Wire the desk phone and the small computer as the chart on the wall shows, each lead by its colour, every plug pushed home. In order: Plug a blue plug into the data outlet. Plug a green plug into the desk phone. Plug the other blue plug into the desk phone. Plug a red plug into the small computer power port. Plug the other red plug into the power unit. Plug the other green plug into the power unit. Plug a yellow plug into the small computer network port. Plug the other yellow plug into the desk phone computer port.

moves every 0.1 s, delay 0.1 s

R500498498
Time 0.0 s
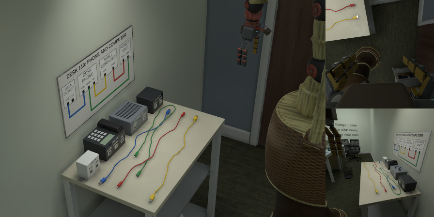C534 R600771750500600500556500583132e628626682

B503502500
B509507500
B518514500
B526521500
B533526500
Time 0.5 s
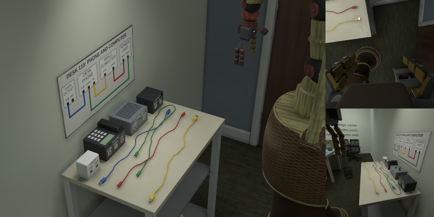C534 R590771749500600500556500583132e619626682

B536528500
B537528500
B534526500
R505498499 B529522500
R504498499 B521517500
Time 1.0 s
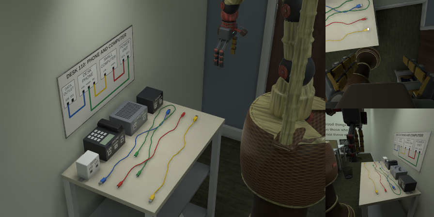C534 R570771748500600500556500583132e599626680

B512510500
hold
hold
hold
hold
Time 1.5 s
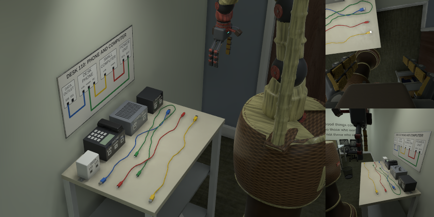C534 R567771747500600500556500583132e595626680

hold
hold
hold
hold
R500499497500500500460
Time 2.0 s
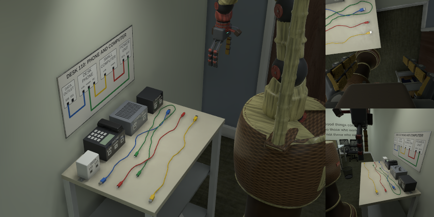C534 R567771747500600500556500583132e595626680

R493501492500498500460
R485504485500495500460
R474507476500491500500
R466510468500489500500
R461513463500487500460
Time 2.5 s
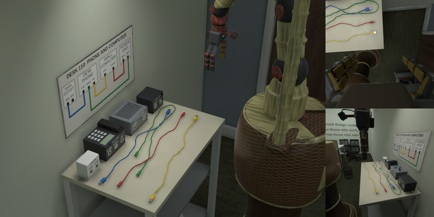C534 R555775737501600500546500589121e590626678

R460513461500487501460
R459513461500486501460
R460513461500486501460
R459514462500486501460
R459514462499487501460
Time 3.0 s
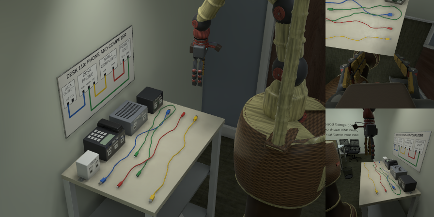C534 R537782720501600501525499597080e578629672

R459514462499487501460
R460514461499486501460
R459514462500486502462
R459513462500486502500
R459513463499486501500
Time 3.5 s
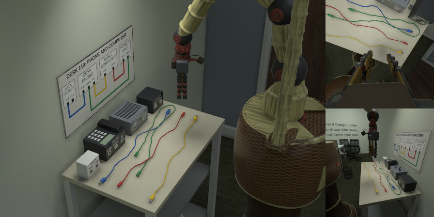C534 R516790701501600501502499600035e564634666

R459513463499486501500
R459514463499487501500
R460514462499487501500
R459514463499486501500
R459513463499486501500
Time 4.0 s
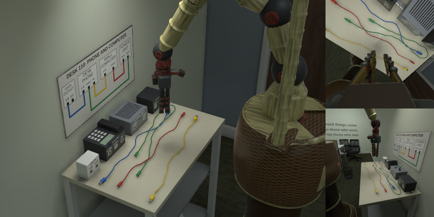C534 R495797682501600501478500598024e549641658

R459513463499486501500
R459513463499486502500
R459514464499486502500
R460514464500487501500
R459513463500487501500
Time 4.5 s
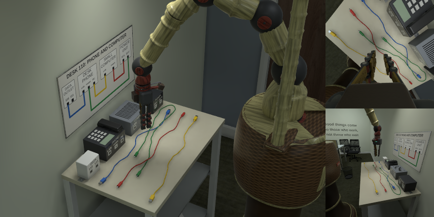C534 R474805664501600500456500590024e535651648

R459513463499486501500
R459514463499486501500
R460516464499486501500
R461519465499486502500
R463523466499486502500
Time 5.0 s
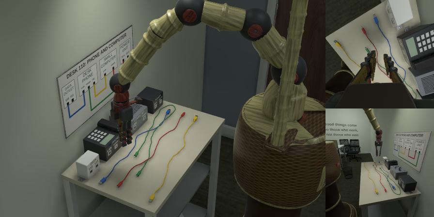C534 R453814645501600500436501577024e523665638

R466529469500485501500
R468534471500485501500
R474539476499485501500
R479540481499487502500
R486533488500490502500
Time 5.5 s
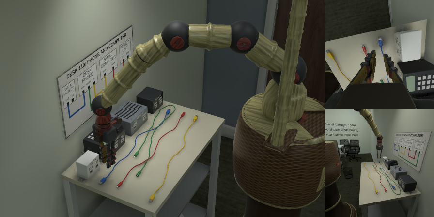C534 R438832631501600500419501558024e512687630

R492523493500493502500
R497510497
hold
hold
hold
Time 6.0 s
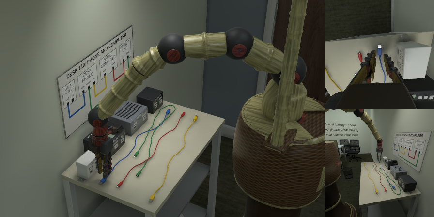C534 R435839629500600500415500553024e510693629

hold
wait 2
R502497501
hold
hold
R502498500
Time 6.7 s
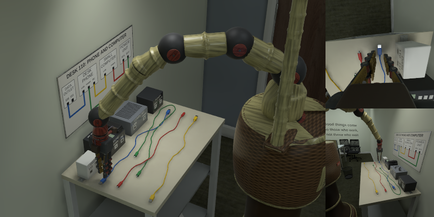C534 R435838629500600500415500553024e510693629

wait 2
R502504500
R502511500500501500500
R503516500
R501515500
R502512500
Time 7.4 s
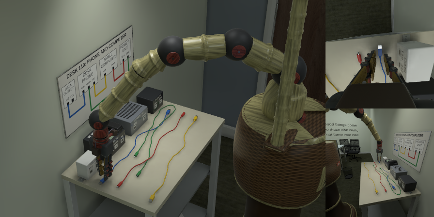C534 R436844629500600500416500554024e509698629

R502508501500500500476
R501505501
R502504500
R502502500
hold
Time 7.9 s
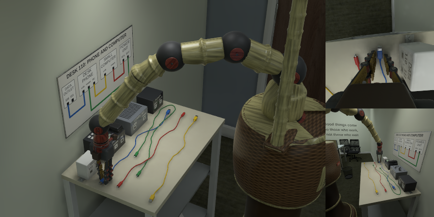C534 R436848629500600500416500554023e509701629

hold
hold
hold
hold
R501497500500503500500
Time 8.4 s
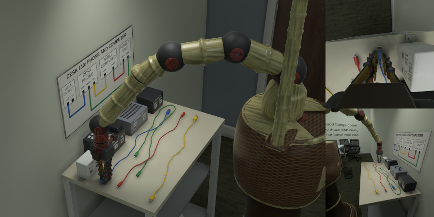C534 R436848629500600500416500554014e509702629

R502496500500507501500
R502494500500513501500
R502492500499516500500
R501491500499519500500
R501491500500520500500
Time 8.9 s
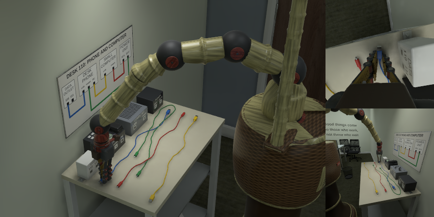C534 R436847629500600499427500568014e509700629

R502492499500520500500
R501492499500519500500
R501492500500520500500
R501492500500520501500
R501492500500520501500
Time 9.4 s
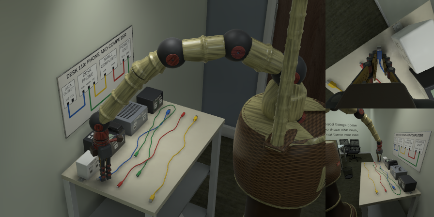C534 R436844629500600500455500589015e510697629

R501493499500520500500
R500493499500520500500
R499494499500520500500
R499495500500519501500
R499495500500519501500
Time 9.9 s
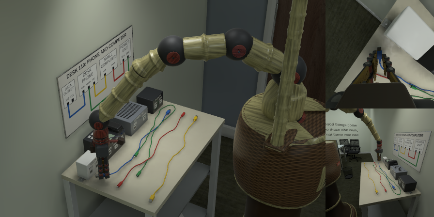C534 R435841628499600500489500599014e510695628

R499495500500520501500
R499495500500520500500
R498496499500520500500
R498498499500520500500
R497499499500519501500
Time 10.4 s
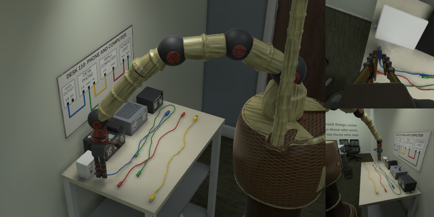C534 R434840628499600501523500597014e510696628

R497499500500518501500
R497499500500514501500
R498499500500510500500
hold
hold
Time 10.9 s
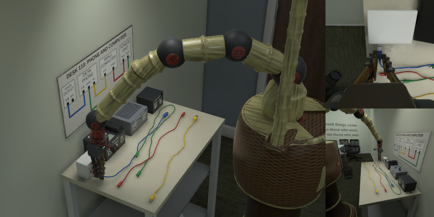C534 R432841628499600501546499589014e509698627

R502497500500500501500
hold
hold
hold
R500498502
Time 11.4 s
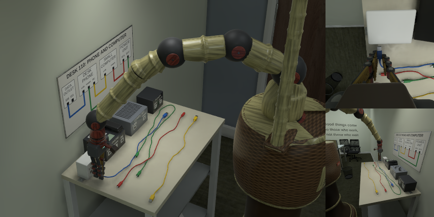C534 R432841628498600501547500589014e509697627

R498497503
R497497504500501500500
R497497503
R497498503
R496498503
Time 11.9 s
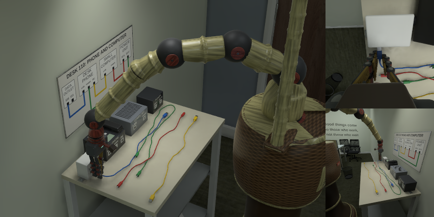C534 R430840629498600501547500588014e509698628

R496498503
R496498503
R495496504
R494494504500500501500
R494494504
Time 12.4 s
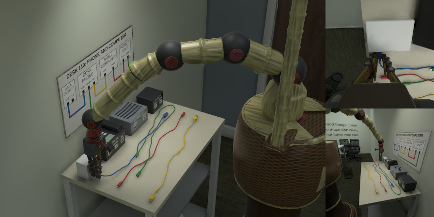C534 R428841630499600501547499588014e508701629

R493494504
R492494505
R491494506
R490493506
hold
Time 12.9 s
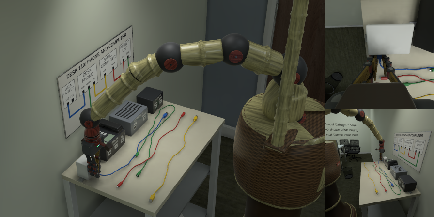C534 R426841631500600500547500588014e507703630

hold
R499494501
R503495499
R504495499
R504495499
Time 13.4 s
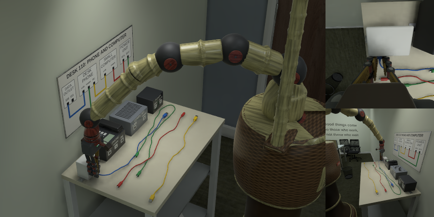C534 R426841631499600501547500588014e508701630

hold
hold
R503497500
hold
hold
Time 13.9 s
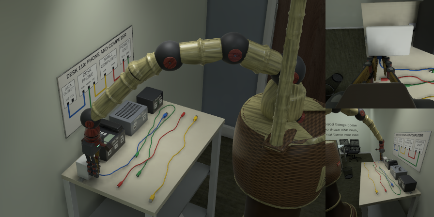C534 R426841631498600501547500588014e508701629

hold
R503497499500500500510
R503497499500500500508
hold
hold
hold
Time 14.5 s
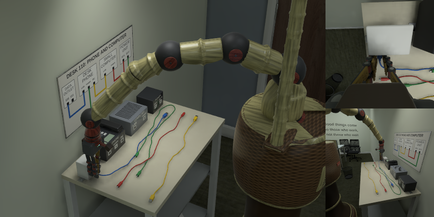C534 R427841631498600501547500588024e508701629

hold
hold
hold
hold
hold
hold
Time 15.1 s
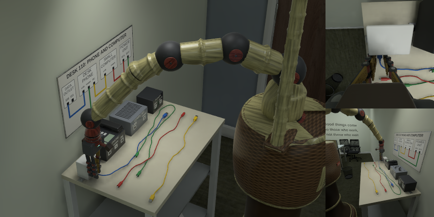C534 R427841631498600501547500588022e508701629

hold
R509489497
R516481493500499500500
R524473493500495500500
R529474498500491500500
R528480507500485499500
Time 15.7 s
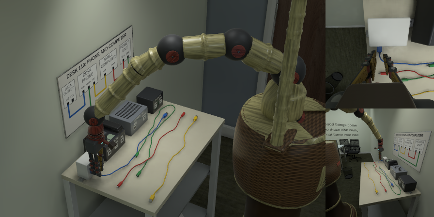C534 R433834629498600501543500590022e512688628

R524488514500482499500
R519495519499480499500
R517497520499479499500
R516497521500479499500
R517497520501479500500
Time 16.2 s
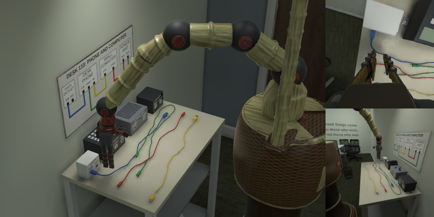C534 R443830636498600500512501599022e515681634

R518498521500479500500
R517498521500479500500
R516498521500479499500
R516499520501479499500
R515499520501479500500
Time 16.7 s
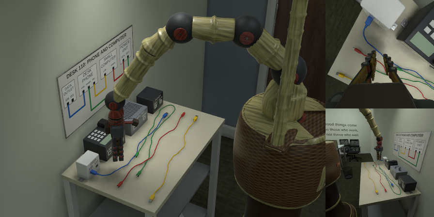C534 R451830646499600499476501597022e518678640

R516499521500479500500
R517500520500480500500
R516500520500480500500
R515501519501479500500
R515502519501479499500
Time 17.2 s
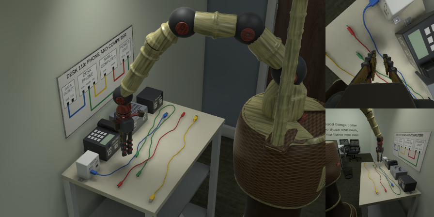C534 R458831657499600499443500582022e520676646

R515503519501479499500
R515504519500479500500
R515505519500479500500
R514507517500480500500
R513509516501480500500
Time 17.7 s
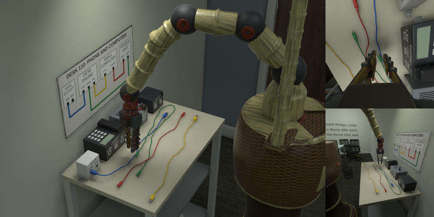C534 R465834666500600499417500556022e522676653

R512510514501481500500
R509508511501485500500
R507506508500490500500
R504503504500495500500
hold
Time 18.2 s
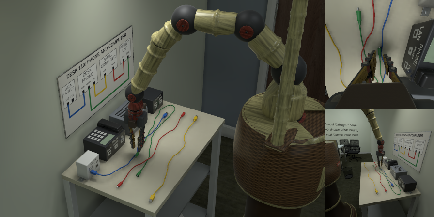C534 R469839672500600500405500533022e522679656

hold
hold
R506503499502501505500
R510509497504501510500
R511514497505501513500
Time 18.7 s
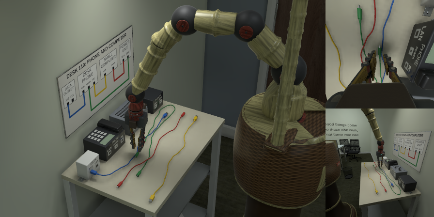C534 R470840672497600502406496533022e523679655

R504514499504501513500
R501512500502501509500
R499509501501500504478
R499505501
R500504500
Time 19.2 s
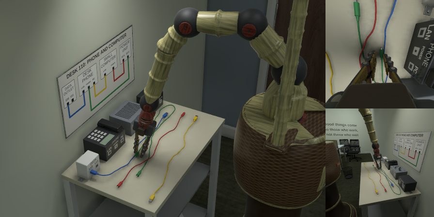C534 R471847671482598506408481533022e524682655

R501501500
hold
hold
hold
R501497500500504500500
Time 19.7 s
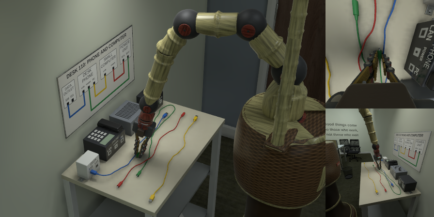C534 R471848671482598506407481533012e524683655

R501495500499508499500
R500492499499513498500
R500489499499517498500
R499488499499520498500
R498489499499521499500
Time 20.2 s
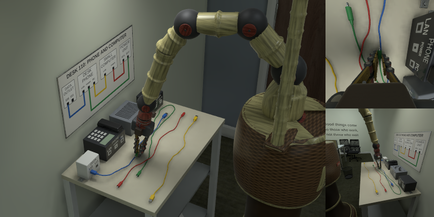C534 R471845671486599508415484551012e525681653

R498491499498521498500
R497492499498521499500
R495492499498521499500
R495493499498521499500
R495493500498521499500
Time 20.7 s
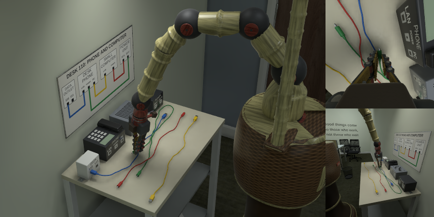C534 R468842670492599510439487578012e525681651

R495494500498520499500
R495495500498520499500
R493495500498521500500
R493496500498521500500
R493497500498521500500
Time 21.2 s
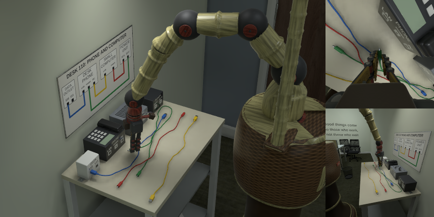C534 R465840670496600508471491595012e523682651

R492497501498521500500
R493497501498521500500
R492498501498521501500
R491498501498521501500
R490498501497521501500
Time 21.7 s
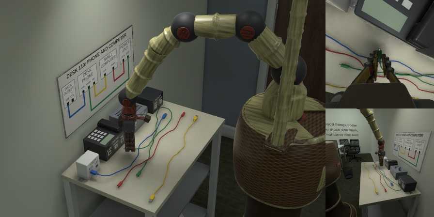C534 R460839670499600506507494600012e522685652

R491499501497520501500
R491500501498520501500
R492499500498519501500
R494499500498515501500
R495498501498510502500
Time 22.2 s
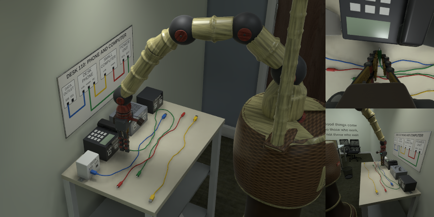C534 R455840671499600502541498591012e520688653

R498499501499505501500
hold
hold
hold
hold
hold
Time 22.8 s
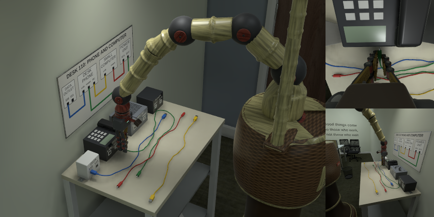C534 R454840671499600501546500589012e520688653

hold
R500498501
R499497503
R497497504
R497498504
R496498503
R496497503
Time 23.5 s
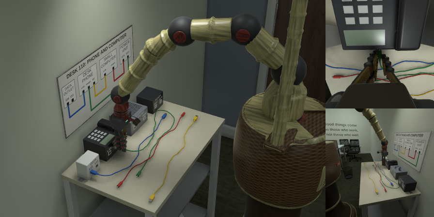C534 R452840672499600501546500589012e519689654

R496497503
R497498503500501501500
R495497503
R494495504
R493495504
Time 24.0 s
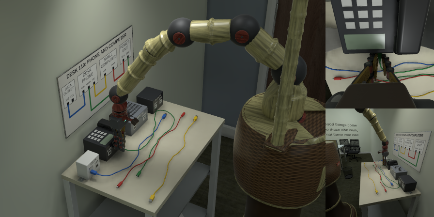C534 R451840673499600500547500588012e519691654

R492495505
R491495506
R490494506
hold
hold
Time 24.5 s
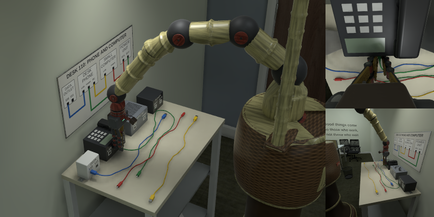C534 R449840674500600500547500588012e518692655

R499495501
R503496499
R504496499
R504496499
hold
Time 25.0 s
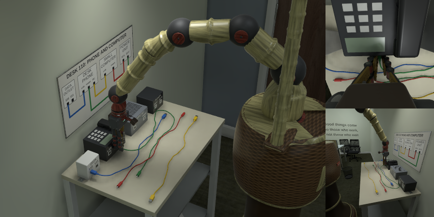C534 R449840674498600501547500588012e519691655

hold
R502497500
hold
hold
hold
R503497499500500500512
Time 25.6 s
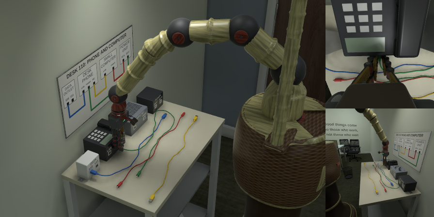C534 R449840674498600501547500588012e519691655

hold
hold
hold
hold
hold
hold
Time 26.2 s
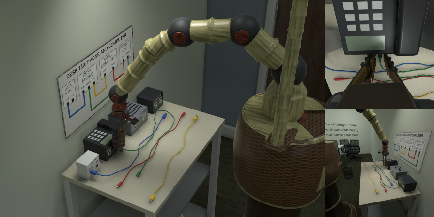C534 R450840673498600501547500588024e519691654

hold
R501498501
hold
hold
R509490496
R517483493
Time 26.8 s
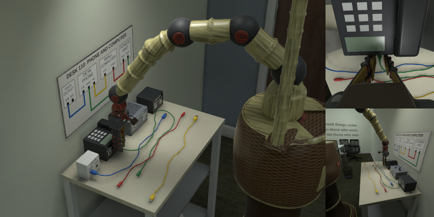C534 R451838673498600501547500588024e519690654

R526475495500504500500
R532475502500508499500
R531480515500514499500
R528489527499518499500
R524497534499520499500
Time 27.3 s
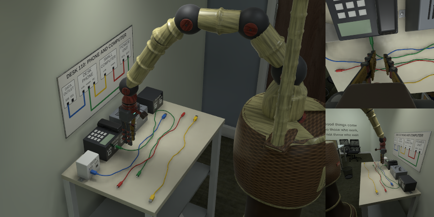C534 R464830677498600501561500579024e526677657

R522499536500520500500
R521499535500520500500
R522497534500521500500
R522497534500521499500
R522498535500520499500
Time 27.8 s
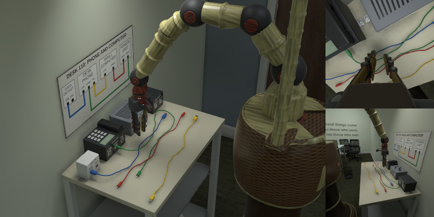C534 R474830694499600501585500552024e532675667

R521499536500520500500
R521498536500520500500
R522498535500521500500
R522498534500520500500
R521499534500520500500
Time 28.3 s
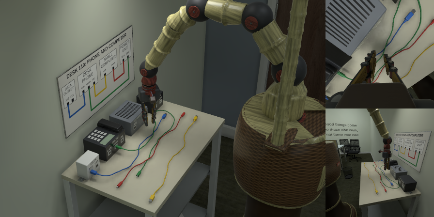C534 R484830712499600500598501520024e538675678

R520500535500520499500
R519501535501521499500
R519503534501521500500
R518505533500520500500
R517507532500520500500
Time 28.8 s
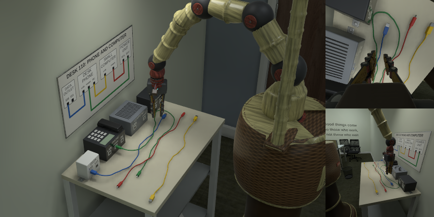C534 R493832730500600500599500484024e543678689

R515511531500520500500
R512513528501518500500
R508512521501514500500
R505509514501510500500
R503505506
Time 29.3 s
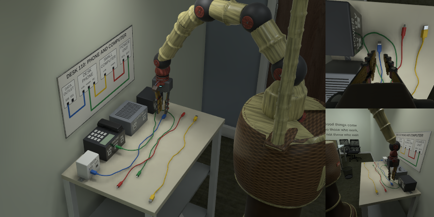C534 R498838742500600500590499457024e545685697

hold
R501498499
hold
hold
hold
hold
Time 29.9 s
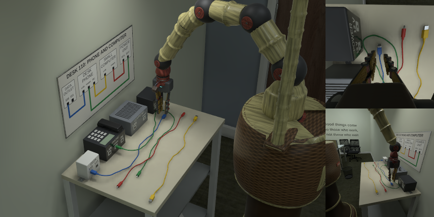C534 R499839743500600500590500456024e545686697

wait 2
R501505499500501500500
R501511499
R501516500500501500500
R500515501500501501500
R501512500
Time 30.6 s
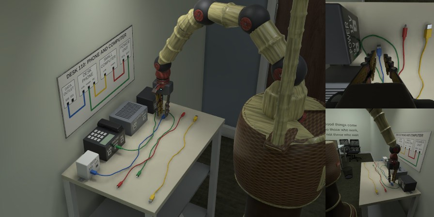C534 R499844743501600500589500455024e544691698

R501508499500500501476
R501504499
R501503499
hold
hold
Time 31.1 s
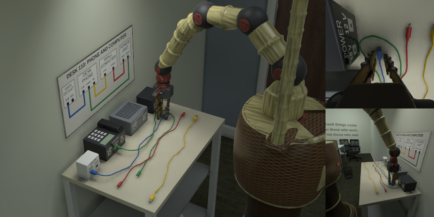C534 R499848743500600500589500455023e544694699

hold
hold
hold
hold
R501488498500497500500
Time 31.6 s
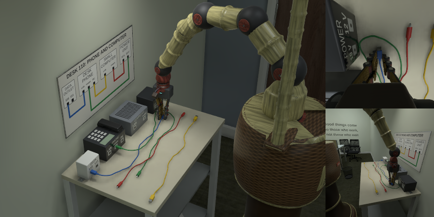C534 R499848743500600500589500455014e544694699

R501477495500492500500
R499463489501487500500
R498458481500483499500
R494456473500480499500
R490461465499479499500
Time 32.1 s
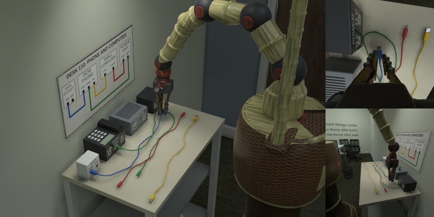C534 R498834738499600501596501473014e545678692

R487468456500479499500
R484473451500480499500
R482478447499479500500
R480481446499479500500
R479487445499479500500
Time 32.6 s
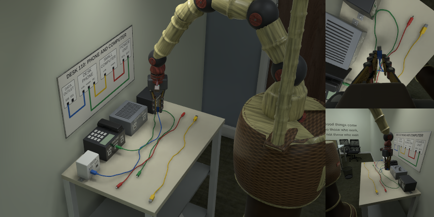C534 R490820715500600501600500509014e542665677

R477492446499479500500
R475499447499479500500
R474504449499480500500
R473509449500480500500
R471512450500480501500
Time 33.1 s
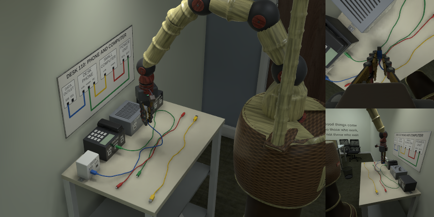C534 R478819688500600501590499543014e534665661

R470514451499479501500
R471515452499479501500
R469517457499479501500
R468521463500480501500
R468525474499480501500
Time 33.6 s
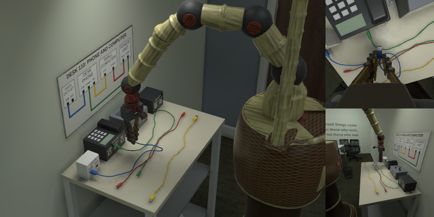C534 R462828665500600502569499573014e524676648

R469528483499481502500
R475525493499485502500
R483519499500490502500
R492509502500495502500
hold
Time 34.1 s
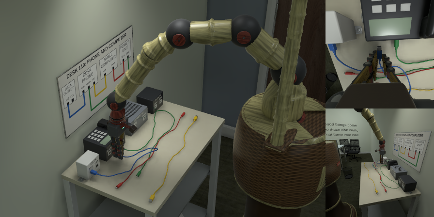C534 R449840658499600501548500588014e517690646

R501498501
hold
hold
hold
hold
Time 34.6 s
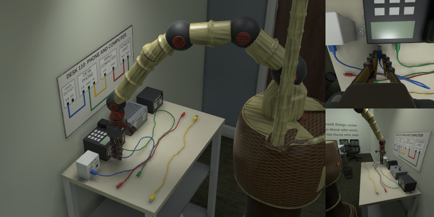C534 R449841659498600501547500588014e517690646

R502498501
hold
hold
hold
hold
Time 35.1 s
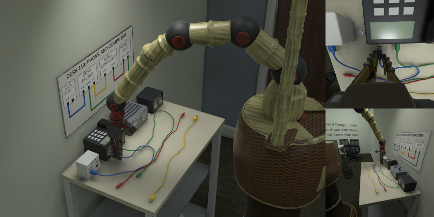C534 R449841659498600501547500588014e517690646

R501498501
R499498502
R498498504500499500500
R497498504
R496498504
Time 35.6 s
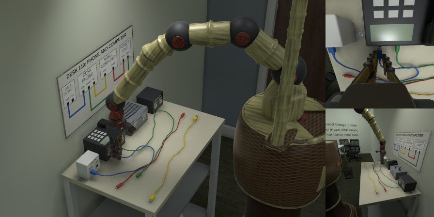C534 R448841660498600501546500589014e517691647

R496497503
R496497503
R496498503
R495498503
R494496504
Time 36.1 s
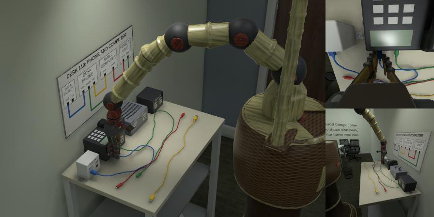C534 R446841661499600500546500589014e516693648

R494496504
R493496505
R492495505
R491495506
R490495506
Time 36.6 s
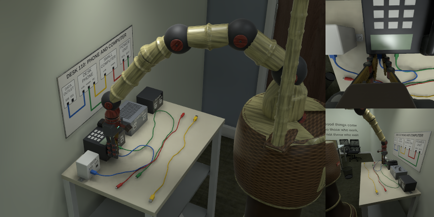C534 R444841662500600500546500589014e515694648

R490495506
hold
hold
R498496502
R503497499
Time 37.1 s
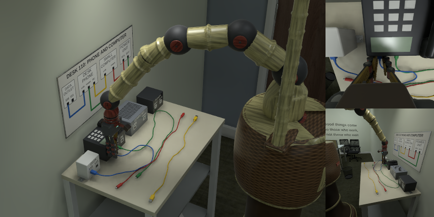C534 R444841662500600500546500589014e515695648

R504497499
hold
hold
R503496499500500500510
R503496499500500500508
hold
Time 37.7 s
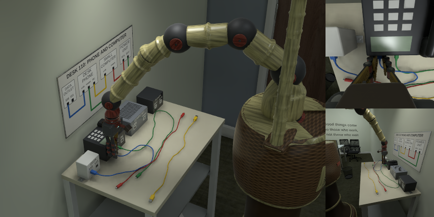C534 R444841662498600500546500589014e516693648

hold
hold
hold
hold
R501499501
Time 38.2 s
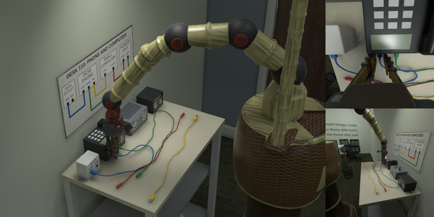C534 R444841662498600501546500589022e516693648

hold
hold
hold
hold
R501498500
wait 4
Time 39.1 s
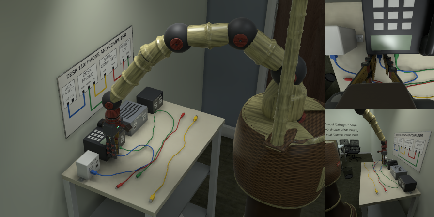C534 R444841662498600501546500589022e516693648

hold
R502497500
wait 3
R507492497
R513484493
R519477486500496500500
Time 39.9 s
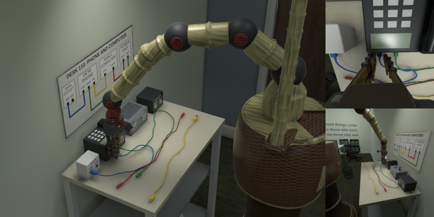C534 R446838661498600501546500589022e517689647

R521476481500491499500
R517480477500486499500
R512487477500483499500
R507493478500481499500
R503496480500481500500
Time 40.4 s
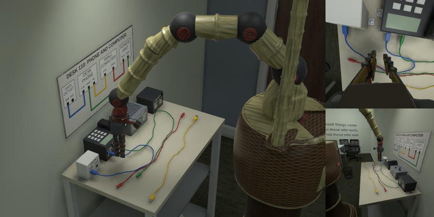C534 R453830650499600501524500597022e521679641

R503497480499481500500
R504498480499481499500
R502498480500480499500
R501499480500480500500
R502500480500481500500
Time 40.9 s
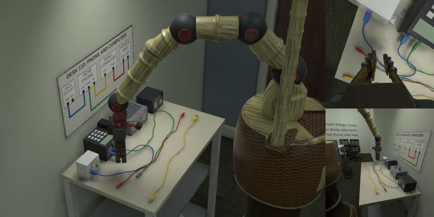C534 R453830640499600500490500600022e520678635

R502501481500481500500
R502502482500481500500
R502503483500481500500
R502504483500481500500
R502505483500481500500
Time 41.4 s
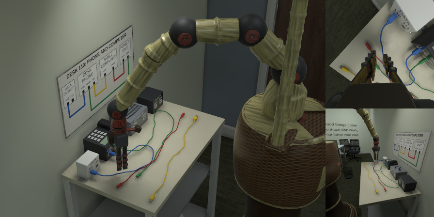C534 R454832631500600500458499591022e520680629

R502506484499481500500
R502507484499481500500
R502508486500481500500
R502509487500483500500
R501507490500487500500
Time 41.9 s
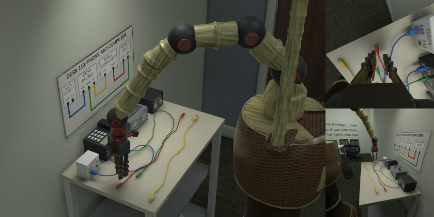C534 R454837623500600500431500573022e518683625

R501504493500491500500
R501501497500495500500
hold
hold
hold
R502504500
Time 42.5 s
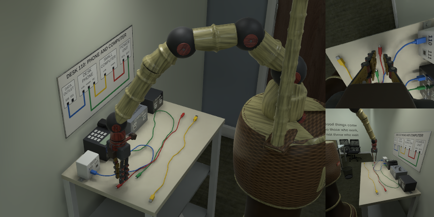C534 R454839621501600500425500566022e518685624

R501510501
R501515501
R500514501500500501500
R501511500
R502508500500500501478
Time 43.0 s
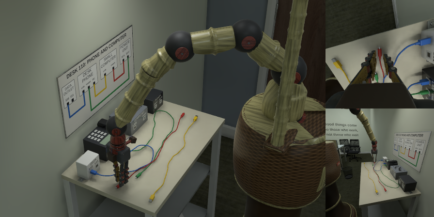C534 R454845621500600500425500567022e516691624

R501504500
R502503501
hold
R501499500
R501498500
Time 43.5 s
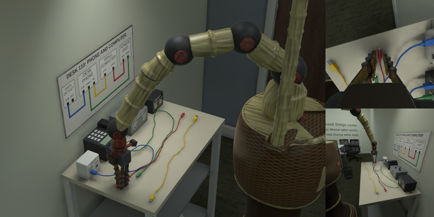C534 R454848621500600500425500567015e516692624

hold
hold
hold
hold
R503488501500503500500
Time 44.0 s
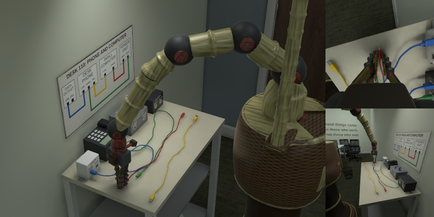C534 R454848621500600500425500567011e516692624

R504476504500506500500
R507461510500510500500
R513453517500514500500
R517451526500516500500
R521455533499517500500
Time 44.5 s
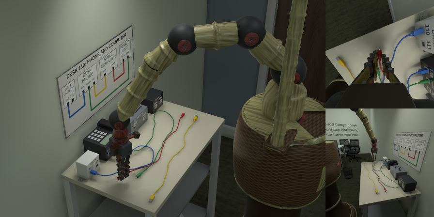C534 R457833626499600500437499577011e522676628

R525464541499517499500
R527470546500516499500
R528474549500516499500
R527477550501516499500
R528483551501516499500
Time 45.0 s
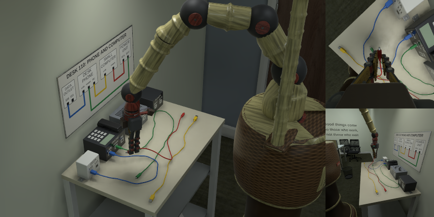C534 R469817647498600499461500592011e533660641

R527488553501516499500
R526495555500516499500
R524501556500516500500
R523508555501516500500
R521512555501516500500
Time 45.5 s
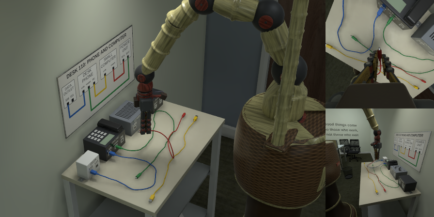C534 R481814674499600499488501599011e539658657

R520515554501515500500
R520516554501515500500
R520517554501516500500
R518518555501516500500
R512521554501516501500
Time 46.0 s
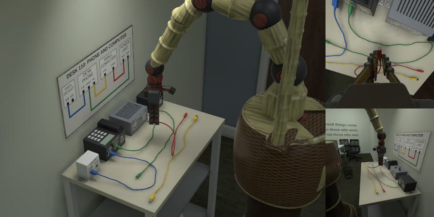C534 R490823701499600499515501599011e541666674

R504525552501517501500
R493529546501518500500
R485531538501516500500
R481526526502512501500
R485518515502508501500
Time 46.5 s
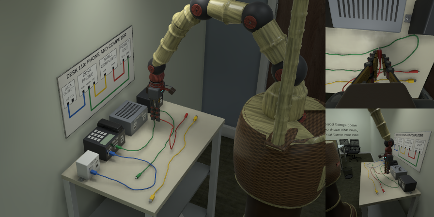C534 R488837724499600500542501591011e538683687

R491508506502504501500
hold
hold
hold
hold
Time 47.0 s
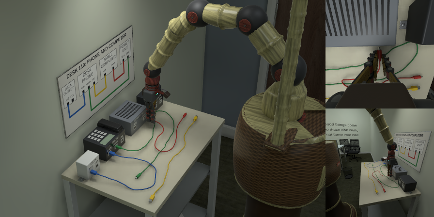C534 R485840727498600502547499588011e537686688

hold
hold
R500498500
hold
hold
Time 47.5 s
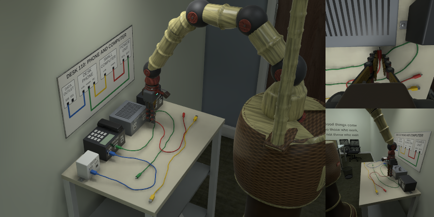C534 R485841727498600502547499588011e537686688

R501499500
hold
hold
hold
R500498500
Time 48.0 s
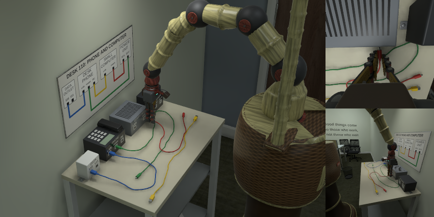C534 R485841727498600502547499588011e537687688

R499498502500501500500
R498498503
R497498503
R496498503
R496498502
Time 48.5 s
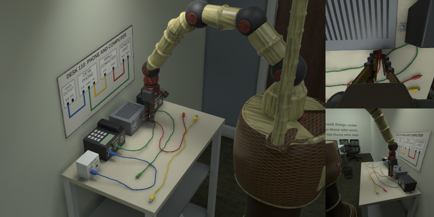C534 R483841728499600502547499588011e536688688

R497498502
R496497502500500501500
R495497504
R494496504
R493496505
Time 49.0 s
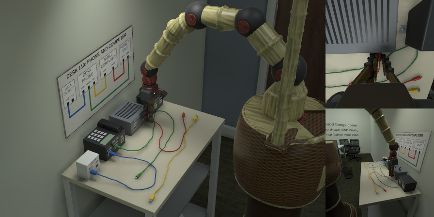C534 R482841729499600501547500588011e536689688

R492496505
R491496506
R489495507
hold
R492495505501500502500
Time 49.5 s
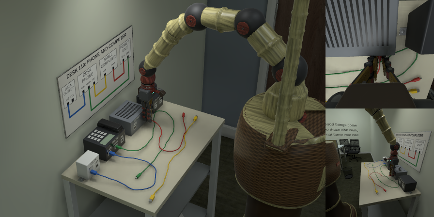C534 R481841729500600500547500588011e535690689

hold
hold
R498496502
R502497500
R503497499
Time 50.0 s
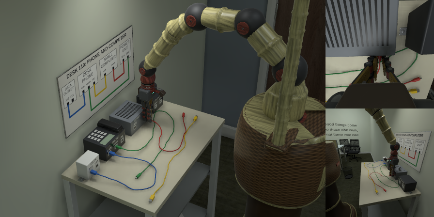C534 R481841729499600501547500588011e535690689

R503497499
hold
hold
R503497499500500500511
hold
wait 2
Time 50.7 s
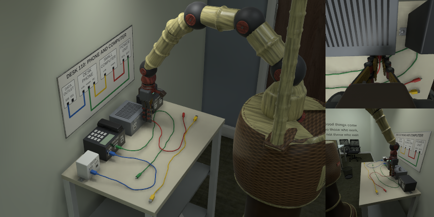C534 R481841729498600501547500588011e536689688

hold
hold
hold
hold
hold
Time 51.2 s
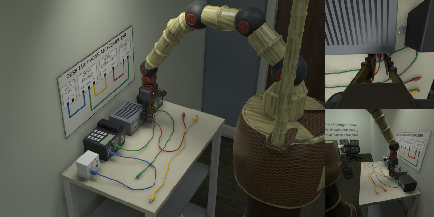C534 R481841729498600501547500588022e536689688

hold
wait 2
R501498500
R504495498
R509488495
R518481493500502500500
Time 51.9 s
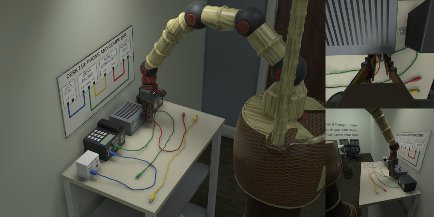C534 R482840729498600501547500588022e536686688

R526475494500506500500
R531477497499510500500
R531483503499515500500
R529491508499518499500
R525496512500519499500
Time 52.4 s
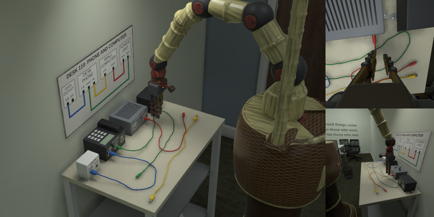C534 R495831728498600501561501579022e544675688

R523498513500519499500
R523499513500519500500
R522498513500519500500
R523499512499519500500
R522500512499519499500
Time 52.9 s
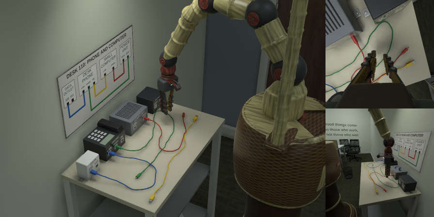C534 R506830734499600501584500555022e550673693

R522502512500519499500
R520503511500519499500
R520505511500519500500
R519506511500519500500
R520508510500519500500
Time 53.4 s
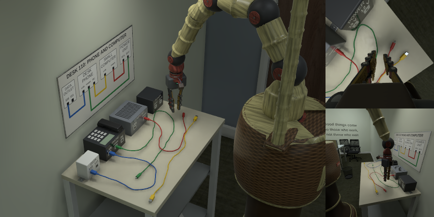C534 R516833741499600500597500525022e555675698

R518509509500518500500
R516510509500518500500
R513509507500515500500
R510507505500511500500
R506504502500507500500
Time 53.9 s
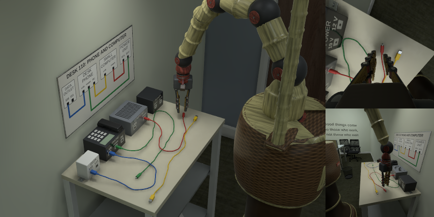C534 R524838746500600499600500494022e558679703

hold
hold
R500498499
hold
hold
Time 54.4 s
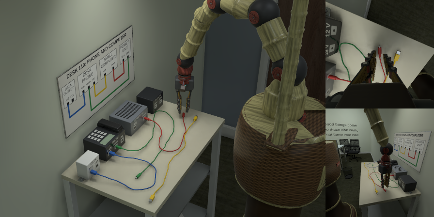C534 R525839746500600500600500491022e558679703

hold
hold
R500498498
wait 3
R501504499
R501510500501501500500
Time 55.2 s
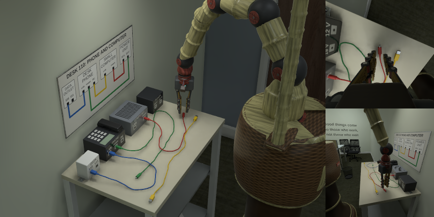C534 R524840746499600500600500491022e558679703

R501515499
R500515499
R501512499
R501508499500500500478
R501504499
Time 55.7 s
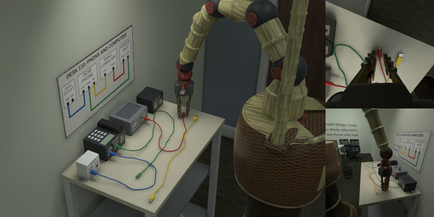C534 R525847746500600500599500490022e557685705

R500503499
hold
hold
hold
hold
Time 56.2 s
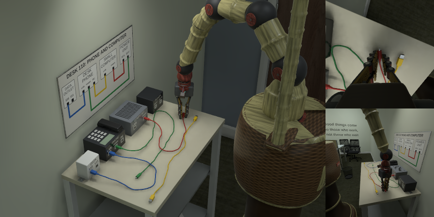C534 R524848746500600500599500490012e556687705

hold
hold
R500495499500497500500
R499491499500493500500
R497486499501488500500
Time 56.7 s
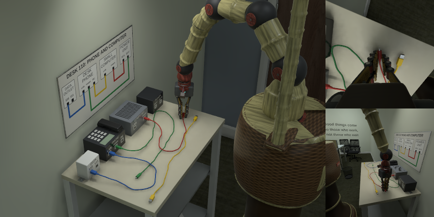C534 R524847746500600500600500492011e556686705

R495484499501485500500
R493483500501482500500
R491485502500481500500
R489488502500480500500
R488491503500480500500
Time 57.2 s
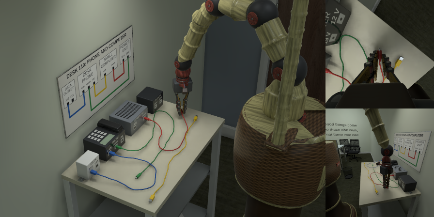C534 R521841746500600501598500521011e556681703

R487493502500481500500
R486494503500481500500
R484495503501481500500
R484497503501480500500
R483498503501480501500
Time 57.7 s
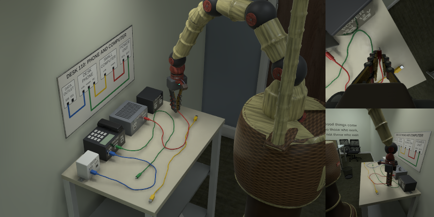C534 R514838748500600501585500552011e552682702

R482499504500480501500
R481500504500481501500
R481501504500481500500
R481502504501481501500
R483502504501483501500
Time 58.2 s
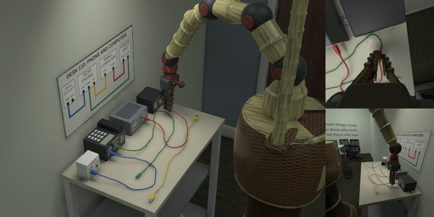C534 R504839751499600501562500578011e548687702

R487501502501487501500
R491500501500490501500
R495499501
R499499500500498500500
hold
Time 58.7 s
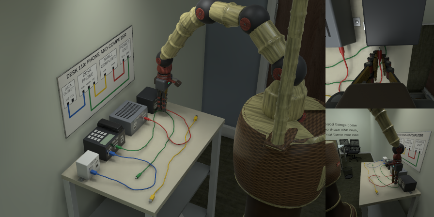C534 R499841752497600501547501588011e547690702

hold
hold
R500498500
R498499501
R497499503500499500500
R496499502
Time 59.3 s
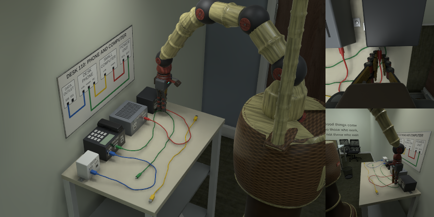C534 R498841752498600501547500588011e546690702

R496498502
R496498501
R496498502
R496497502
R495497502
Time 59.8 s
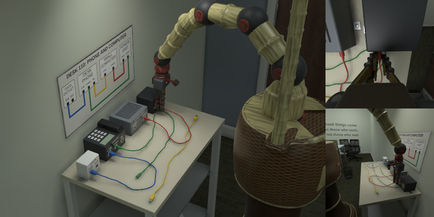C534 R496841754498600501547500589011e545692702

R494496503
R493496504
R492496504
R491496505
R490496505
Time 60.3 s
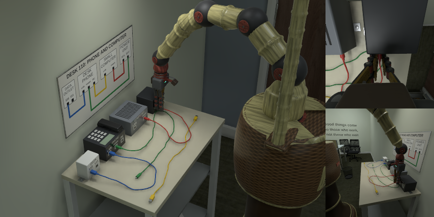C534 R495841754499600500547500588011e545694703

R489496506
hold
hold
R498496501
R502497498
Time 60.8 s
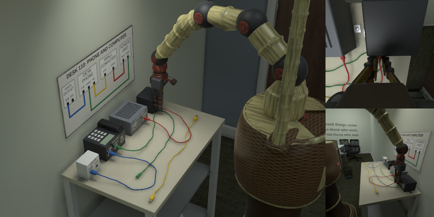C534 R494841755499600500547500588011e544694703

R503497498
hold
R502497498500500500500
hold
hold
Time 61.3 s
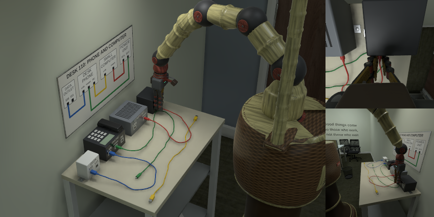C534 R494841755498600501547500588011e545692702

R501498499
hold
hold
hold
R501498499
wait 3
R501498499500500500511
hold
hold
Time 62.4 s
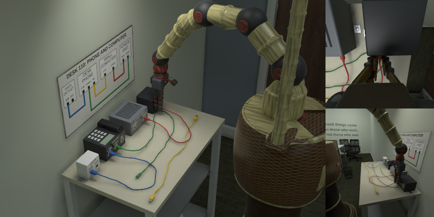C534 R494841755498600501547500588011e545693702

hold
hold
hold
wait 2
R507491495
R515483490
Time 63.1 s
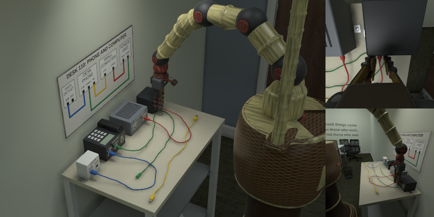C534 R494841755498600501547500588022e545692702

R520474481500497500500
R518471471500494500500
R508478459500489499500
R497488450500484499500
R489496444499481499500
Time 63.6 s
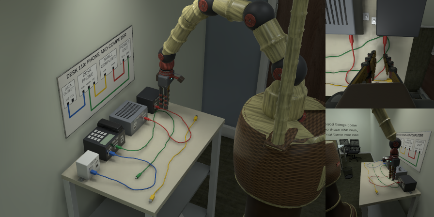C534 R501830741498600501537500593022e548676694

R486498444499480499500
R485498445500480499500
R486499444500480500500
R486498444499481500500
R487498445499481500500
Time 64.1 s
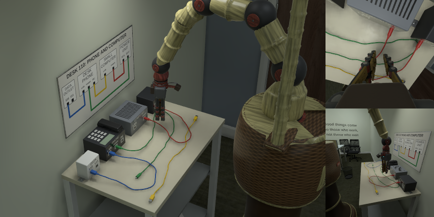C534 R494830713498600501503499600022e541671679

R486498445499480500500
R486499445499480500500
R486499445499480500500
R487499446499480500500
R487498446499480500500
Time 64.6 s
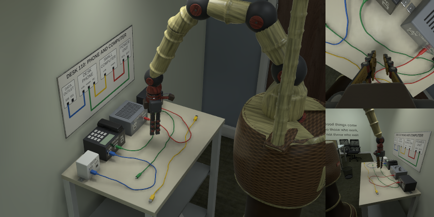C534 R486830686499600501469499595022e534669662

R487498446499481500500
R487499446499481500500
R486500447499480500500
R486503448499480500500
R487506449499480500500
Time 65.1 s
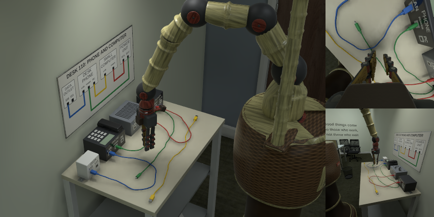C534 R479831658500600500439500579022e529669646

R489511453499481500500
R490514458499483501500
R493515469500486501500
R495512480500490501500
R499507491
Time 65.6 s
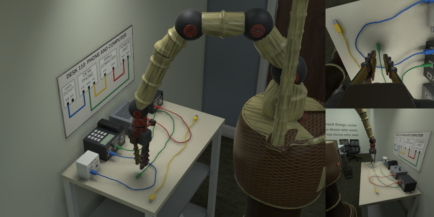C534 R474838638500600501419500558022e524676634

hold
R501498501499500500500
hold
R501498500
hold
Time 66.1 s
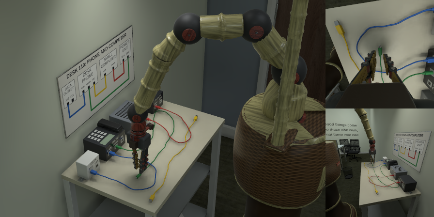C534 R473839636500600500417500556022e524677633

hold
hold
R502498501
hold
R502498501
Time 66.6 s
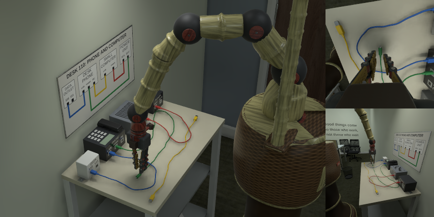C534 R473839636500600500417500556022e524677634

hold
hold
R501504500
R501510501
R501515501
R501515501500501501500
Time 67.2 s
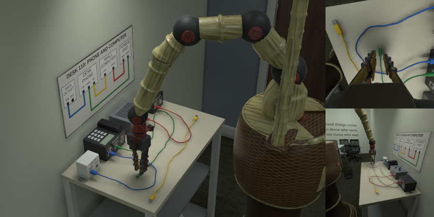C534 R473843637500600500417500556022e522680634

R502512501
R502508500500500501478
R501504500
R501503500500500500500
hold
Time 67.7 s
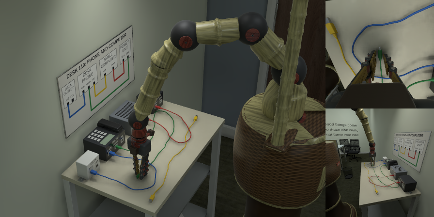C534 R473848637500600500417500556022e521684634

hold
hold
hold
hold
hold
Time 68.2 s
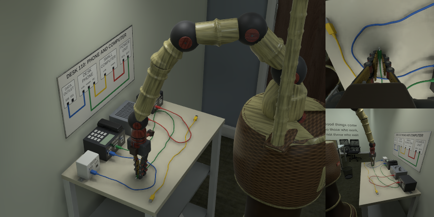C534 R473848637500600500418500557011e521684634

hold
R502488502500503500500
R504477505500506500500
R507464514500511501500
R513460524500515500500
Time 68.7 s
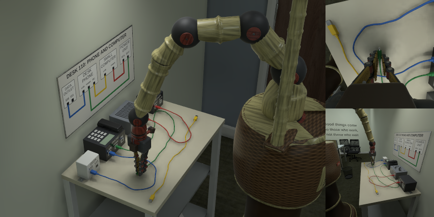C534 R474841639499600500422499563011e524678635

R517462537500517500500
R520471547500518499500
R522481553500517499500
R523487554500516499500
R524490554500516500500
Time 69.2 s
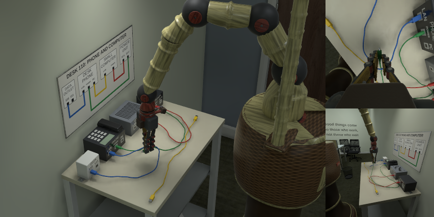C534 R483828662499600499444500583011e533665650

R525491554500516500500
R524491555501515500500
R524492555501515499500
R523495556501516499500
R521496556501516500500
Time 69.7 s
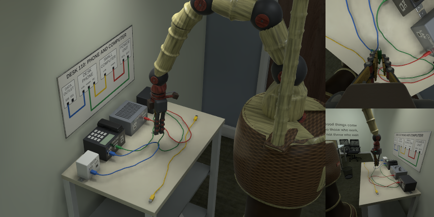C534 R495825689499600499468500595011e541663667

R521499556501515500500
R521500556501515500500
R521501556501515499500
R520501557501515500500
R520503556501516500500
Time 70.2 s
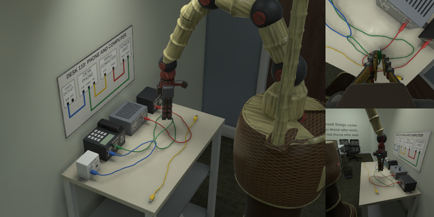C534 R504825717499600499494501600011e548666683

R520503556501516500500
R520503556501516500500
R518504557501515500500
R513508556501517500500
R505513555501518500500
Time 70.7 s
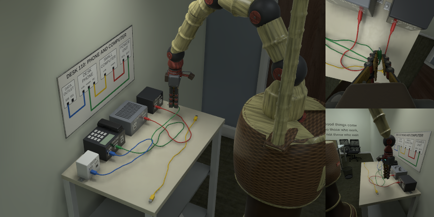C534 R513828746498600500522501597011e555674699

R493521547501518500500
R483525538501517500500
R480523525502513500500
R483516513502508501500
R490507504502504501500
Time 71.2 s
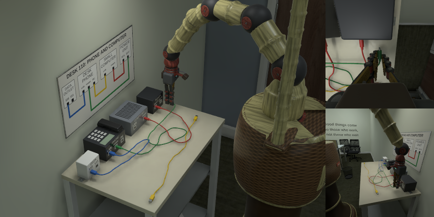C534 R507840764499600500546500589011e552691708

hold
hold
hold
hold
hold
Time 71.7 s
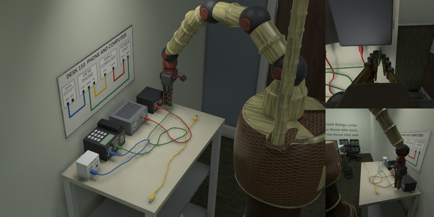C534 R506841764498600501548500588011e551692708

R500499498
R499499497
hold
hold
hold
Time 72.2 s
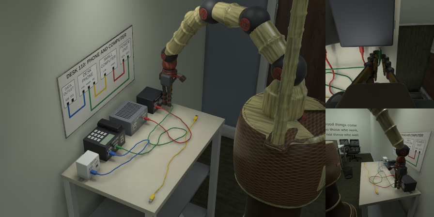C534 R505841764498600501547500588011e551692708

hold
R500498500
R498498502500499500500
R496498503
R496498503
R496498502
R496497502
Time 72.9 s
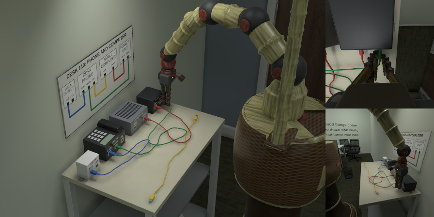C534 R504841765498600501547500588011e550694708

R495497501
R495497501
R495498501
R494497503
R493496503
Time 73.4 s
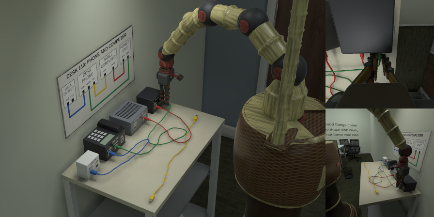C534 R502841766499600500547500588011e550695709

R492496504
R491496505
R490496505
R489496506
hold
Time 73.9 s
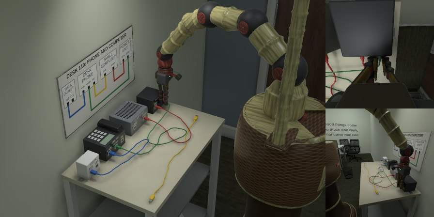C534 R501841767500600500547500588011e549697709

hold
R498496501
R502497498
R503497498
hold
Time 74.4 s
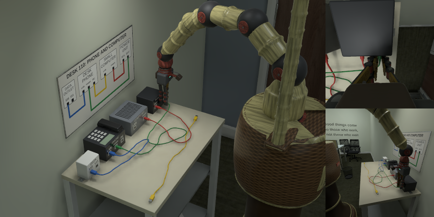C534 R501841767498600501547500588011e549696709

hold
hold
R501497498
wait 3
R502497498500500500513
hold
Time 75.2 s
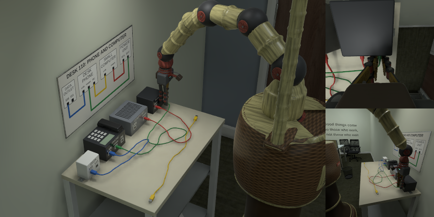C534 R501841767498600501547500588011e549695708

hold
hold
hold
hold
hold
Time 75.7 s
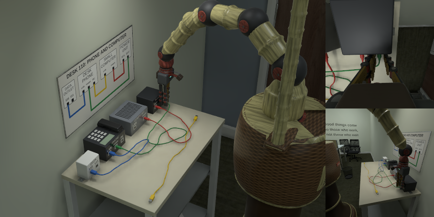C534 R501841766498600501547500588024e550695709

hold
hold
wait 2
R507491495
R515483491500501500500
R523476486500505500500
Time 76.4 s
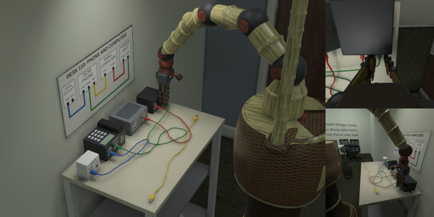C534 R503839766498600501547500588024e551691708

R528476481500510500500
R528481481500515500500
R524487482499518499500
R520494484499520499500
R517497485499520499500
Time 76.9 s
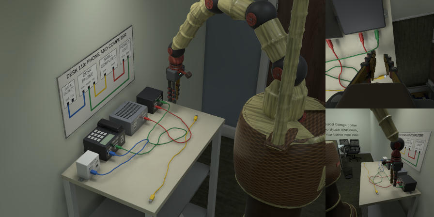C534 R515830757498600501565500576024e557678704

R517498485499520499500
R516497486500520500500
R517499485500521500500
R516499485500521500500
R516500486499520499500
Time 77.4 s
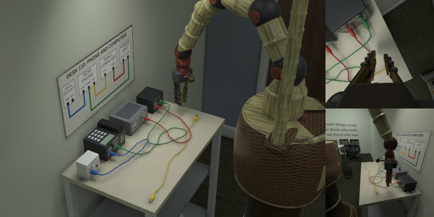C534 R523830751499600502588500548024e560673702

R515501487499520499500
R515502487499520500500
R515503487500520500500
R515504487500520500500
R514505487500520500500
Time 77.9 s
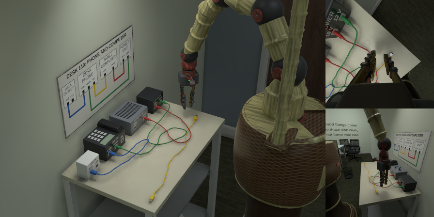C534 R531832745500600501599500515024e562671701

R513506488500520500500
R513508488499520500500
R512509489499519500500
R511509490500518500500
R509508492500514500500
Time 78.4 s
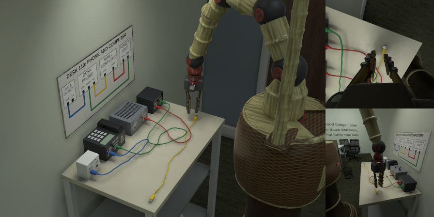C534 R537837739500600500598500481024e564673702

R507505494500510500500
R503502497500505500500
hold
R500498499
hold
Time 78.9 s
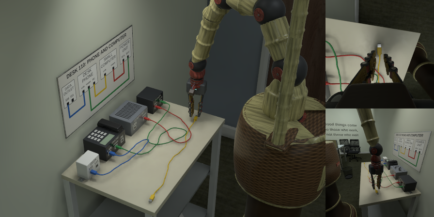C534 R539839738500600500595500469024e564674702

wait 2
R500504500500501500500
R500510500
R500515500
R500515500
R500512499
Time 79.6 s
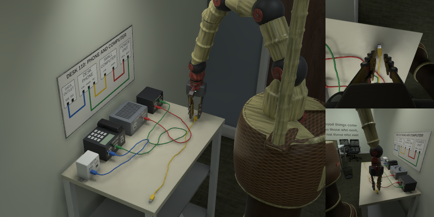C534 R539844738500600500595500468024e563679704

R501508498500500500476
R501505499
R501503500
R500501499
hold
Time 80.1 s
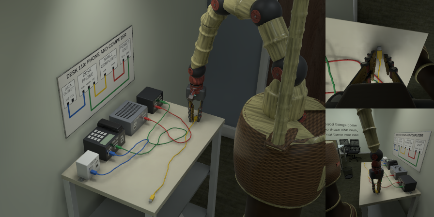C534 R539848738500600500595500468023e562682705

hold
hold
hold
hold
R501489497501497500500
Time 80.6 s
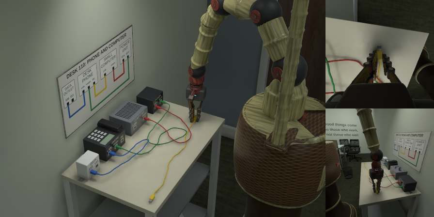C534 R539848738500600500595500468014e562682705

R502479494501492500500
R501467489501487500500
R499461482500483500500
R493459475500481500500
R488463470499479499500
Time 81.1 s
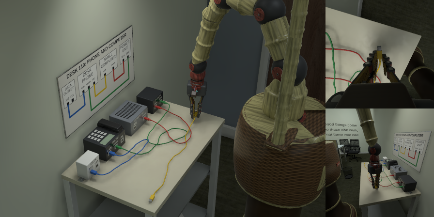C534 R539835733500600502599501487014e564667697

R482469465499479499500
R476474463499479500500
R471480464499479500500
R466486468499479500500
R461493474500479500500
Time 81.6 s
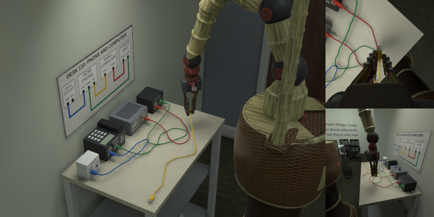C534 R527822717500600501597500523014e558657683

R457499478500479500500
R453504482500479501500
R451507485499480501500
R451511489499480501500
R452513492500479501500
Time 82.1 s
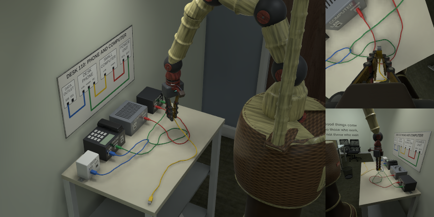C534 R505824707500600501583499556014e545663676

R453517495500479501500
R456520497500479502500
R459524501500480502500
R464526503500481502500
R473523505500486501500
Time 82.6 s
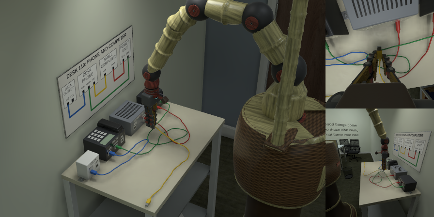C534 R481834705499600501558500581014e532679675

R483516505501490502500
R492507503501495502500
hold
R501498500
hold
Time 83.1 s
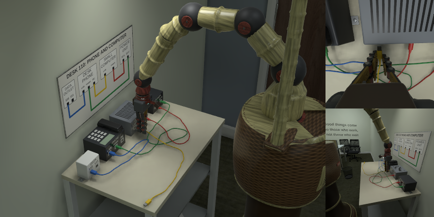C534 R475840706498600501548500588014e530684676

hold
hold
hold
R502498502
hold
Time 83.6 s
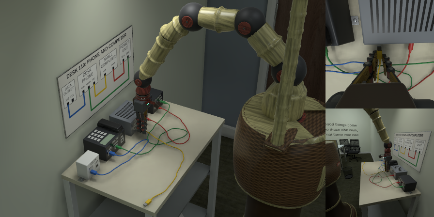C534 R475841706498600501548500588014e530685676

hold
hold
hold
R500499501500499500500
R498499503
R497499504
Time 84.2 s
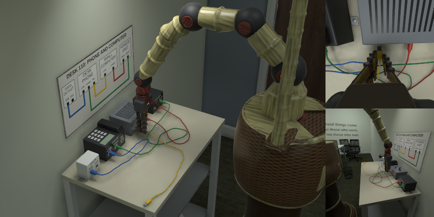C534 R475841707498600501547500588014e530685676

R496498504
R496498503
R496498503
R496498503
R496498503
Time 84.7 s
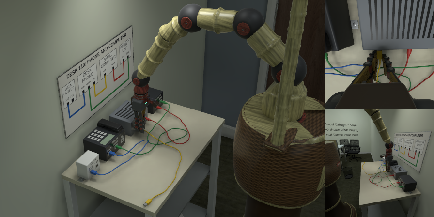C534 R472841708499600501547500588014e529687677

R495497504
R494497505
R493497505
R493496505
R491496506
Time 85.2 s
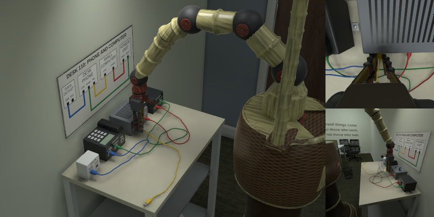C534 R471841709499600501547500588014e528688677

R490496507
R490496507
R493496505501500502500
hold
hold
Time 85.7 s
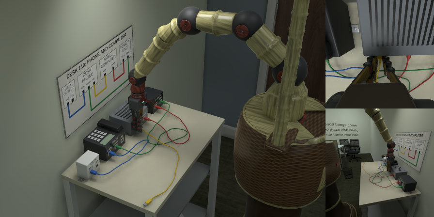C534 R470841710500600500547500588014e527690678

R499497502
R503498500
R504498499
hold
hold
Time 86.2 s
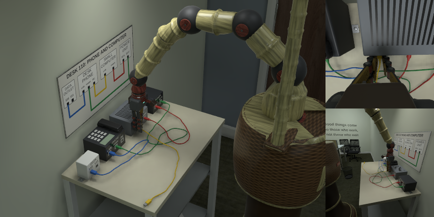C534 R470841710498600501547500588014e528688677

R504497500500500500510
hold
hold
hold
hold
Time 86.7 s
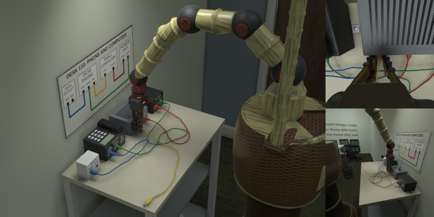C534 R471841710498600501547500588020e529687677

hold
R500499500
hold
hold
hold
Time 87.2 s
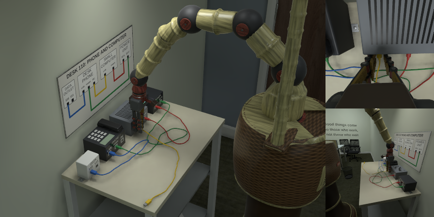C534 R470841710498600501547500588024e528688677

hold
R507491497
R514483491
R521474480500497500500
R525473467499493499500
R519479455499487499500
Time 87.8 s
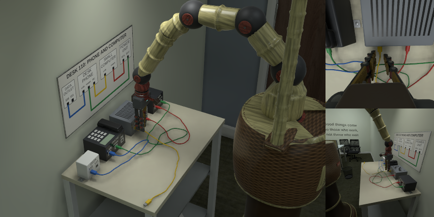C534 R476834704498600501545500589024e532676673

R512489447500482499500
R506497443500480499500
R505499443499480499500
R504499444499479500500
R505498444499479500500
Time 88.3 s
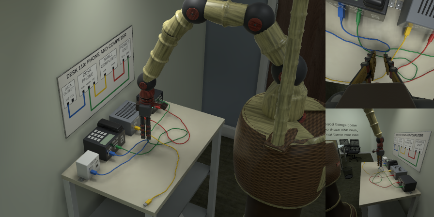C534 R480831678499600501515499599024e531669657

R505498443499479500500
R505498443499480499500
R505499443499480499500
R504498444499479500500
R504498444499479500500
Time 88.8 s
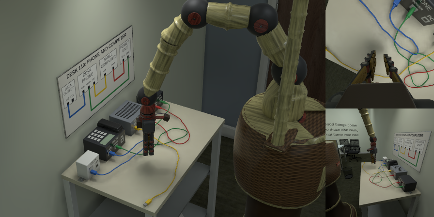C534 R482830649500600500480500598024e530667640

R504498444499480500500
R505500443499480500500
R505501444499479500500
R504503445499479500500
R504506447499480500500
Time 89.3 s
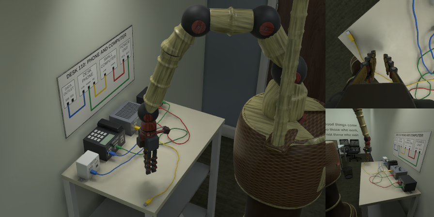C534 R484831620500600500446500584024e530667621

R504511451500481500500
R503514456500482500500
R502514467499485500500
R502513478499490500500
R502507490499495500500
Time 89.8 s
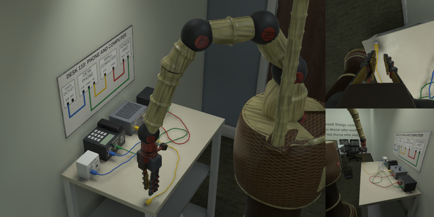C534 R485838599500600501423500564024e529673608

R502502497499498500500
hold
hold
hold
R501504501
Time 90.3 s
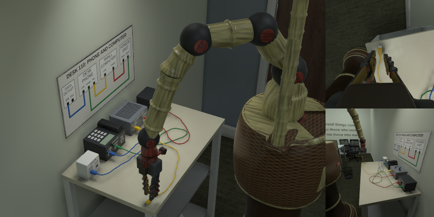C534 R485839597500600500421500562024e528674607

R501510501500501500500
R501514501
R500514501
R501511501
R502508501500500501476
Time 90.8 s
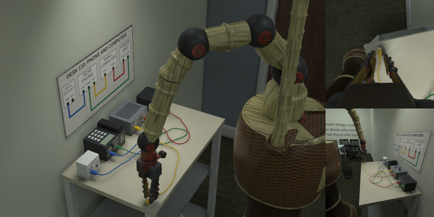C534 R485845597501600500422501563024e526680607

R501504500
R501503500
hold
R501499500
hold
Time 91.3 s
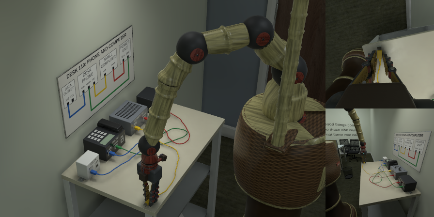C534 R485848597500600500422500563015e525682607

hold
R500489503500504500500
R499479507500508500500
R497468515500513500500
R497464523500517500500
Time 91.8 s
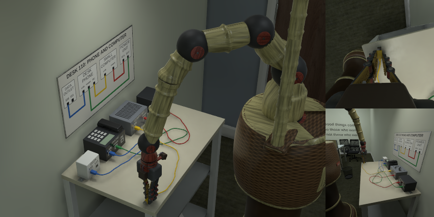C534 R484843599500600500427500568014e527676609

R496465532500519500500
R496469540500520500500
R496476546500520500500
R496480550500521500500
R497484553500521500500
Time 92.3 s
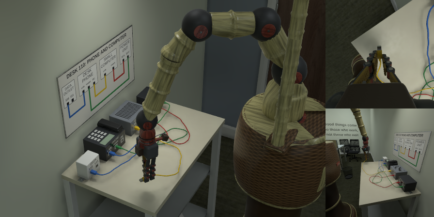C534 R482829618499600499453500588014e531665624

R496487555501520500500
R494490556501520500500
R493493556501520500500
R492497556501521500500
R492501555501520500500
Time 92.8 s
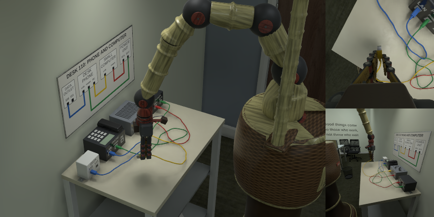C534 R478824645499600499487501599014e531663641

R490505554501520501500
R488508552501520501500
R484513547501521501500
R481518542501521500500
R478523535501520501500
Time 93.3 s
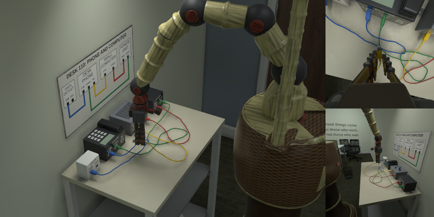C534 R472829671499600499523501597014e528673656

R476525528501518501500
R480523518501514501500
R485517510501510501500
R492508504
hold
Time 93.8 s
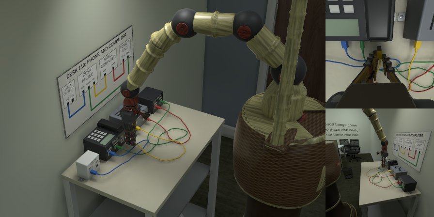C534 R462840682499600501547500588014e522686661

hold
hold
hold
R500499501
R498499503500501500500
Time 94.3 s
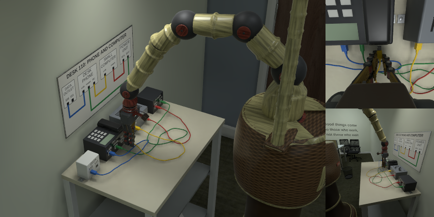C534 R461841682498600501547500588014e522686661

R497499504
R497499504
R497499503
R496498503500500501500
R495497503
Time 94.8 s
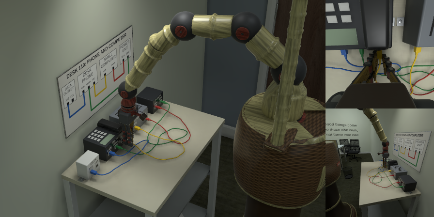C534 R459841683499600501548500588014e521688661

R496497503
R495497504
R494497504
R493496505
R493496505
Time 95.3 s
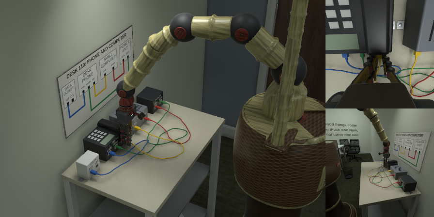C534 R457841684499600500548500588014e521689662

R491496506
R490496506
R489495507
hold
hold
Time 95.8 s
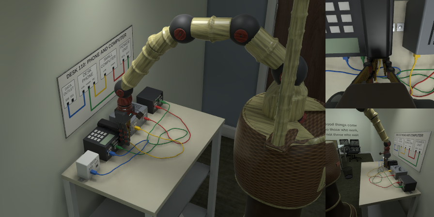C534 R456841685500600500547500588014e520691663

R498497502
R502497500
R503498499
hold
R503497500
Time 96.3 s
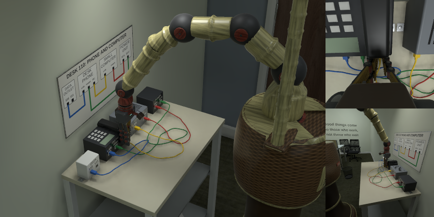C534 R456841685498600501548500588014e521689662

hold
hold
R502497500
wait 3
R502497500500500500516
hold
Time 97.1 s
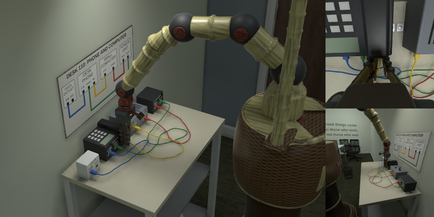C534 R456841685498600501548500588014e521689662

hold
hold
hold
hold
hold
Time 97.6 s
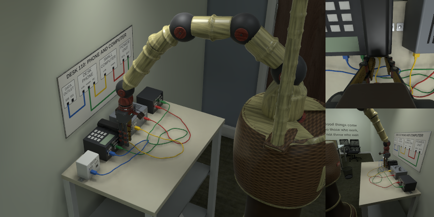C534 R456841685498600501548500588030e521689662

R501499500
R503496499
R508489496
R514479493500500500540
R522470491500500500540
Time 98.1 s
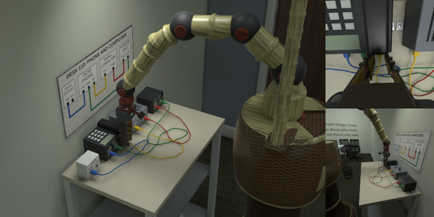C534 R459838683498600501548500588030e522685661

R528464490500500500540
R534462491500500499540
R539463492499500499540
R542465494499500498540
R542467495499501498540
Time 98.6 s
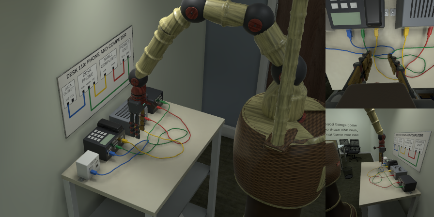C534 R475820679498600501548500588059e534664658

R540470495499501498540
R536473496499500499540
R528479497500500499540
R518486498500500499540
R509493499500500498538
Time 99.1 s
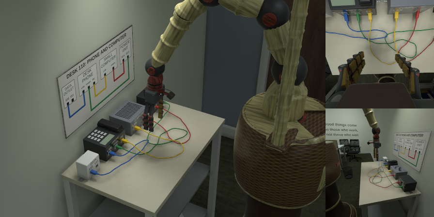C534 R490809677498600501548500588103e545651656

hold
hold
hold
hold
hold
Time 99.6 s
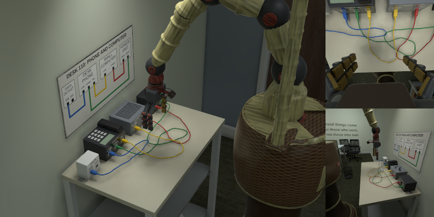C534 R491808677500600500548500588132e545650656

hold
R502498501
hold
R502498500
hold
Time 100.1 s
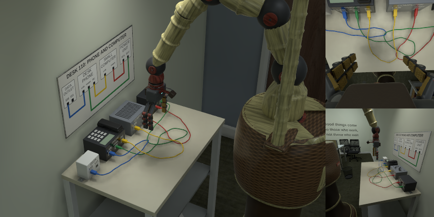C534 R491808677500600500548500588132e545650656

hold
hold
hold
hold
hold
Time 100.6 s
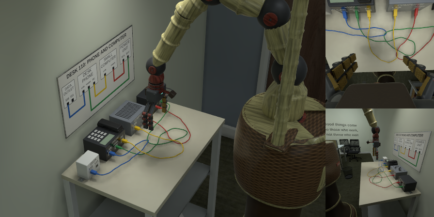C534 R491808677500600500548500588132e545650656

hold
hold
hold
hold
hold
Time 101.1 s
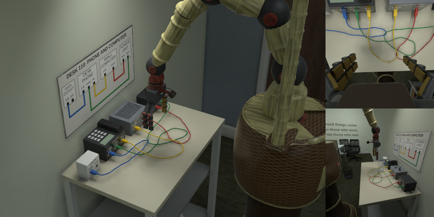C534 R491808677500600500548500588132e545650656

done
